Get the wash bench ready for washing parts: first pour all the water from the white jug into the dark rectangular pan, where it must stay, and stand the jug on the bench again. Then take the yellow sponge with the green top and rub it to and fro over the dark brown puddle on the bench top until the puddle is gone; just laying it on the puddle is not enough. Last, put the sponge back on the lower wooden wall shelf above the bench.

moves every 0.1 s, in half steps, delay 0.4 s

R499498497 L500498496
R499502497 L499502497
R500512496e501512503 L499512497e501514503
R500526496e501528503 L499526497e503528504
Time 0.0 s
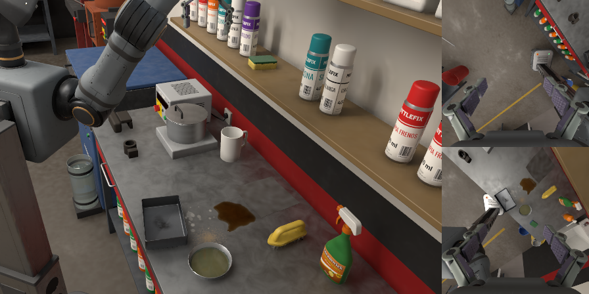C534 R497581510500600500595500470106e464559445 L268581600500600500595500470106e286564531

R500540496e499542502 L500540496e502542501
R499552497e503550499 L502550496e497548496
R501558498e504552497 L500556496e494550495
R499556497e504552497 L500556496e496550495
R500552496e502550501 L500552496e498550499
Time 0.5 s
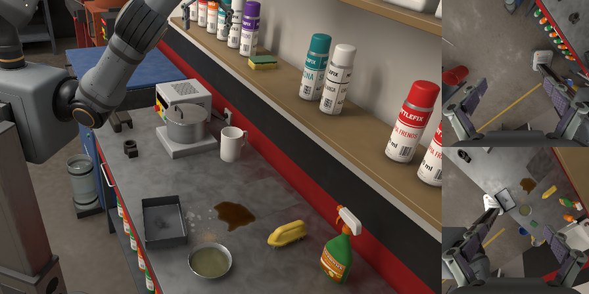C534 R497584510500600500595500470106e464563444 L268585600500600500595500470106e286568531

R500548496e499550502 L500548496e501550503
R499548497e501550503 L499548497e503550504
R499548497e499548502 L499546497e501550503
R499546497e499548502 L499546497e501548503
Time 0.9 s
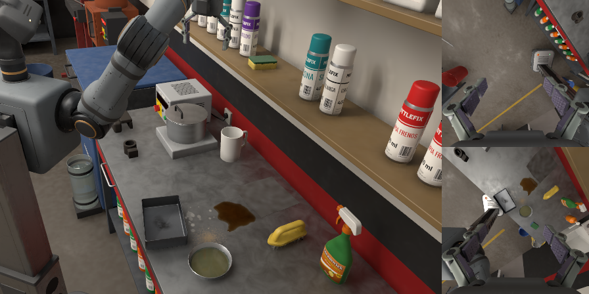C534 R497593510500600500595500470106e464571444 L268594600500600500595500470106e285574529

R500546496e499548502 L500546496e502548501
R500546496e499548502 L500546496e502550501
R500546496e498548504 L500546496e503550504
R499548497e500548504 L499548497e503550504
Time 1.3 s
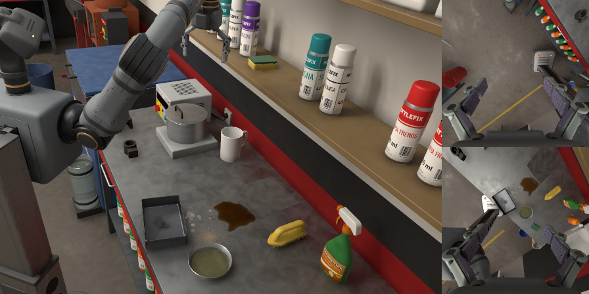C534 R496603510500600500595500470106e464580444 L268603600500600500595500470106e285584529

R499548497e498548504 L501548498e503550504
R501542498e496544507 L501540498e507550508
R501528498e493536510 L499528497e511542513
L500512496e509526509
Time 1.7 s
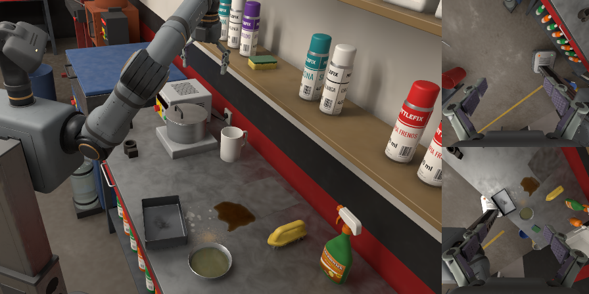C534 R497611510500600500595500470106e464589444 L268612599500600500595500470106e285592529

hold
hold
hold
hold
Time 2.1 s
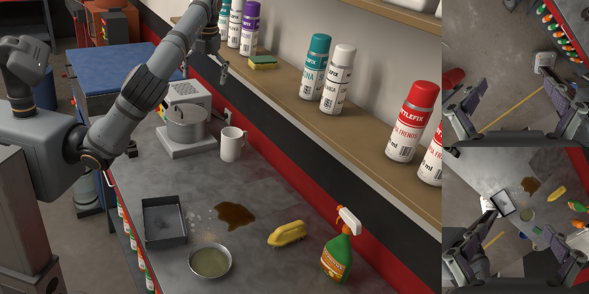C534 R497619510500600500595500470106e463598445 L268620600500600500595500470106e286602531

hold
R503514508505500498500
R506532519511502497500
R511554535517504493500
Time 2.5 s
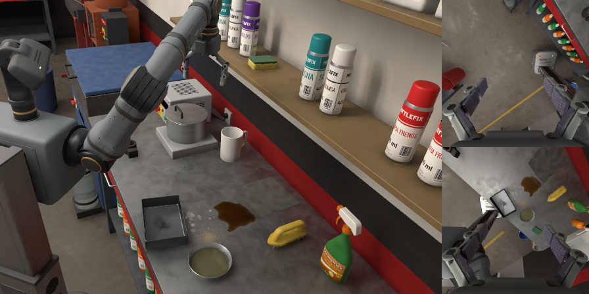C534 R497619510500600500595500470106e463598445 L268620599500600500595500470106e286602531

R516572547522504493500
R518584557524504492500
R518590561527506491500
R517592563525506491500
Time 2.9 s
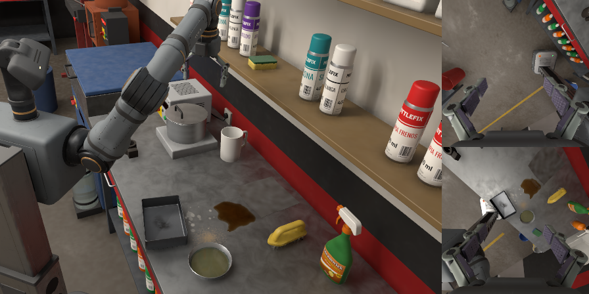C534 R497623513502600504595500469106e466600443 L268620600500600500595500470106e286602531

R517592563524504492500
R519592564522502493500
R519592564522502493500
R521592563520502492500
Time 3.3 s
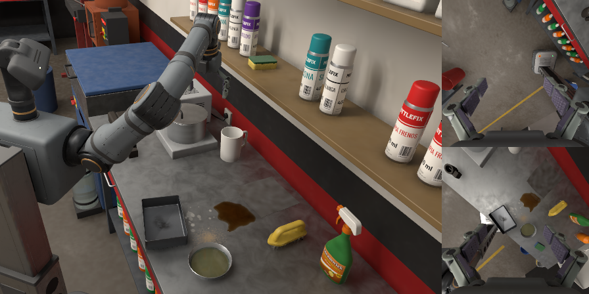C534 R500636522506599516594500466106e473607440 L268620599500600500595500470106e286602531

R521592563521502490500
R523592564521502490500
R523592564521502490500
R523590564520502492500
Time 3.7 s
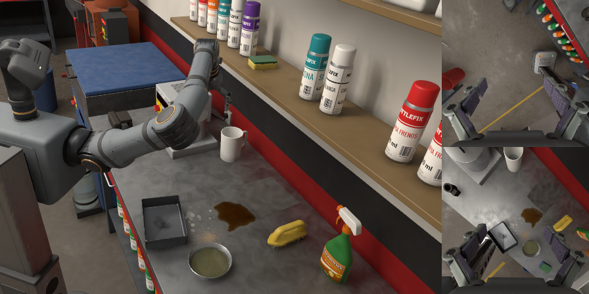C534 R504656535511595531593500464106e487625440 L268620599500600500595500470106e286602531

R522590566521502490500e528622537
R519592567523504490500e519630541
R517596572523504490500e506658544
R514598573526506489500e488662553
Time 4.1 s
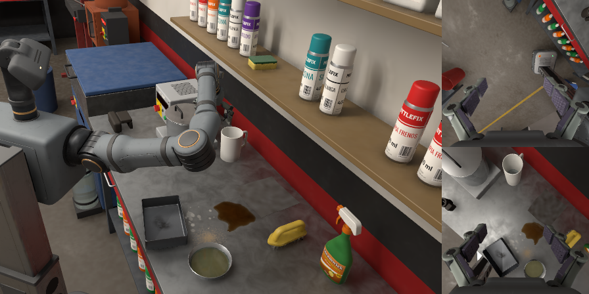C534 R508671546516590541593500463106e495641444 L268620599500600500595500470106e286602531

R513598574526508489500e471664552
R512600572529512488500
R514598573530514486500
R517598572530516486500
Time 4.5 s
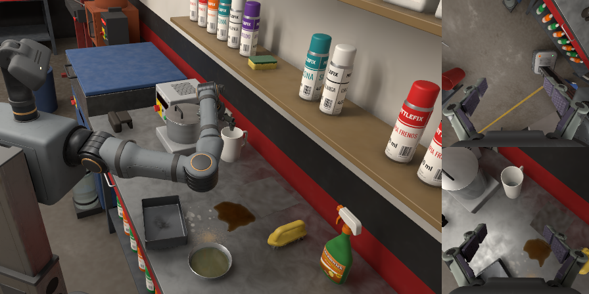C534 R512690561522582554592500462106e498672454 L268620599500600500595500470106e286602531

R517598572529516483500
R519600571527516483500
R518600570525516482500
R516598569525514482500
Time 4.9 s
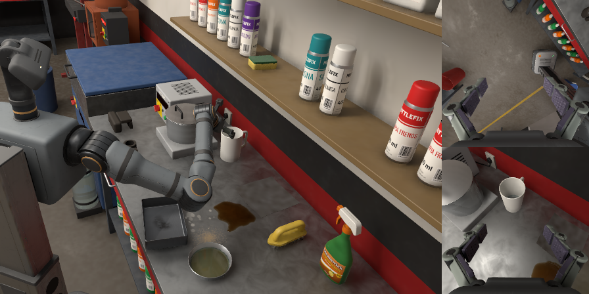C534 R515708575531569565590501456106e489699463 L268620599500600500595500470106e286602530

R511592566522512484500
R506576553518508487500
R503556538512506490500
R501534519
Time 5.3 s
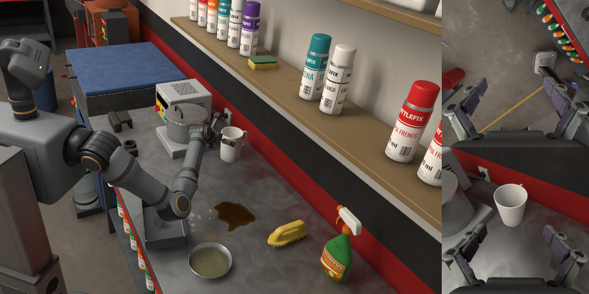C534 R518725589544554572585501448106e471718473 L268620600500600500595500470106e286602530

hold
R502504496500500500500
hold
hold
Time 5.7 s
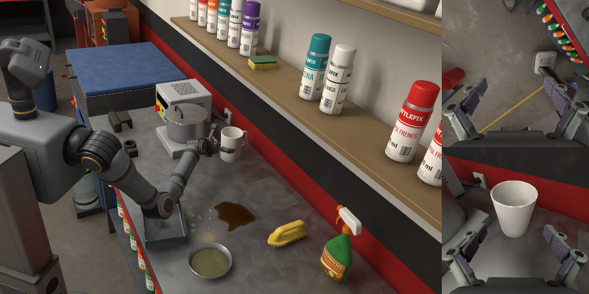C534 R520738598551543575582500443106e461723481 L268620600500600500595500470106e286602530

R510508512
R519516528
R532528546
R540534557
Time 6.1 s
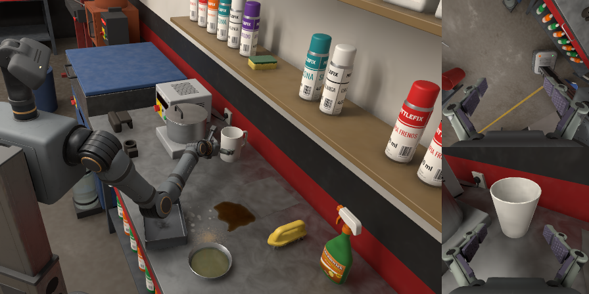C534 R520739599551542575582500443106e461723481 L268620599500600500595500470106e286602530

R540534557
R535528550
R525522538
R519516528
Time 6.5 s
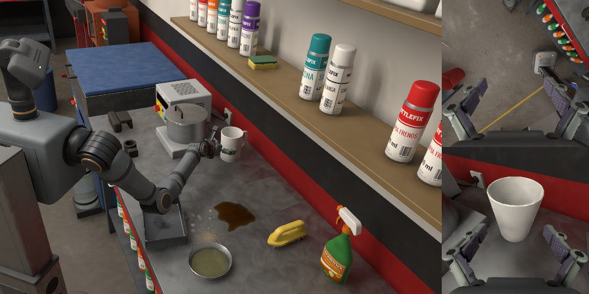C534 R524743605551542575582500443106e460720490 L268620599500600500595500470106e286602530

R512508515
hold
hold
R499498497500500500487
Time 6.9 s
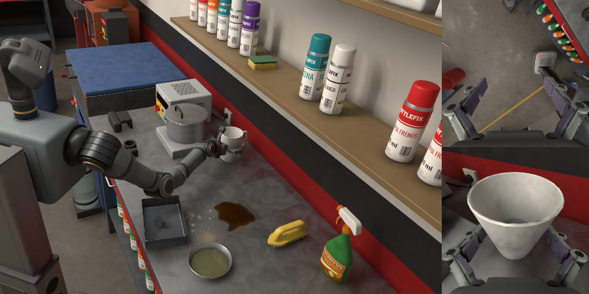C534 R530748613551542575582500443106e461715500 L268620600500600500595500470106e286602530

hold
hold
hold
hold
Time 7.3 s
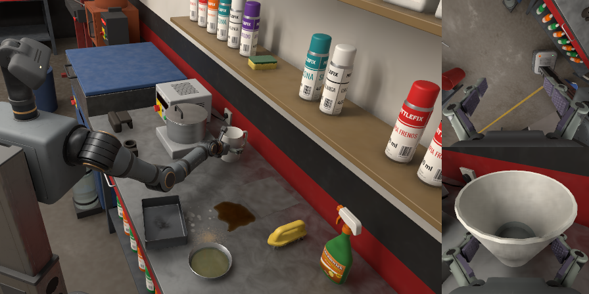C534 R531749616551542575582500443106e461712503 L268620599500600500595500470106e286602530

hold
R502498496500500500496
hold
R502492496 L502492496
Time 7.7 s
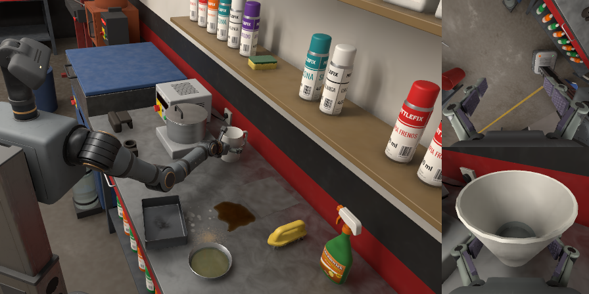C534 R531749616551542575582500443097e461712503 L268620599500600500595500470106e286602530

R499480497e500480504 L502480496e503484506
R499462497e500464504 L502464496e503468504
R499446497e500450504 L500450496e502454505
R498434495e501448503 L497440494e509452514
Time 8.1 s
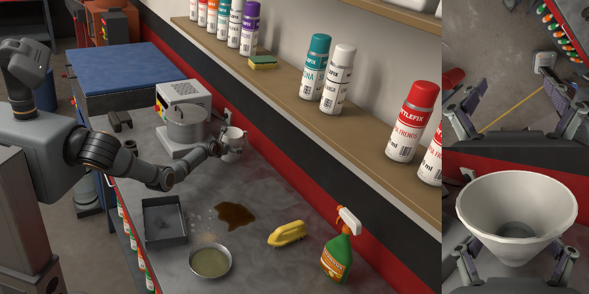C534 R531749616551542575583500444097e461712503 L268620600500600500595500470106e286602530

R498432495e502448501 L497436494e510450512
R499436497e500444504 L500442496e506450510
R501442498e500444504 L502446496e503450506
R501444498e500444504 L502448496e503450506
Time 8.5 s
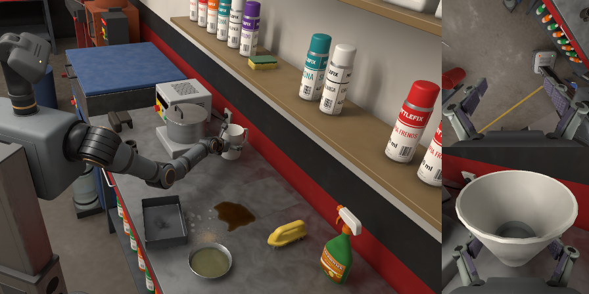C534 R531743616551543575582500443097e461705503 L268613600500600500595500470106e287595531

R499446497e500446504 L500448496e502450505
R497444496e500446504 L498448495e502450505
R497442496e500446504 L498446495e503450506
R497442496e500444504 L498446495e503450506
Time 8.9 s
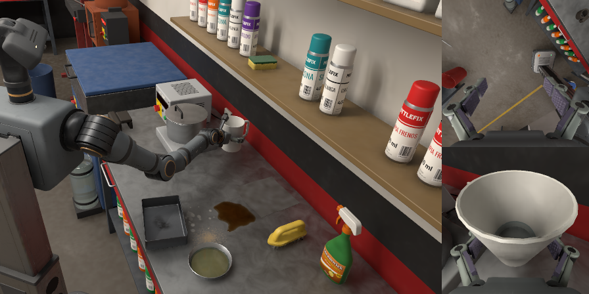C534 R531732616551543575582500443097e462696503 L268603600500600500595500470106e287585531

R499444497e500444504 L500446496e503450506
R499446497e500444504 L500448496e503450506
R499448497e499444506 L500450496e502450505
R500456496e498444508 L500460496e495450497
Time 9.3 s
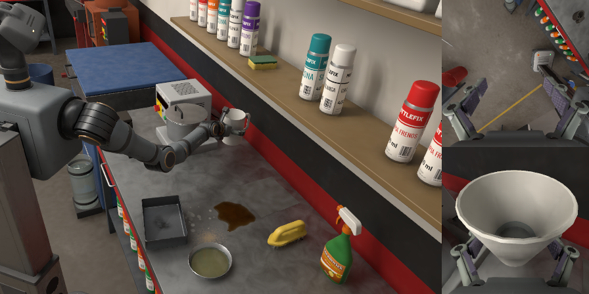C534 R531724616551542575582500443097e462689503 L268594600500600500595500470106e287578531

R500468496e498456508 L500472496e495464497
hold
hold
hold
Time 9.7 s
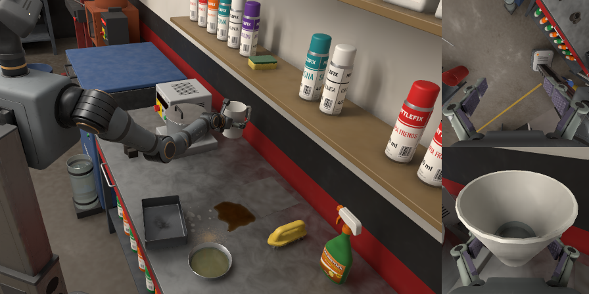C534 R531713616551543575582500443097e461676503 L268584600500600500595500470106e287566531

hold
hold
hold
R491498477501502498500
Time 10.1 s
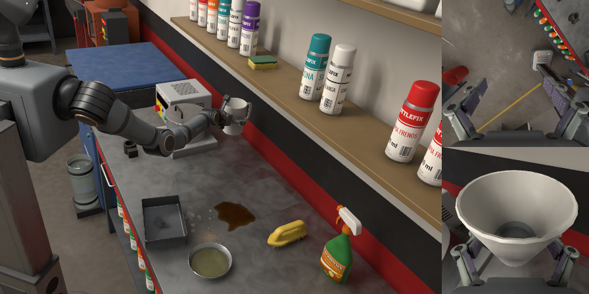C534 R531711616551543575582500443097e461674503 L268582600500600500595500470106e286564530

R484500458499504497500
R473504427497508494500
R465506403495512493500
R459510384493514492500
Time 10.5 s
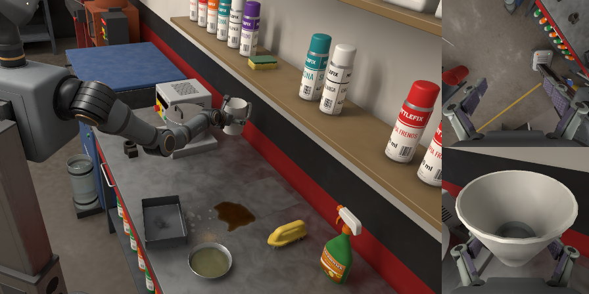C534 R531711616551543575582500443097e461674503 L268582600500600500595500470106e286564530

R455510378494516490500
R455510375492516489500
R455512375492516489500
R455512375492516489500
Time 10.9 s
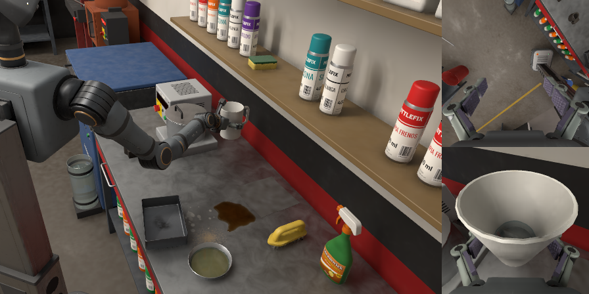C534 R526712603557543570579495439097e458685486 L268582600500600500595500470106e286564530

R455512375492518489500
R455512375492518489500
R454512372492518489500
R454512372492518489500 L498498495
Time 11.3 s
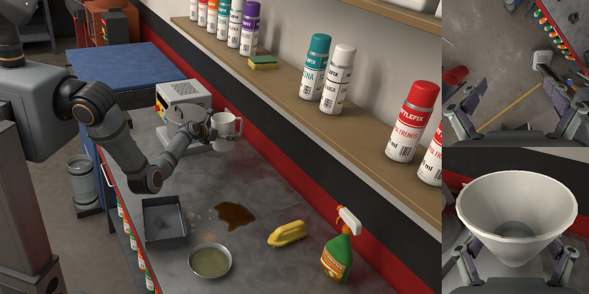C534 R517715580566542562573487432097e453690465 L268582600500600500595500470106e286564530

R454512372491518491500
R453512374491518491500
R453512374489518490500
R453512374490518488500
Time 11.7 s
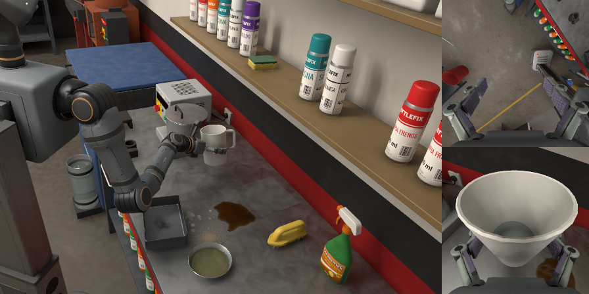C534 R510717561573541554565480427097e448690451 L268582600500600500595500470106e286564531

R453512374490516488500
R454514372492516489500
R454512372492518489500
R454512372492518489500
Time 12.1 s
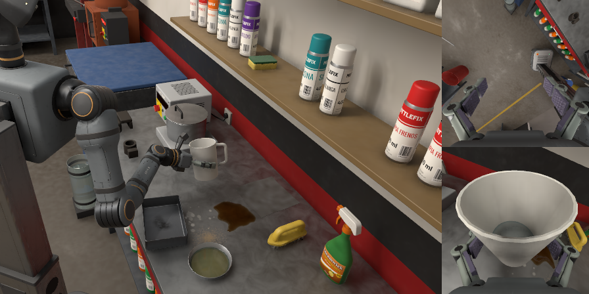C534 R500719535582539542555471421097e436686430 L268582600500600500595500470106e286564531

R454512372490518488500
R454514372489518490500
R455514375488516489500
R461510385481512485500
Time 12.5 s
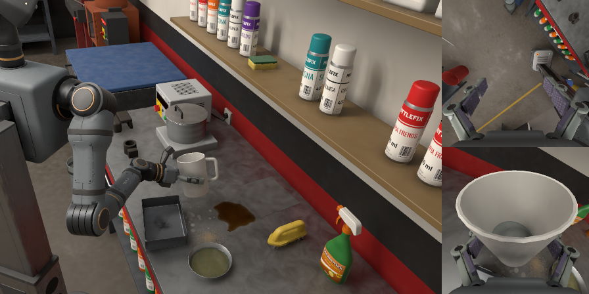C534 R492721516587536534546465418097e425680420 L268582600500600500595500470106e286564531

R471508404472506481500
R488504437466500478500
R501502467462494478500
R507500486461492480500
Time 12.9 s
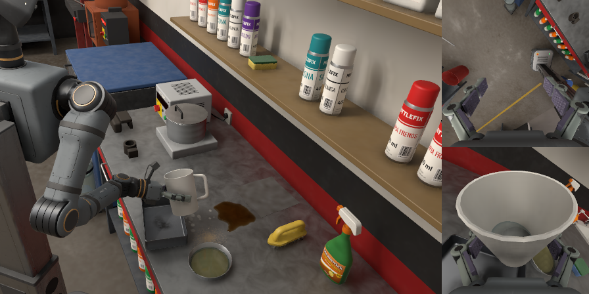C534 R482724491593531521534456417097e406667410 L268582600500600500595500470106e286564531

R510500494460492481500
R506502497462492482500
R505504498466492482500
R503504499468494483500
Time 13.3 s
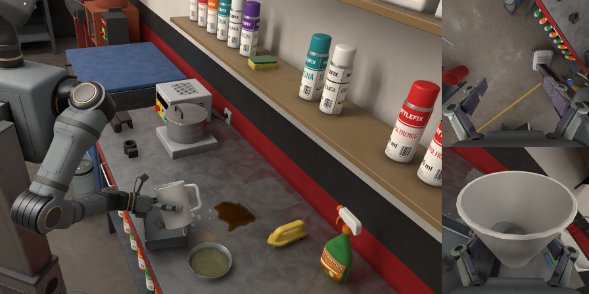C534 R480725481596523516527438427097e404665409 L267582599500600500595500470106e286564531

R503504499470494484500
R502504501472494488500
R502506501476494490500
R501506503479496489500
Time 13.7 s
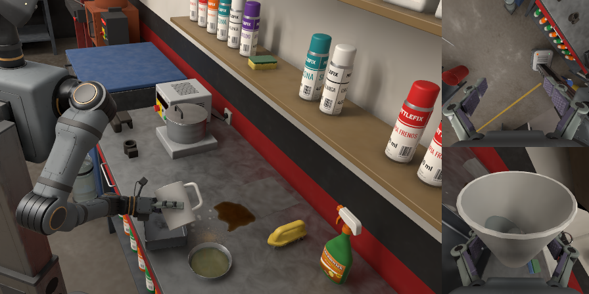C534 R481725480597515517522418448097e406667410 L268582600500600500595500470106e286564531

R499506502479496489500
R498506504480498490500
R498504504480498490500
R500504504480496490500
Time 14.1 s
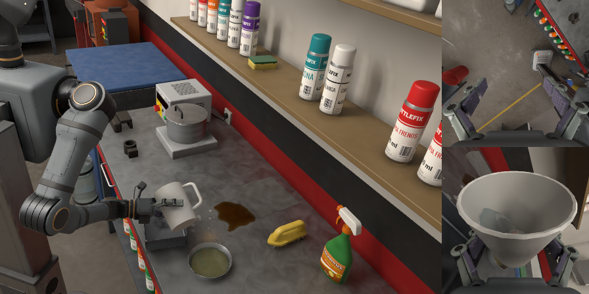C534 R481726481598510518517409462097e406669411 L268582600500600500595500470106e286564531

R499504502480496490500
R500504504482496491500
R497504505482498491500
R497504505480498490500
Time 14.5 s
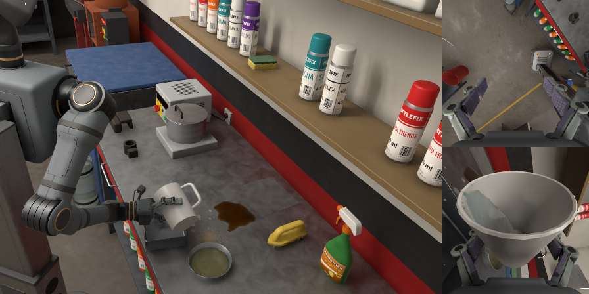C534 R481728482598506519511404475097e406671413 L268582600500600500595500470106e286564531

R497502505479498489500
R496498507479496489500
R495496509477496488500
R495494509475496487500
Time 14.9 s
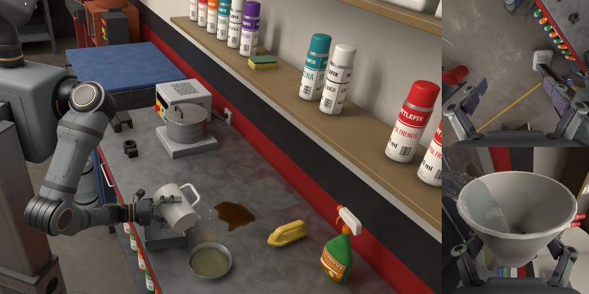C534 R480729483598502521504401488097e406673415 L268582600500600500595500470106e286564531

R494492511476498485500
R492488511474498484500
R491486513473498483500
R493488510475498487500
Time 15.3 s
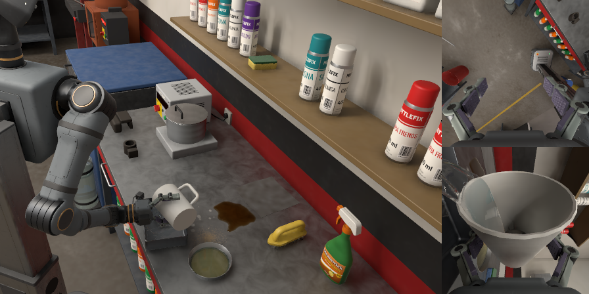C534 R479729485597498523497400503097e406674416 L268582600500600500595500470106e286564531

R495490509482498491500
R498494504489498494500
hold
hold
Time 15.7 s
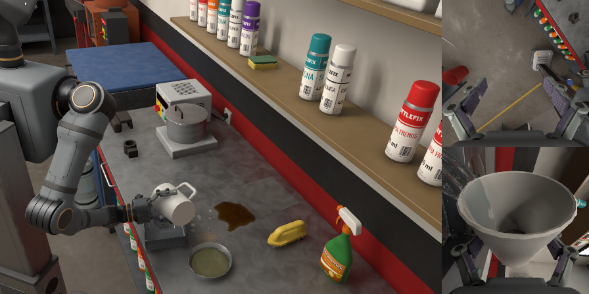C534 R478727487597493524488402518097e405675418 L268582600500600500595500470106e286564531

hold
hold
hold
R503498495
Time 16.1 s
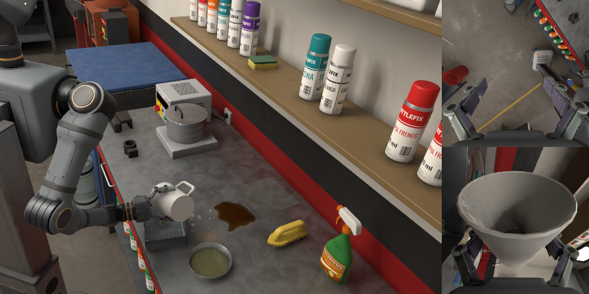C534 R477726489596491526484405527097e405675418 L267582600500600500595500470106e286564531

hold
hold
hold
hold
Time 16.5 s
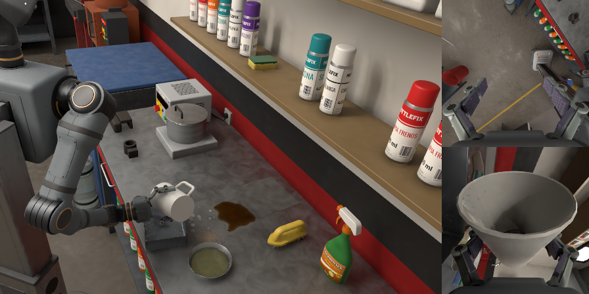C534 R477726489596491526484405526097e405675418 L267582600500600500595500470106e286564531

hold
hold
hold
hold
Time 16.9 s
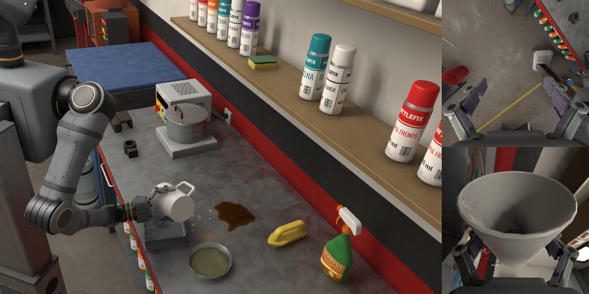C534 R478726488596491526484405526097e405675418 L267582600500600500595500470106e286564531

hold
hold
hold
hold
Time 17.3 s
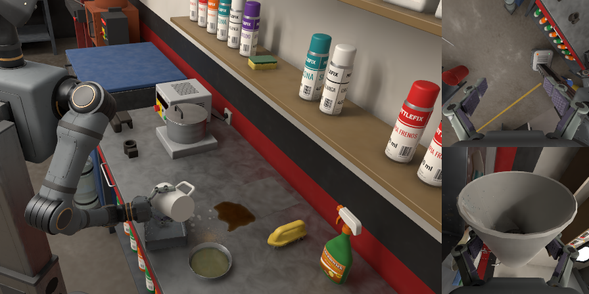C534 R477726488596491526484405526097e405675418 L267582600500600500595500470106e286564531

hold
hold
hold
hold
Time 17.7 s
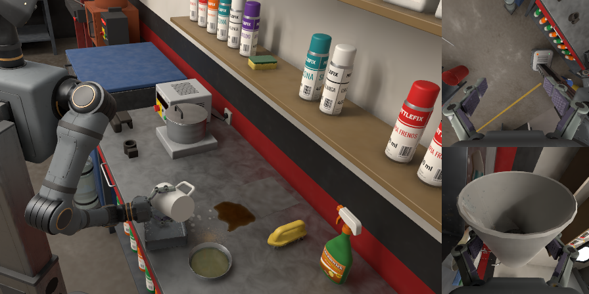C534 R477726488596491526484405526097e405675418 L267582600500600500595500470106e286564531

hold
hold
hold
hold
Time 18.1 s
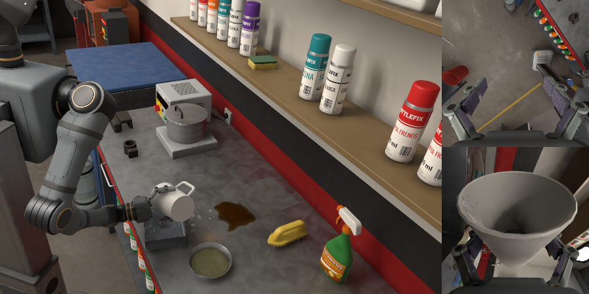C534 R477726488596491526484405526097e405675418 L267582600500600500595500470106e286564531

hold
hold
hold
hold
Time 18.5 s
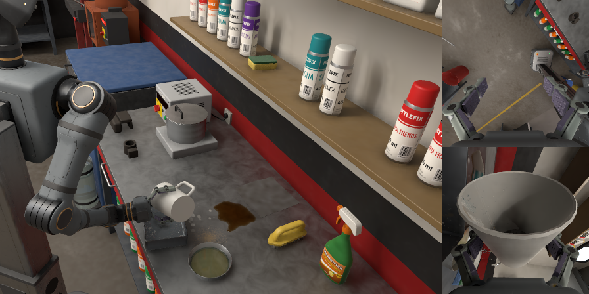C534 R477726488596491526484405526097e405675418 L267582600500600500595500470106e286564531

hold
hold
hold
hold
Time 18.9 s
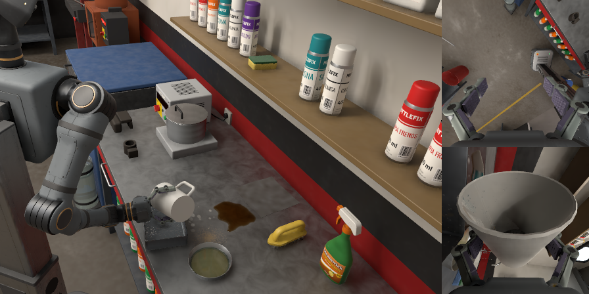C534 R477726488596491526484405526097e405675418 L267582600500600500595500470106e286564531

hold
hold
hold
hold
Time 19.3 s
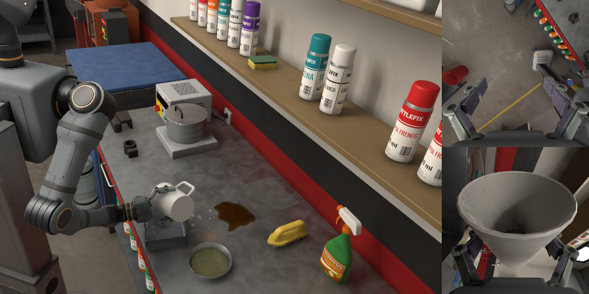C534 R477726488596491526484405526097e405675418 L267582600500600500595500470106e286564531

hold
hold
hold
hold
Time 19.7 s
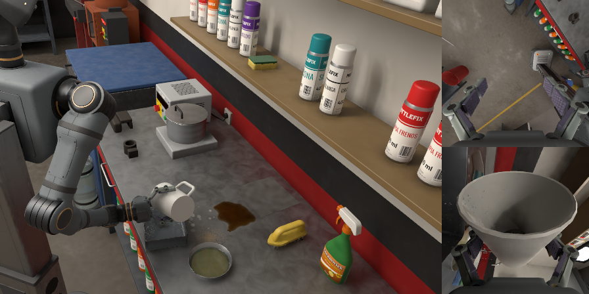C534 R477726488596491526484405526097e405675418 L267582600500600500595500470106e286564531

hold
hold
hold
hold
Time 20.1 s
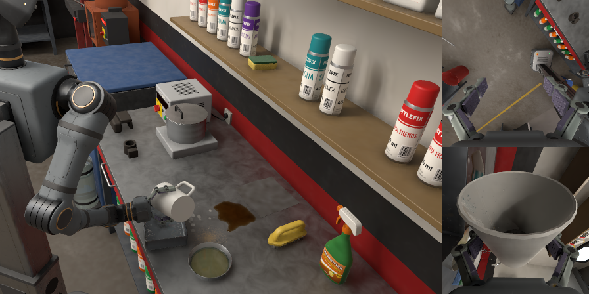C534 R477726488596491526484405526097e405675418 L267582600500600500595500470106e286564531

hold
hold
hold
hold
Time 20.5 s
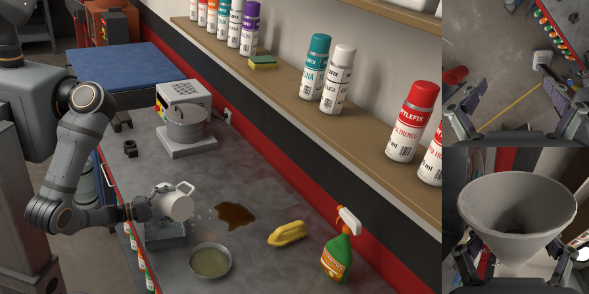C534 R477726488596491526484405526097e405675418 L267582600500600500595500470106e286564531

hold
hold
hold
hold
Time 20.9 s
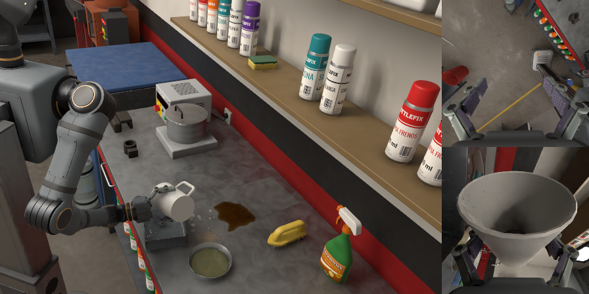C534 R477726488596491526484405526097e405675418 L267582600500600500595500470106e286564531

hold
hold
R504498497505502503500
R506496497512502506500
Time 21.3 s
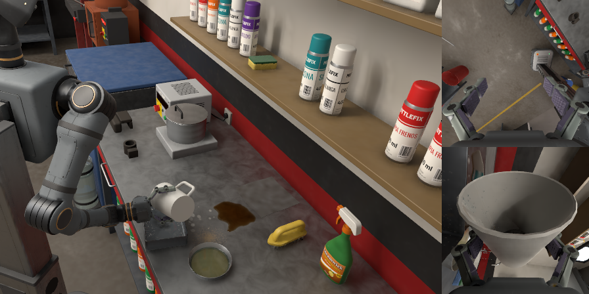C534 R477726488596491526484405526097e405675418 L267582600500600500595500470106e286564531

R508494497521502511500
R513494498528502515500
R515492497534504518500
R517492498537504519500
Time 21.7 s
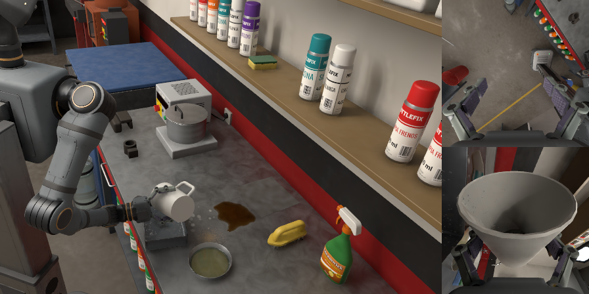C534 R478726488596491526485404525097e405675418 L267582600500600500595500470106e286564531

R517492502538504522500
R518492509538502522500
R518494521535502523500
R520494531534500525500
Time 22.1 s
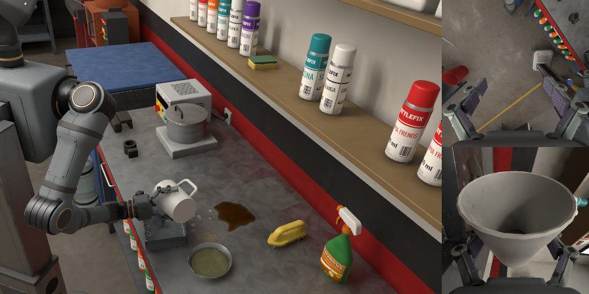C534 R479725488597495523493401510097e405674417 L267582600500600500595500470106e286564531

R523496543534498526500
R524498553533496528500
R526500568533494528500
R526502576532492530500
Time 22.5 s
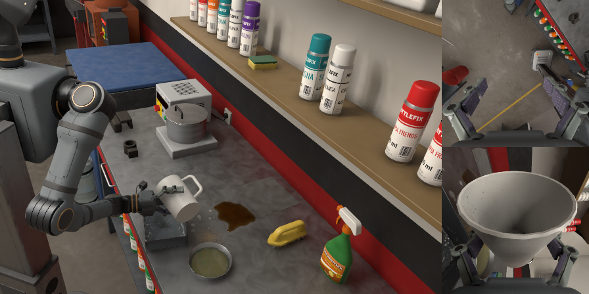C534 R483724491598505521508402484097e407674416 L267582600500600500595500470106e286564531

R526502584531490532500
R527502586529490531500
R526500588529490531500
R526502588529490531500
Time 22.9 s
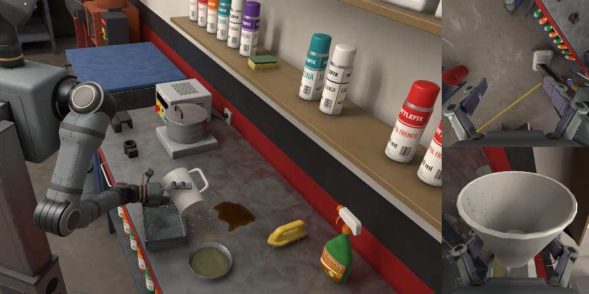C534 R487724502595517525525410464097e413678419 L267582600500600500595500470106e286564531

R525504590531490532500
R528506593529490531500
R530510599529490531500
R531514604529488531500
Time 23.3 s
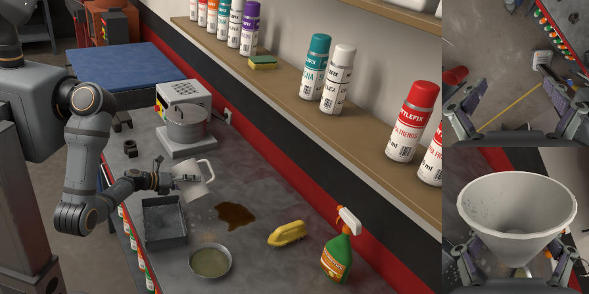C534 R492724518589529535544425450097e423683424 L268582600500600500595500470106e286564531

R532518611529490531500
R535522615527490530500
R534526617526490527500
R535530615525490526500
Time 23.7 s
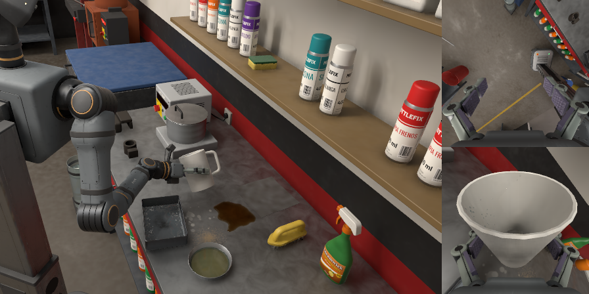C534 R497726533581537545558443442097e432687431 L268582600500600500595500470106e286564531

R534532612523492525500
R534534612522492523500
R532536611520492522500
R530538611518494521500
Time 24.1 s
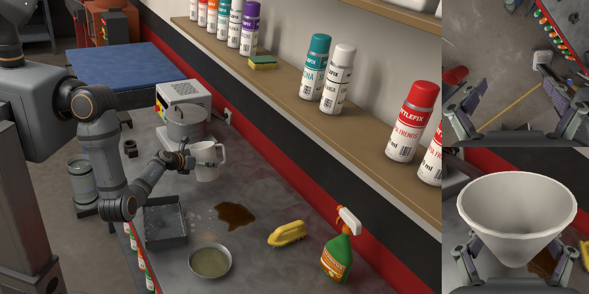C534 R504731558570542558571468437097e443692450 L268582600500600500595500470106e286564531

R528544598515494519500
R522550579512496515500
R512552547509496509500
R502548522
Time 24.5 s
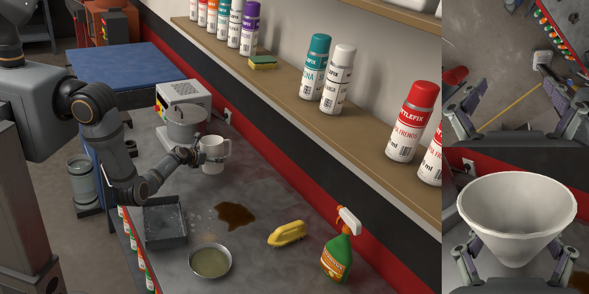C534 R510736576562542566576486437097e446692465 L268582600500600500595500470106e286564530

R496534503501498503500
hold
L501498494
R499500497
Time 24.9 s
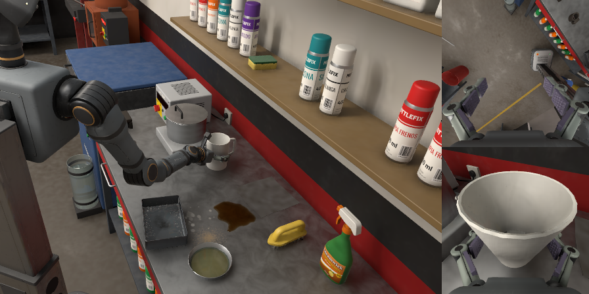C534 R515746593556541572579499439097e450688486 L268582600500600500595500470106e286564530

hold
hold
hold
hold
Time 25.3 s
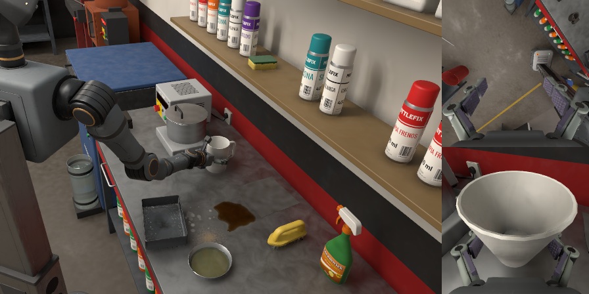C534 R515749593555542572579500439097e450687488 L267582599500600500595500470106e286564530

hold
R500498496500500500510
hold
hold
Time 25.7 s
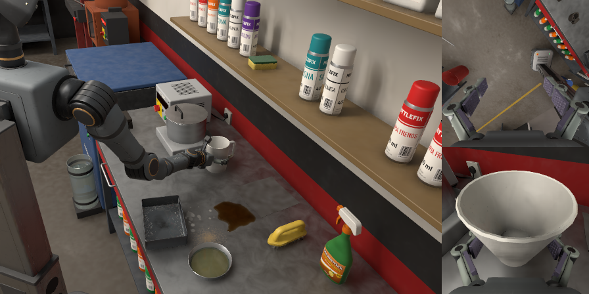C534 R515749593555542572579500439097e450687488 L268582600500600500595500470106e286564530

hold
R501496498
R496492491
R486484479
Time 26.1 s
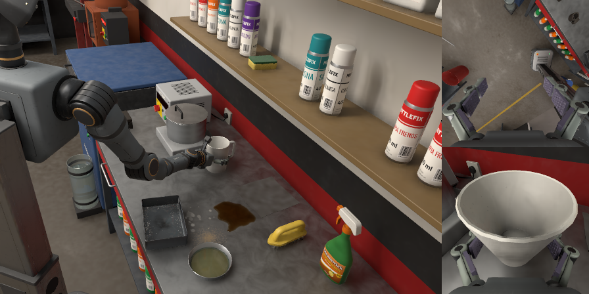C534 R515749593555542572579500439099e450688488 L268582600500600500595500470106e286564530

R472474458
R459460440
R451442429
R450426427500502500500
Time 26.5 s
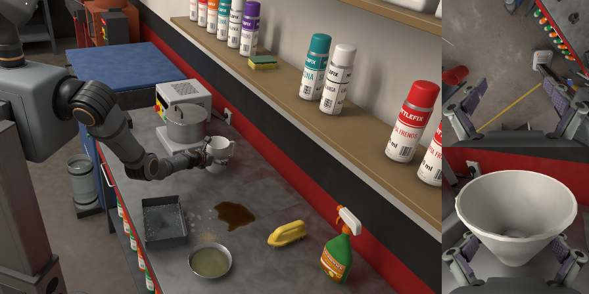C534 R514749592555542572579500439106e449688485 L268582600500600500595500470106e286564530

R463406438503508499500
R481390454503516499500
R497378471503520499500
R505372482501522498500
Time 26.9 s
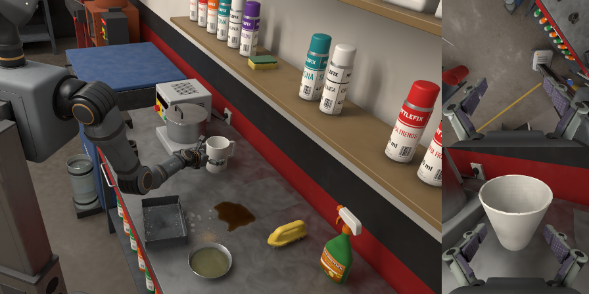C534 R508743584555542572579500439106e446692472 L268582600500600500595500470106e286564530

R508370489498522499500
R510368494498520499497
R510368498498520499500
R511368501499518502500
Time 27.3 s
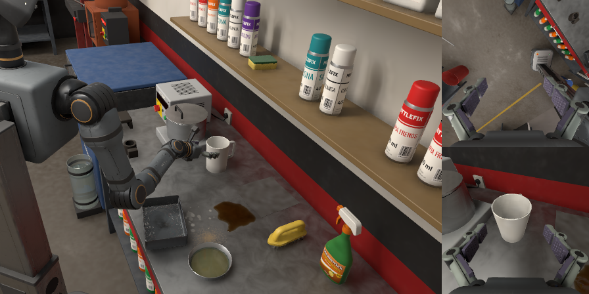C534 R503724575560542568574500433106e444693459 L267582599500600500595500470106e286564531

R512368504499516502500
R512366504498516504500
R512368504496514503500
R511368506499512502500
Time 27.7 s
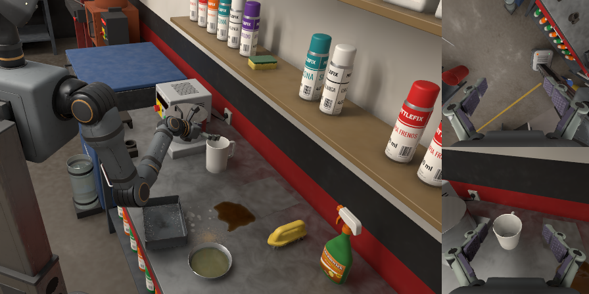C534 R504701574568543559566499425103e447692462 L268582600500600500595500470106e286564531

R512370504499510502500
R512370502499510502500
R518370500499510502497
R522372500502510501500
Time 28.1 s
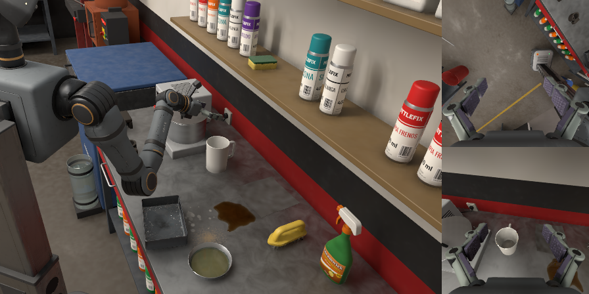C534 R505675575573546551558499419103e452689478 L268582600500600500595500470106e286564530

R530374502502512501500
R541378503501514503500
R556386504499516506500
R571396506498518508500
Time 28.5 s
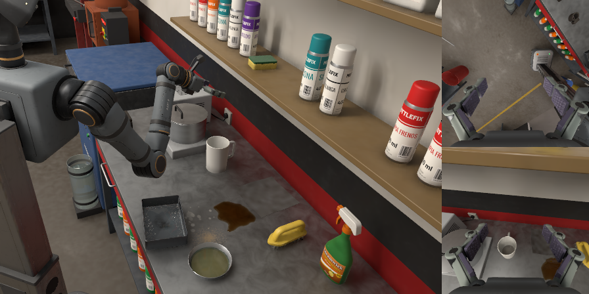C534 R508652576575547547553499415102e458681494 L268582600500600500595500470106e286564530

R585410506496522512500
R593426503494524515500
R585446501493522517500
R567464497493518514500
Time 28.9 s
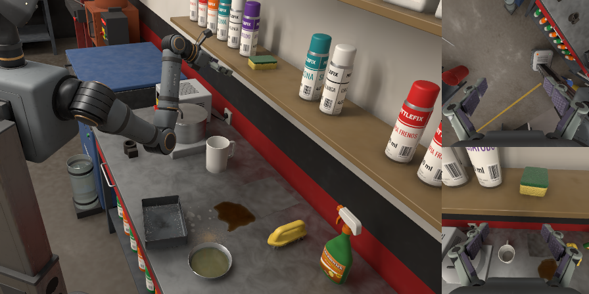C534 R516630577577549540546500411100e465666509 L268582600500600500595500470106e286564530

R541480494495510509500
hold
R506498497
R501500498
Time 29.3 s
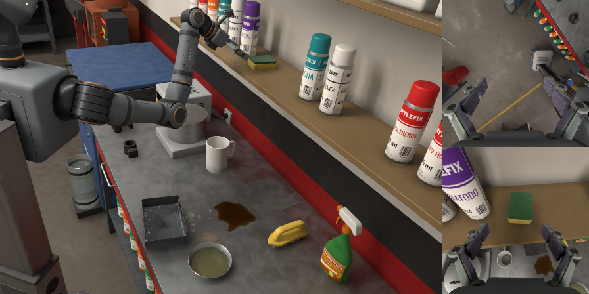C534 R531618579576559527533501405100e471647518 L268582600500600500595500470106e286564530

hold
hold
hold
hold
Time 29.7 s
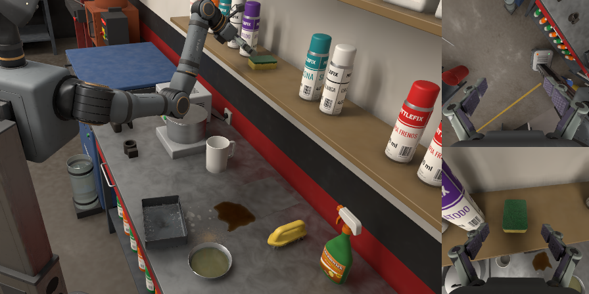C534 R535616578576561524530500405100e471645519 L268582600500600500595500470106e286564530

hold
hold
hold
hold
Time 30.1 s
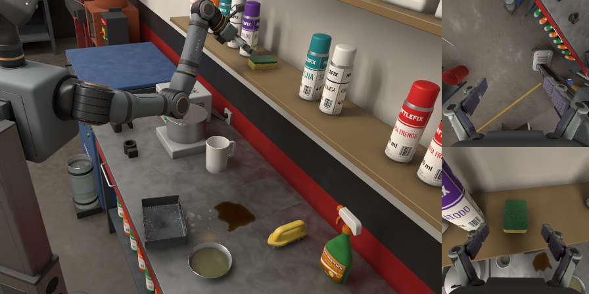C534 R535616579576561524530500405100e471645519 L268582600500600500595500470106e286564530

hold
hold
hold
hold
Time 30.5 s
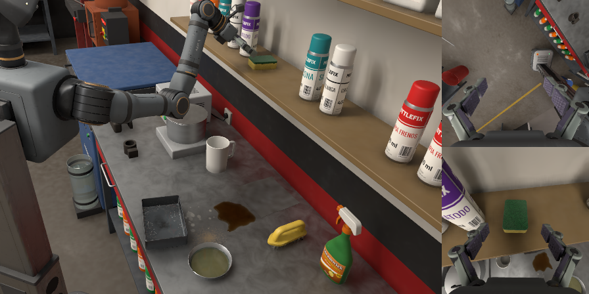C534 R535616578576561524530500405100e471645519 L268582600500600500595500470106e286564530

hold
hold
hold
hold
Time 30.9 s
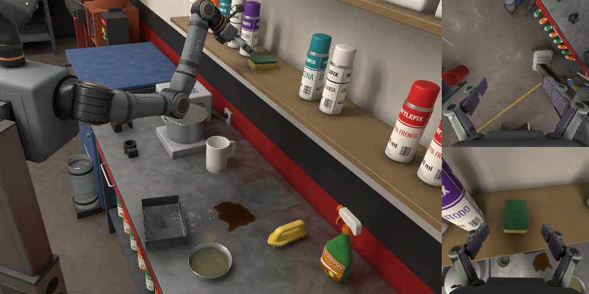C534 R535616579576561524530500405100e471645519 L268582600500600500595500470106e286564530

hold
hold
hold
hold
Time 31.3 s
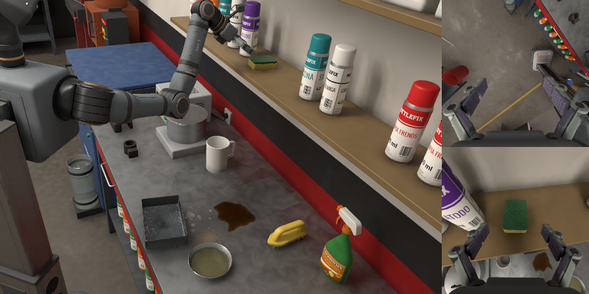C534 R535616578576561524530500405100e471645519 L268582600500600500595500470106e286564530

hold
hold
hold
hold
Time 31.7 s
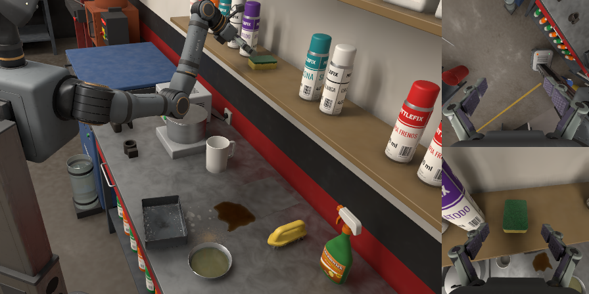C534 R535616579576561524530500405100e471645519 L268582600500600500595500470106e286564530

hold
hold
hold
hold
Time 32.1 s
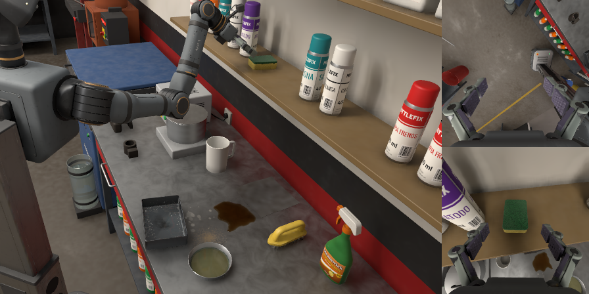C534 R535616579576561524530500405100e471645519 L268582600500600500595500470106e286564530

hold
hold
R513508500499502506497
R529522504496500512487
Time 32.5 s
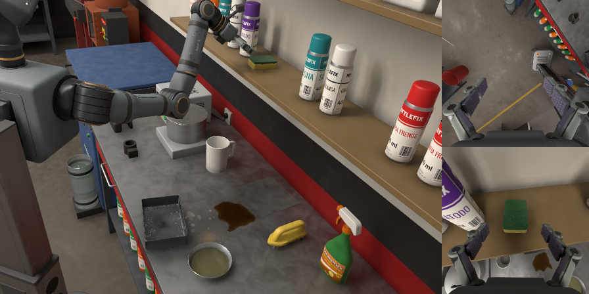C534 R535616579576561524530500405100e471645519 L268582600500600500595500470106e286564530

R549538510495500518500
R561550514494500520486
R557548512496500516500
R543538509
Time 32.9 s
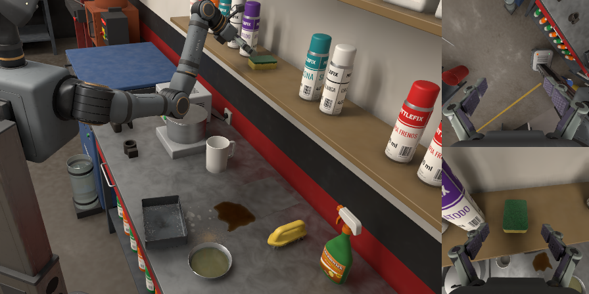C534 R536617579575562523529500404097e472643519 L268582600500600500595500470106e286564530

R523520503
R507508499500500500500
hold
R497498496500500500460
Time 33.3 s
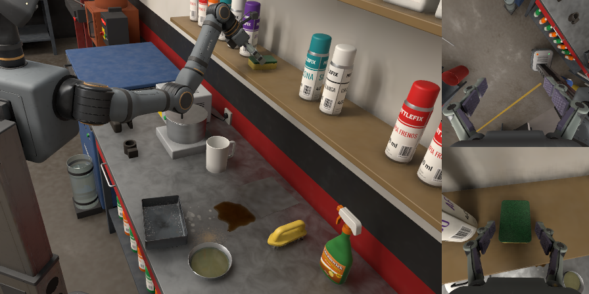C534 R545625581568571521529500404079e475639518 L268582600500600500595500470106e286564530

R499498497500500500460
R502498496500500500460
R502498496500500500466
hold
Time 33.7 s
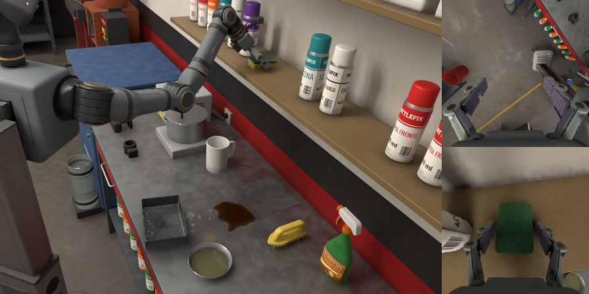C534 R548628582567572520529500404079e475638518 L268581600500600500595500470106e286564530

hold
hold
hold
R501500498
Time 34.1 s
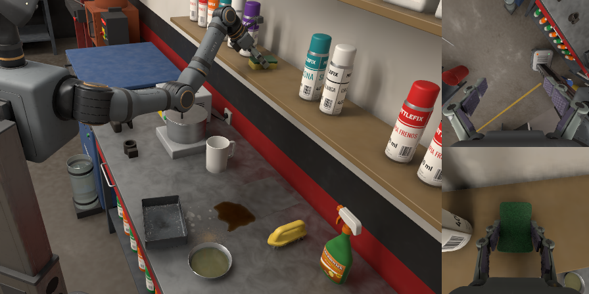C534 R548627582567571520529500404047e475638518 L268582600500600500595500470106e286564530

R494486495501500498495
R489470492503500495500
R482456491504500493500
R480454490502500492500
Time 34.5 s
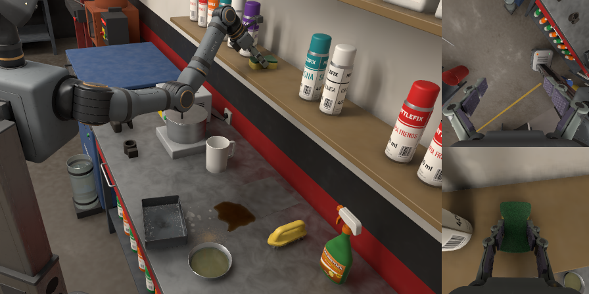C534 R548627582567571520529500404041e475638518 L268582600500600500595500470106e286564530

R486466493
hold
hold
R502500496
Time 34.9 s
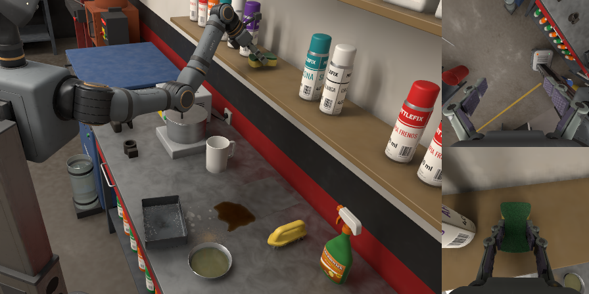C534 R546622582569569521529500404040e475638519 L268582600500600500595500470106e286564530

hold
hold
hold
hold
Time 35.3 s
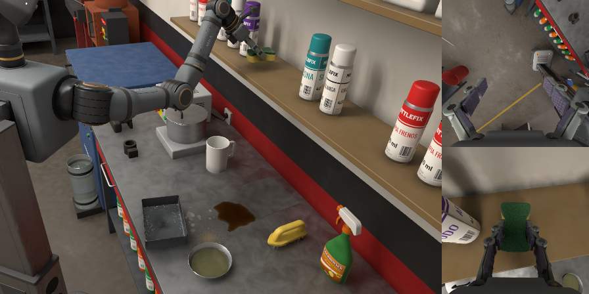C534 R544619581570568521529500404040e474637519 L267582600500600500595500470106e286564530

hold
hold
hold
hold
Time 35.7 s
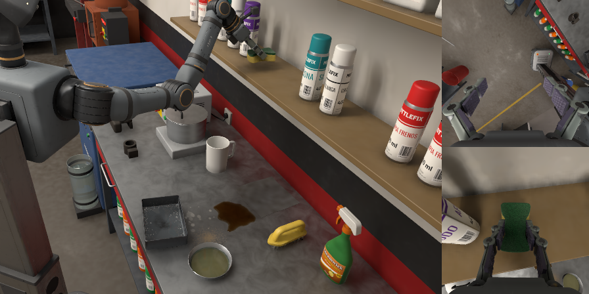C534 R545619581570568521529500404040e474637519 L268582600500600500595500470106e286564530

hold
hold
hold
hold
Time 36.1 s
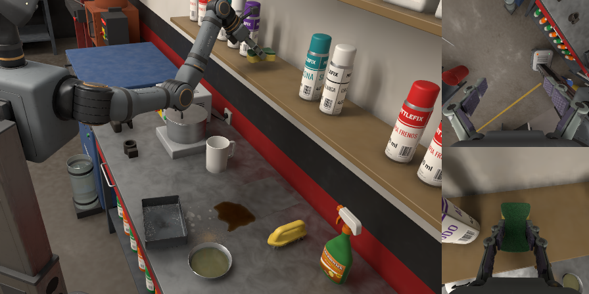C534 R545619581570568521529500404040e474637519 L268582600500600500595500470106e286564530

hold
hold
hold
hold
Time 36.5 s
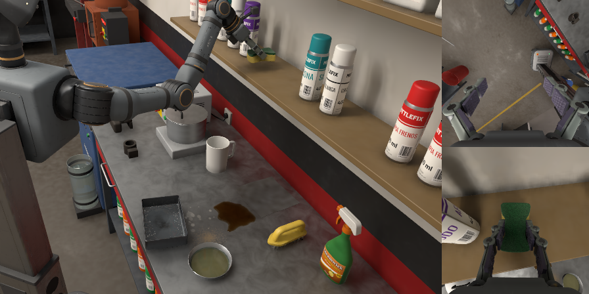C534 R545619581570568521529500404040e474637519 L268582600500600500595500470106e286564530

hold
hold
hold
hold
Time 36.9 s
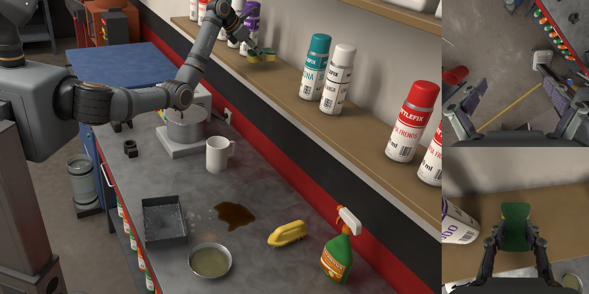C534 R545619581570568521529500404040e474637519 L268582600500600500595500470106e286564530

hold
hold
hold
hold
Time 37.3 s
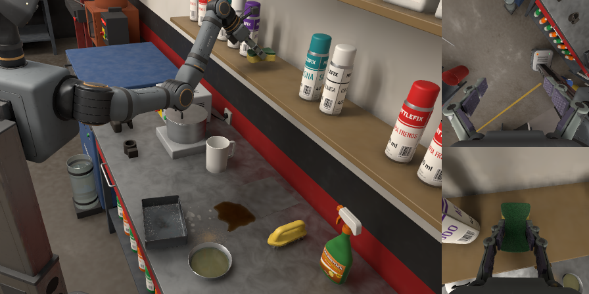C534 R545619581570568521529500404040e474637519 L268582600500600500595500470106e286564530

hold
hold
R491492491503500495500
R481484481505502487500
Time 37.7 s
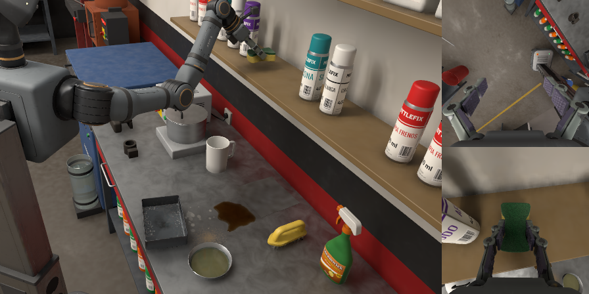C534 R545619581570568521529500404040e474637519 L268582600500600500595500470106e286564530

R463476467507504474500
R448474453508506468500
R430482434510508463500
R422494421511510461500
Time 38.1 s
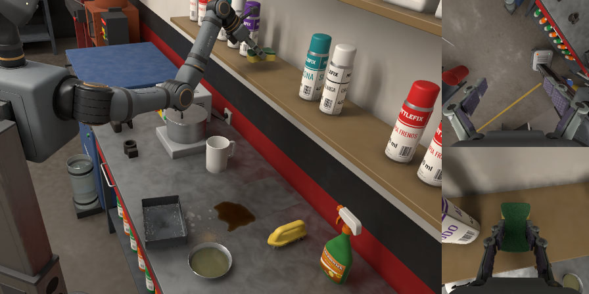C534 R544619581571567522529500404040e474638519 L268582600500600500595500470106e286564530

R421516409510510463500
R426536405510512467500
R436560406508512472500
R448580410506514480500
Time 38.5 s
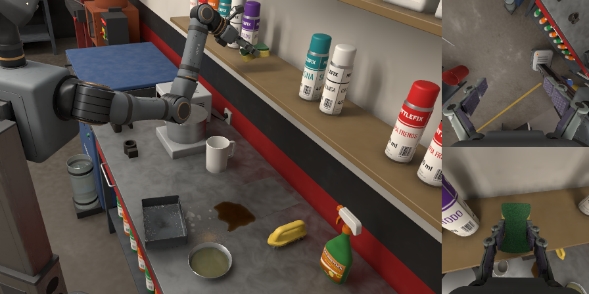C534 R534615572584549523526500404040e471656513 L268582600500600500595500470106e286564530

R466598419502514488500
R480610431500514496500
R494618443499514502500
R504624453498516508500
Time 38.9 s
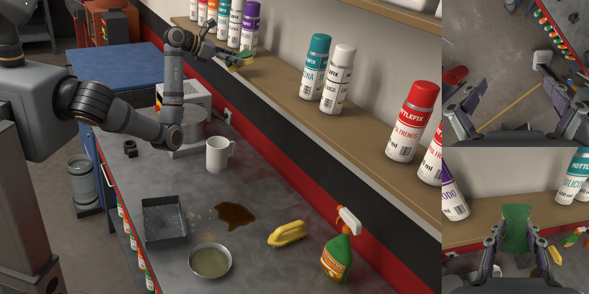C534 R521620558593530521521501402040e467671502 L267582600500600500595500470106e286564530

R514628460499516511500
R519630463498516512500
R525628466499516515500
R528626463500518518500
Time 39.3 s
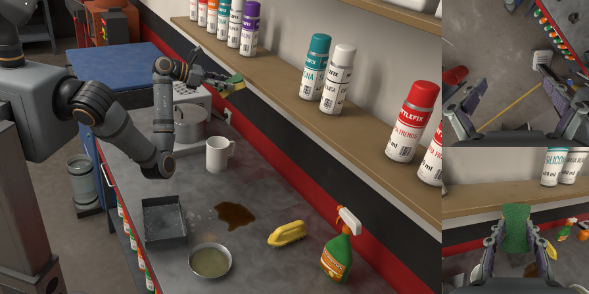C534 R516642544596525513513501401040e463684477 L268582599500600500595500470106e286564531

R533622463500520518500
R536622460501520516500
R539620459501520516500
R540620458502520517500
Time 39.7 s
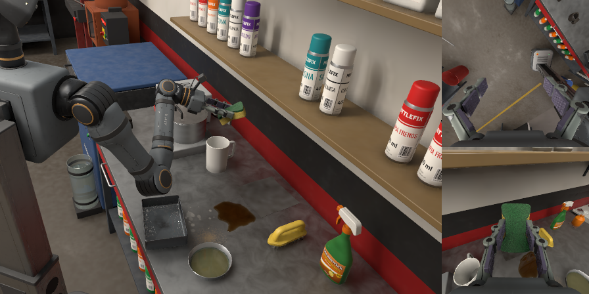C534 R520666538595532502502501400040e463685464 L268582600500600500595500470106e286564531

R543616457502522517500
R544616455502522517500
R546614454502520517500
R546612454503518520500
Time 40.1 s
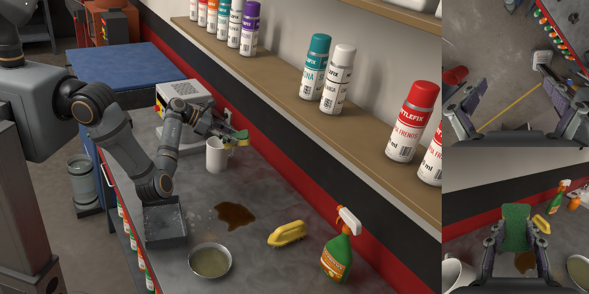C534 R526688531590542490489501401040e465684458 L268582600500600500595500470106e286564531

R549612453503518520500
R547612452505516521500
R547612452508516520500
R545612453510514521500
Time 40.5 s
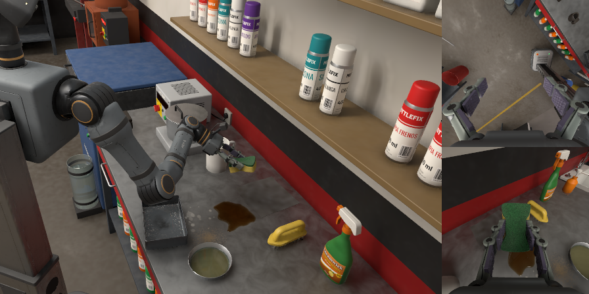C534 R535710523584551479476500403040e467682457 L268582600500600500595500470106e286564531

R543612452511512522500
R537610456511510522500
R526602468510506516500
R507588481506504510500
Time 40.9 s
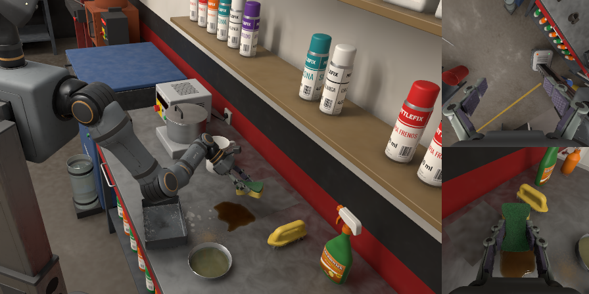C534 R543728516575560472466499406040e468681458 L268582600500600500595500470106e286564530

R476562485503508504500
R450534483500514500500
R455512488500512500500
R472506490
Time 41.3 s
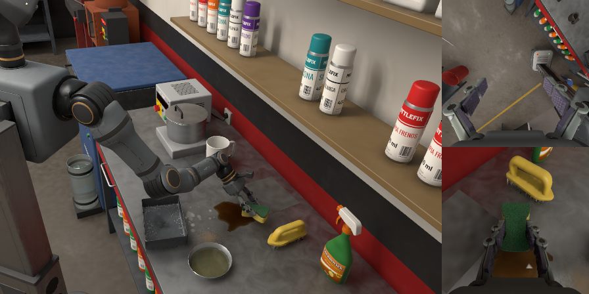C534 R550749508565570470459500409040e470681462 L268581599500600500595500470106e286564530

hold
R498504499
hold
hold
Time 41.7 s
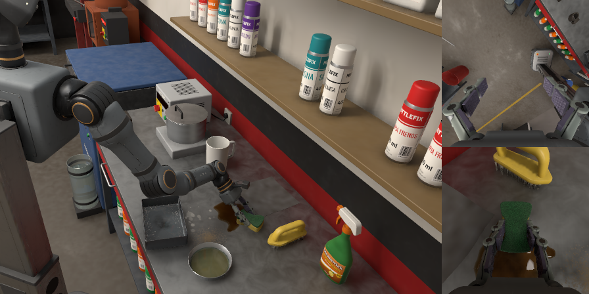C534 R545757505562571467453500412040e466683463 L268582600500600500595500470106e286564530

hold
hold
R466502487500510500500
R433502477500520500500
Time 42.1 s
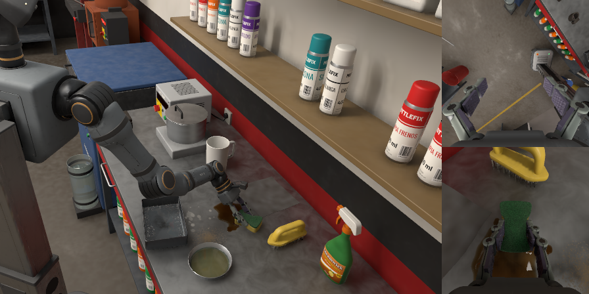C534 R544757505561571466452500412040e466683463 L268582600500600500595500470106e286564531

R409502466500526500500
R406502469499528502500
R419502487499520502500
R440502512
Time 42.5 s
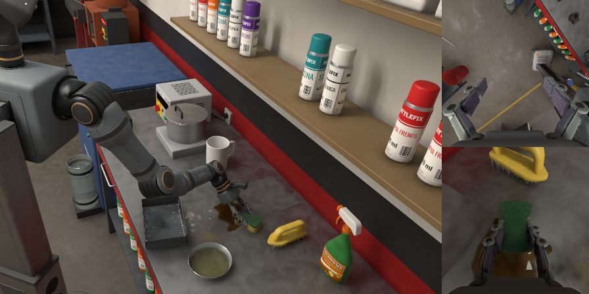C534 R541757504561571464449500414040e464684461 L268582600500600500595500470106e286564531

R470502532499498502500
R500502543501490503500
R538502544501480503500
R569500540502474501500
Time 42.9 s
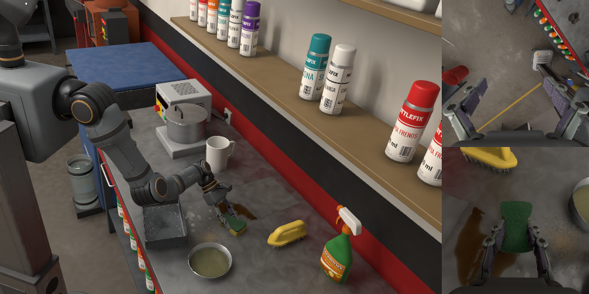C534 R527757500555571457438501422040e460687458 L268582599500600500595500470106e286564531

R591500538502470501500
R596500536503470499500
R589500537503470499500
R572500540501472498500
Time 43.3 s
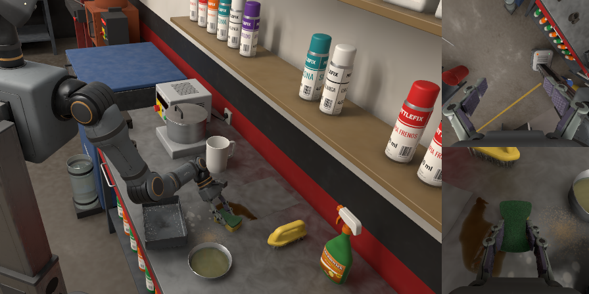C534 R527757507557571459442500418040e459687464 L267582600500600500595500470106e286564531

R536500544500478500500
R497500544
R458500528502500501500
R434500506502512501500
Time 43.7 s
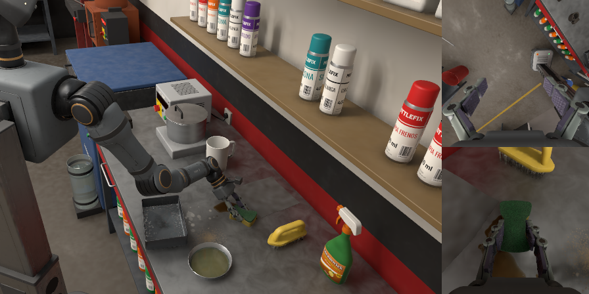C534 R541757512563571469455500411040e463685468 L267582600500600500595500470106e286564531

R415502485502522501500
R407502472500526500500
R403502465500528500500
R407500467499528502500
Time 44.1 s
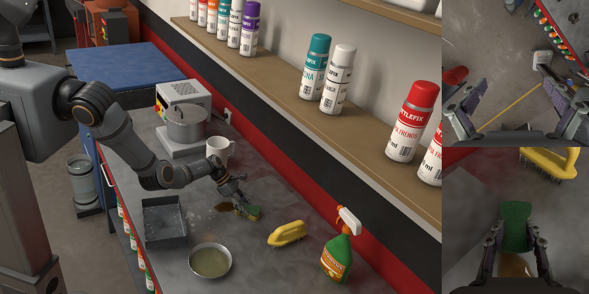C534 R542757519565571473462500407040e462685472 L268582600500600500595500470106e286564531

R422502486499520502500
R445502510
R474502532499498502500
R501502546499488502500
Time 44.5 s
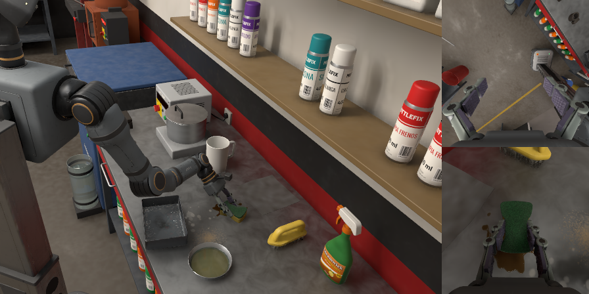C534 R525757515560571464448501414040e455689467 L268582599500600500595500470106e286564530

R539500547499480502500
R570500543502474501500
R592500536502470501500
R594500536503470499500
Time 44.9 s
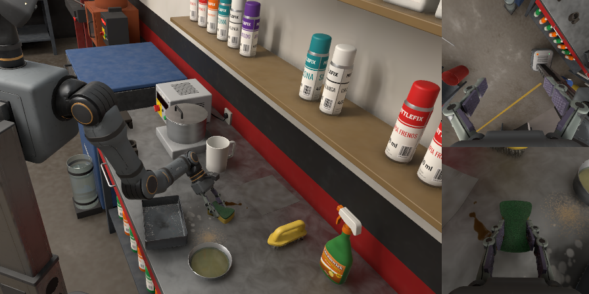C534 R517757516558571460443500418040e451691469 L268582599500600500595500470106e286564531

R576500535503474499500
R550500535503478499500
R511500535
R478500534500494500500
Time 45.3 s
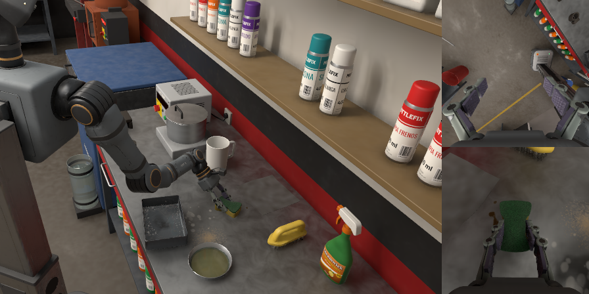C534 R528757525563571470457499410040e457688476 L267582600500600500595500470106e286564531

R447500520500506500500
R426502500500516500500
R412502479500524500500
R407500467500528500500
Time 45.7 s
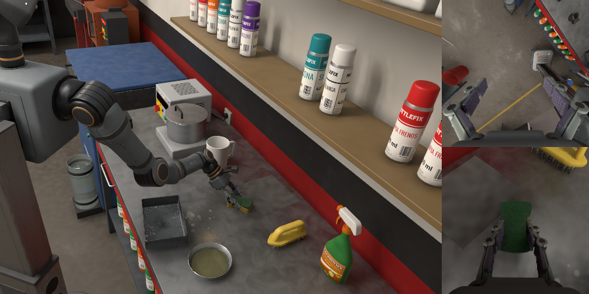C534 R536757531566571477468500405040e458686480 L268582599500600500595500470106e286564530

R412490465499526502500
R427476471499522502500
R453444487498510499500
R476412503497500496500
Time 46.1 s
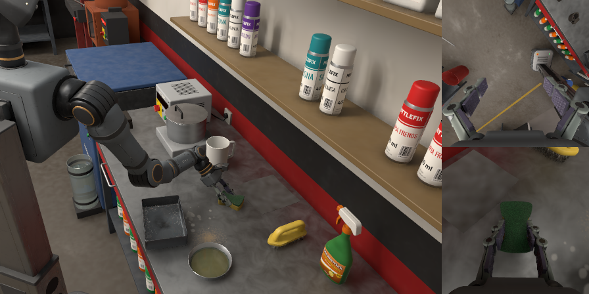C534 R526757532565571473461501408040e453688479 L268582600500600500595500470106e286564530

R489390517495488493500
R492386523493484492500
R492404520493484492500
R492428516495488493500
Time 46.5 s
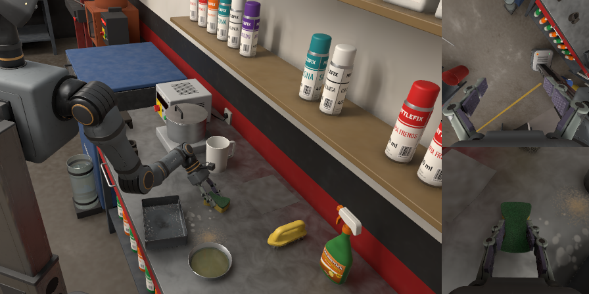C534 R511751528561571465450501413040e447692473 L268582600500600500595500470106e286564530

R496458507498492495500
R499480502
hold
hold
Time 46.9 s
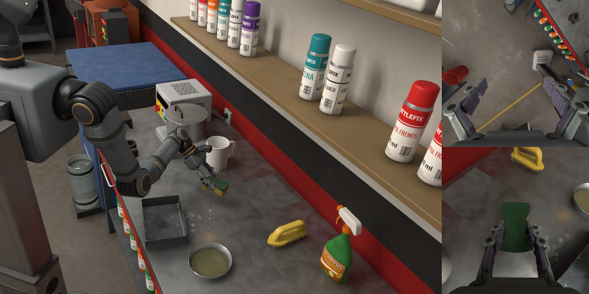C534 R510733532567568469458499409040e445692472 L268582600500600500595500470106e286564530

hold
hold
hold
hold
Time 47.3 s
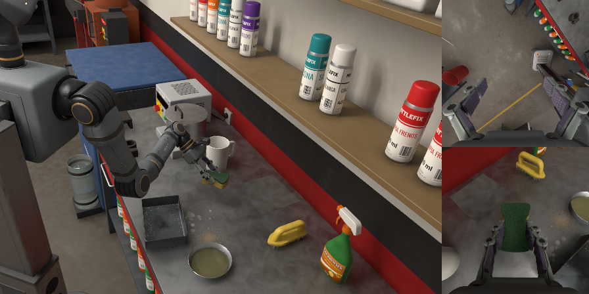C534 R510730533569566471461500408040e445692472 L268582600500600500595500470106e286564530

hold
hold
hold
hold
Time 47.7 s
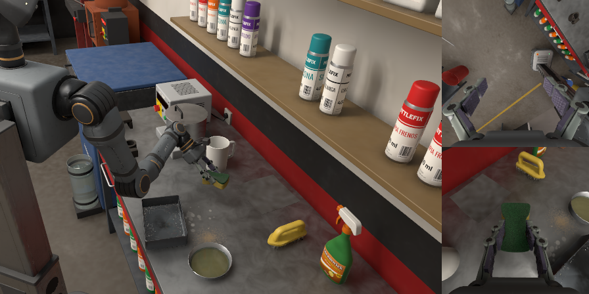C534 R510730533569566470461500408040e445692472 L268582600500600500595500470106e286564530

hold
hold
hold
hold
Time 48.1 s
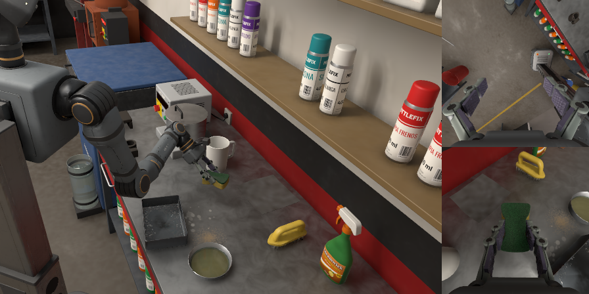C534 R510730533569566470461500408040e445692472 L268582600500600500595500470106e286564530

hold
hold
hold
hold
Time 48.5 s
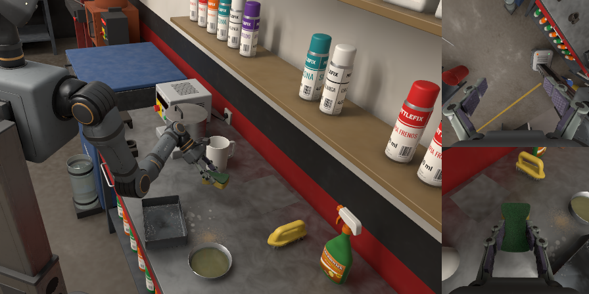C534 R510730533569566470461500408040e445692472 L268582600500600500595500470106e286564530

hold
hold
hold
hold
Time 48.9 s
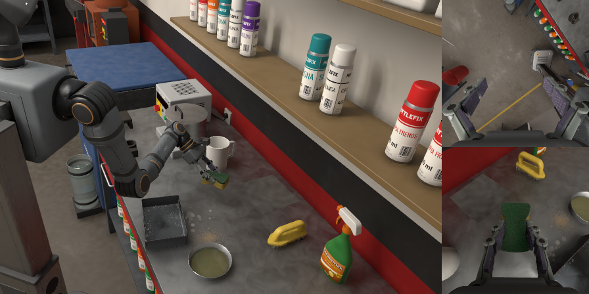C534 R510730533569566470461500408040e445692472 L268582600500600500595500470106e286564530

hold
hold
hold
hold
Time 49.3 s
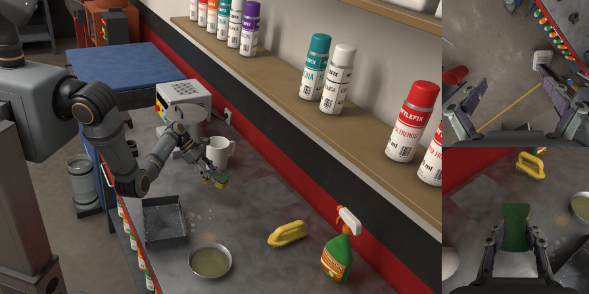C534 R510730533569566470461500408040e445692472 L268582600500600500595500470106e286564530

hold
hold
hold
hold
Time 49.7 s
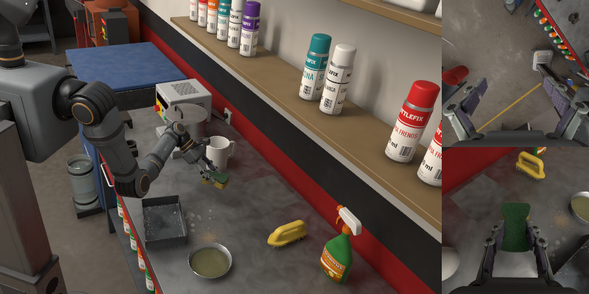C534 R510730533569566470461500408040e445692472 L268582600500600500595500470106e286564530

hold
hold
hold
hold
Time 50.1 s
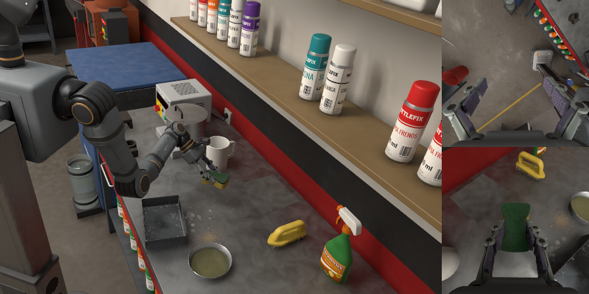C534 R510730533569566470461500408040e445692472 L268582600500600500595500470106e286564530

hold
hold
hold
hold
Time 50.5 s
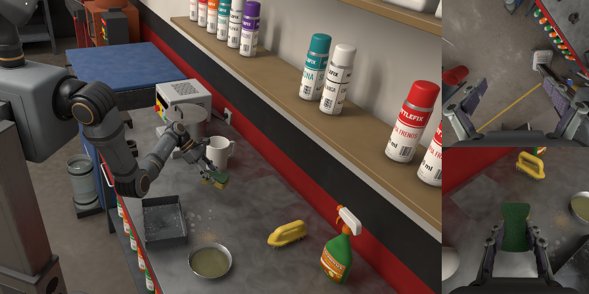C534 R510730533569566470461500408040e445692472 L268582600500600500595500470106e286564530

hold
hold
hold
hold
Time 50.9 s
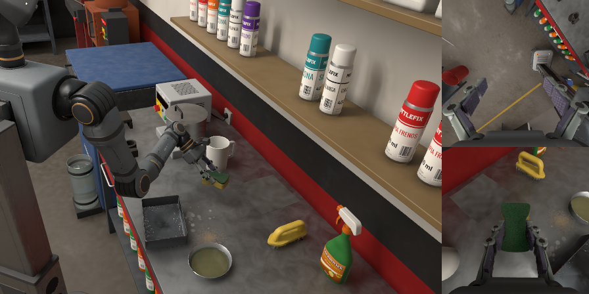C534 R510730533569566470461500408040e445692472 L268582600500600500595500470106e286564530

hold
hold
hold
hold
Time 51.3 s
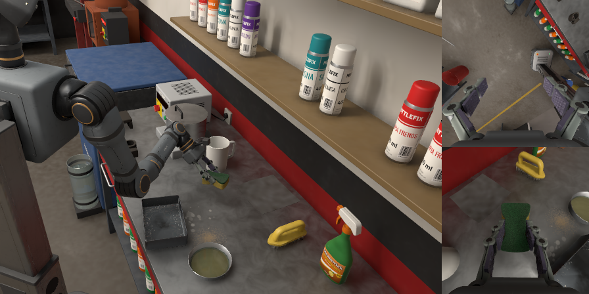C534 R510730533569566470461500408040e445692472 L268582600500600500595500470106e286564530

hold
hold
hold
hold
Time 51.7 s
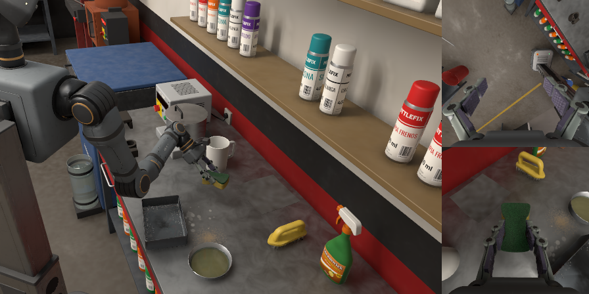C534 R510730533569566470461500408040e445692472 L268582600500600500595500470106e286564530

hold
hold
hold
hold
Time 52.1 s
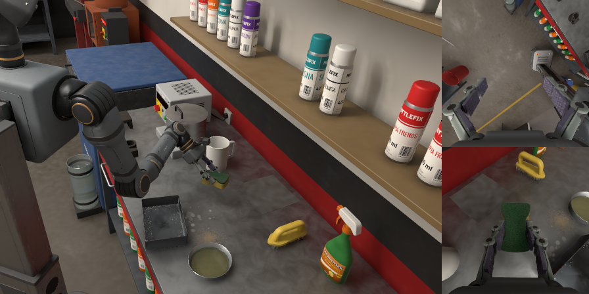C534 R510730533569566470461500408040e445692472 L268582600500600500595500470106e286564530

R499480502499498497500
R499458506498494495500
R498426512498488490500
R496402516496484487500
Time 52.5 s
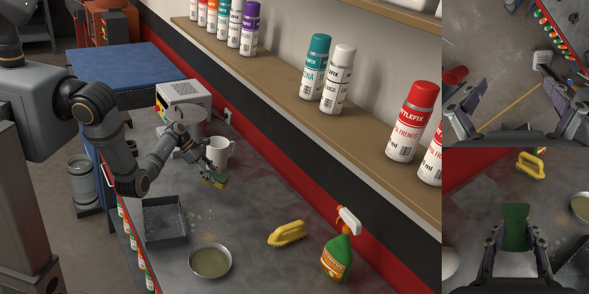C534 R510730533569566470461500408040e445692472 L268582600500600500595500470106e286564530

R496382521497480485500
R495372522495476484500
R496368525497474485500
R495368527497474485500
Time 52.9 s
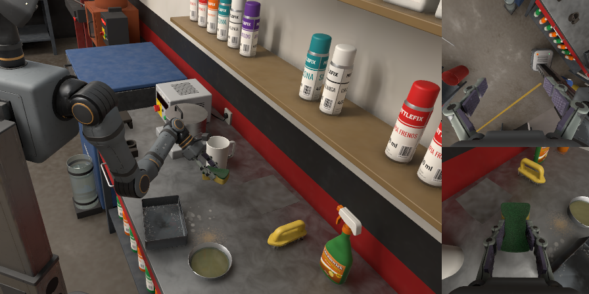C534 R509723534572564473464500407040e444693472 L268582600500600500595500470106e286564530

R497368528498476483500
R499368529498476483500
R501368528498476483500
R502368526498476483500
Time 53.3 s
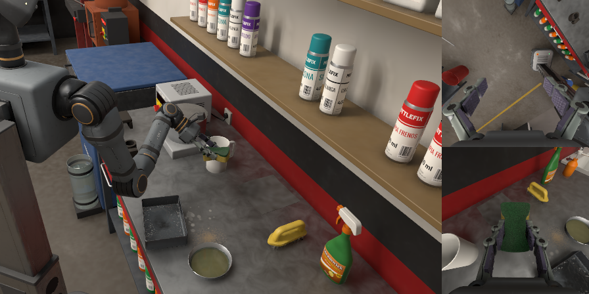C534 R508701539580557482478501402040e442693473 L268582600500600500595500470106e286564530

R503368524499476484500
R505368525499478484500
R509368527501480485500
R511370531503480486500
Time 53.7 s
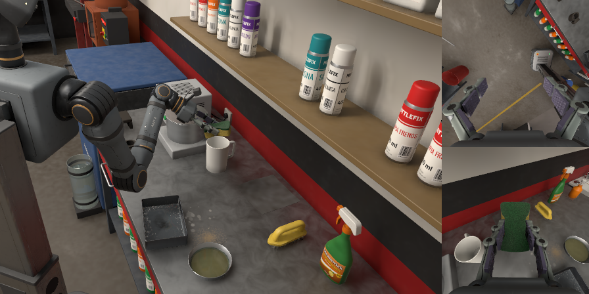C534 R507674545588548496496500400040e442691482 L268582600500600500595500470106e286564530

R516372535504482488500
R523376539503482490500
R532382546503484495500
R545390553500486500500
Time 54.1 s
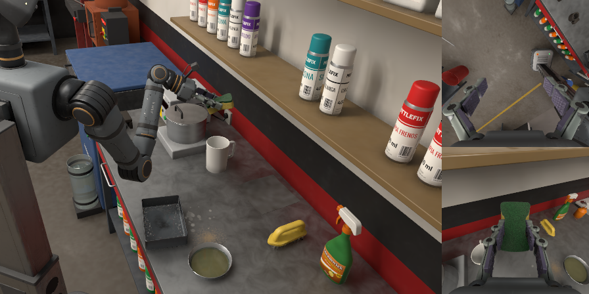C534 R508651550591540508509500400040e446687493 L268582600500600500595500470106e286564530

R562404559498488508500
R579422561494488515500
R596448559492490523500
R608472552491492531500
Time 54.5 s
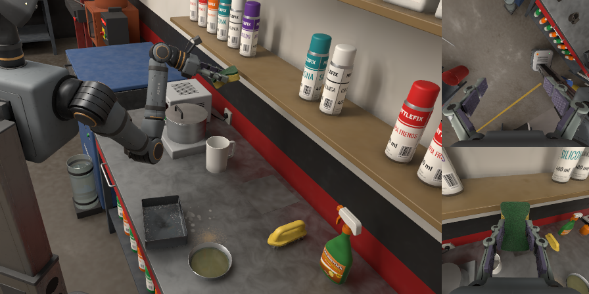C534 R512631557592535518519500402040e453679503 L268582600500600500595500470106e286564530

R612500540491492538500
R606522530492492541500
R585544519493494535500
R563554513495496527500
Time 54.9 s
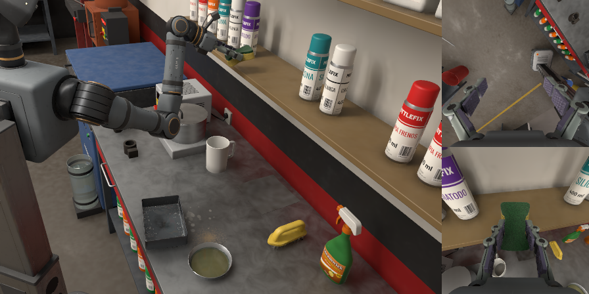C534 R527615570586546522525498403040e469655515 L268582600500600500595500470106e286564530

R543554509496498516500
R528544508498500512500
R514528503
hold
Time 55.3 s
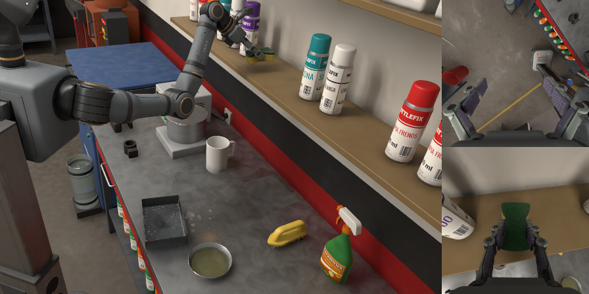C534 R545620576572566522529499404040e477641515 L268581600500600500595500470106e286564530

hold
hold
hold
hold
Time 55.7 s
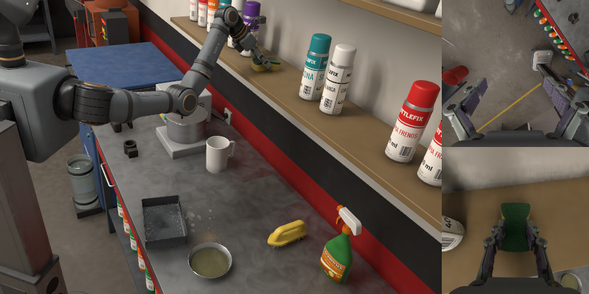C534 R550626578567571521530500404040e478639515 L268582600500600500595500470106e286564530

hold
R501502498500500500540
R501502498500500500540
R502502496500500500540
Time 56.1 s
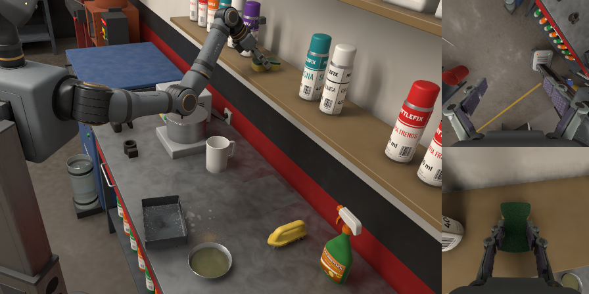C534 R550627578567571521530500404040e478639515 L268582600500600500595500470106e286564530

R502502496500500500540
R502498496500500500536
hold
hold
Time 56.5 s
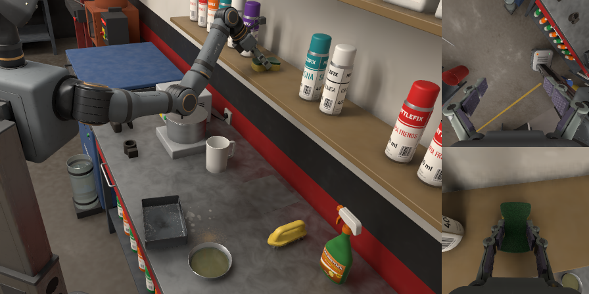C534 R550627578567571521530500404045e478639515 L268582600500600500595500470106e286564530

hold
R497496496
R489490494502500496500
R480478492504500493500
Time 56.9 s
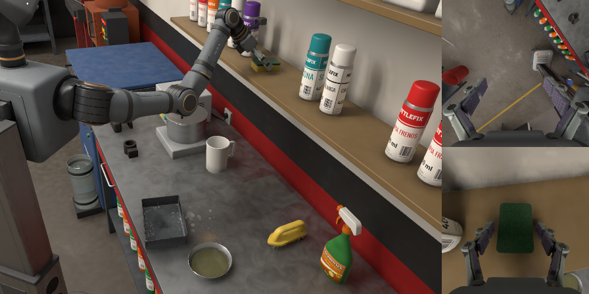C534 R551627578567571521530500404090e478639515 L268581600500600500595500470106e286564530

R459464483505500487500
R441452478507500479500
R423450471508500472500
R410452469510500467500
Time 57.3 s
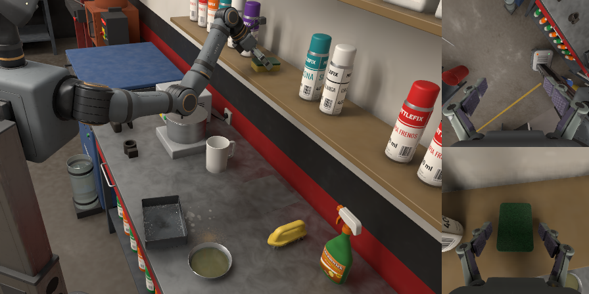C534 R550626578567571521530500404091e478640515 L268582600500600500595500470106e286564530

R410458469510500467500
R418464471509502469500
R438472477508502477500
R457482482507502483500
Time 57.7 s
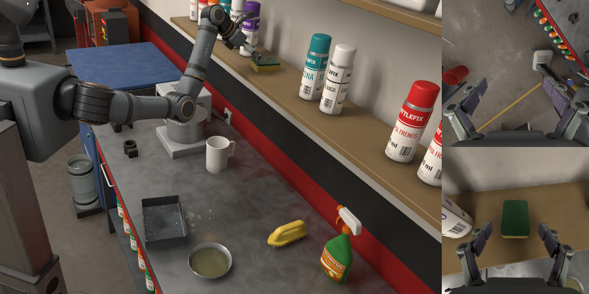C534 R541619575575561524530500405091e476647514 L268581600500600500595500470106e286564530

R477490488
hold
hold
hold
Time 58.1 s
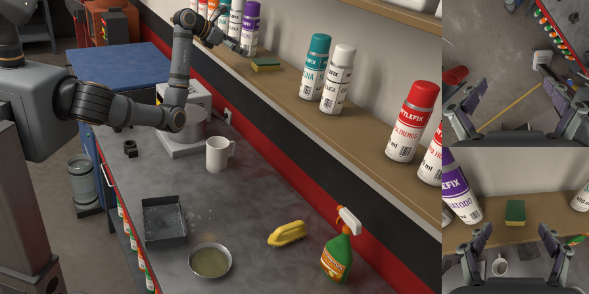C534 R525612570586544527530500405091e468657514 L267582600500600500595500470106e286564530

hold
hold
hold
hold
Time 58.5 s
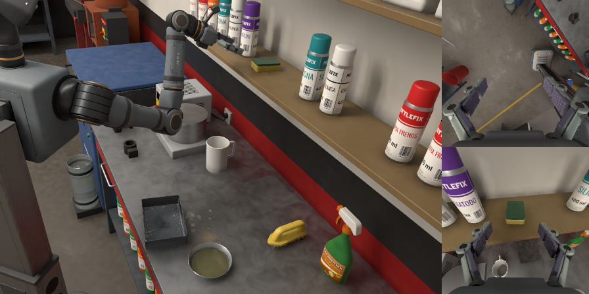C534 R522611569587540527530500404091e466659515 L268582600500600500595500470106e286564530

hold
hold
hold
hold
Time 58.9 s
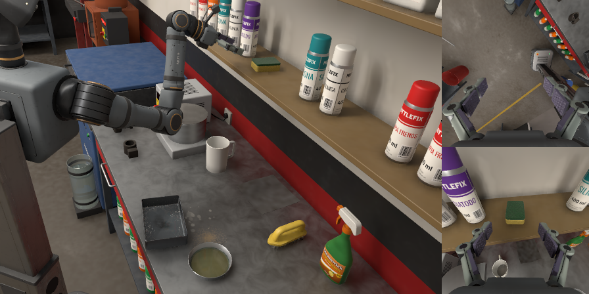C534 R522611569587540527529500404091e466659515 L268582600500600500595500470106e286564530

hold
hold
hold
hold
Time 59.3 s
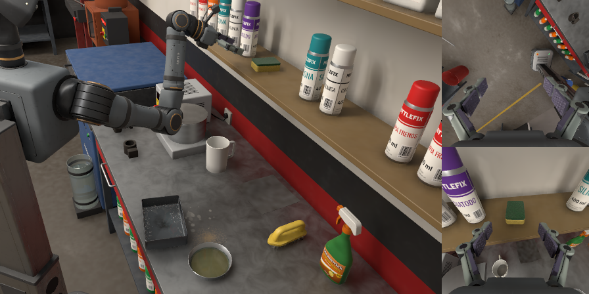C534 R522611569587540527529500404091e466659515 L268582600500600500595500470106e286564530

hold
hold
hold
hold
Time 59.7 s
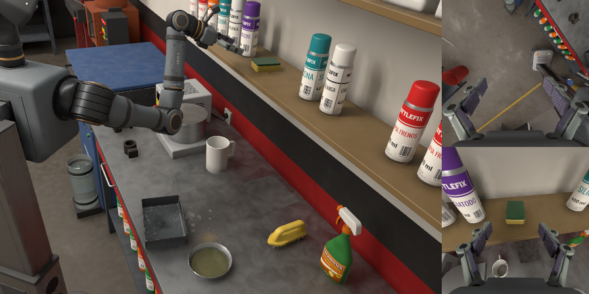C534 R522611569587540527529500404091e466659515 L268582600500600500595500470106e286564530

hold
hold
hold
hold
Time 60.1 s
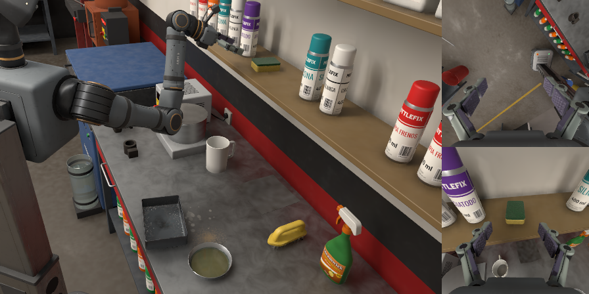C534 R522611569587540527529500404091e466659515 L268582600500600500595500470106e286564530

hold
hold
hold
hold
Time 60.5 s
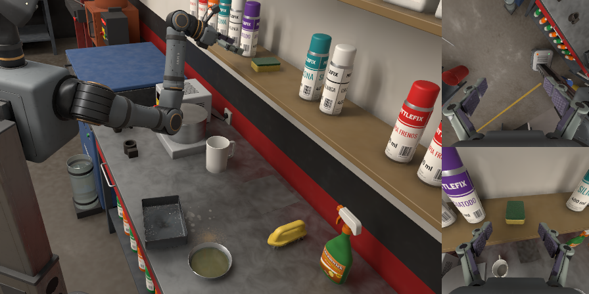C534 R522611569587540527529500404091e466659515 L268582600500600500595500470106e286564530

hold
hold
hold
hold
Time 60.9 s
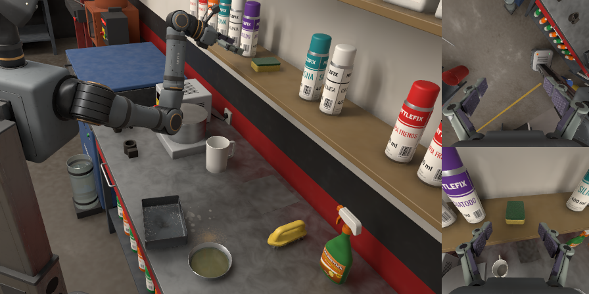C534 R522611569587540527529500404091e466659515 L268582600500600500595500470106e286564530

hold
hold
hold
hold
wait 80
done
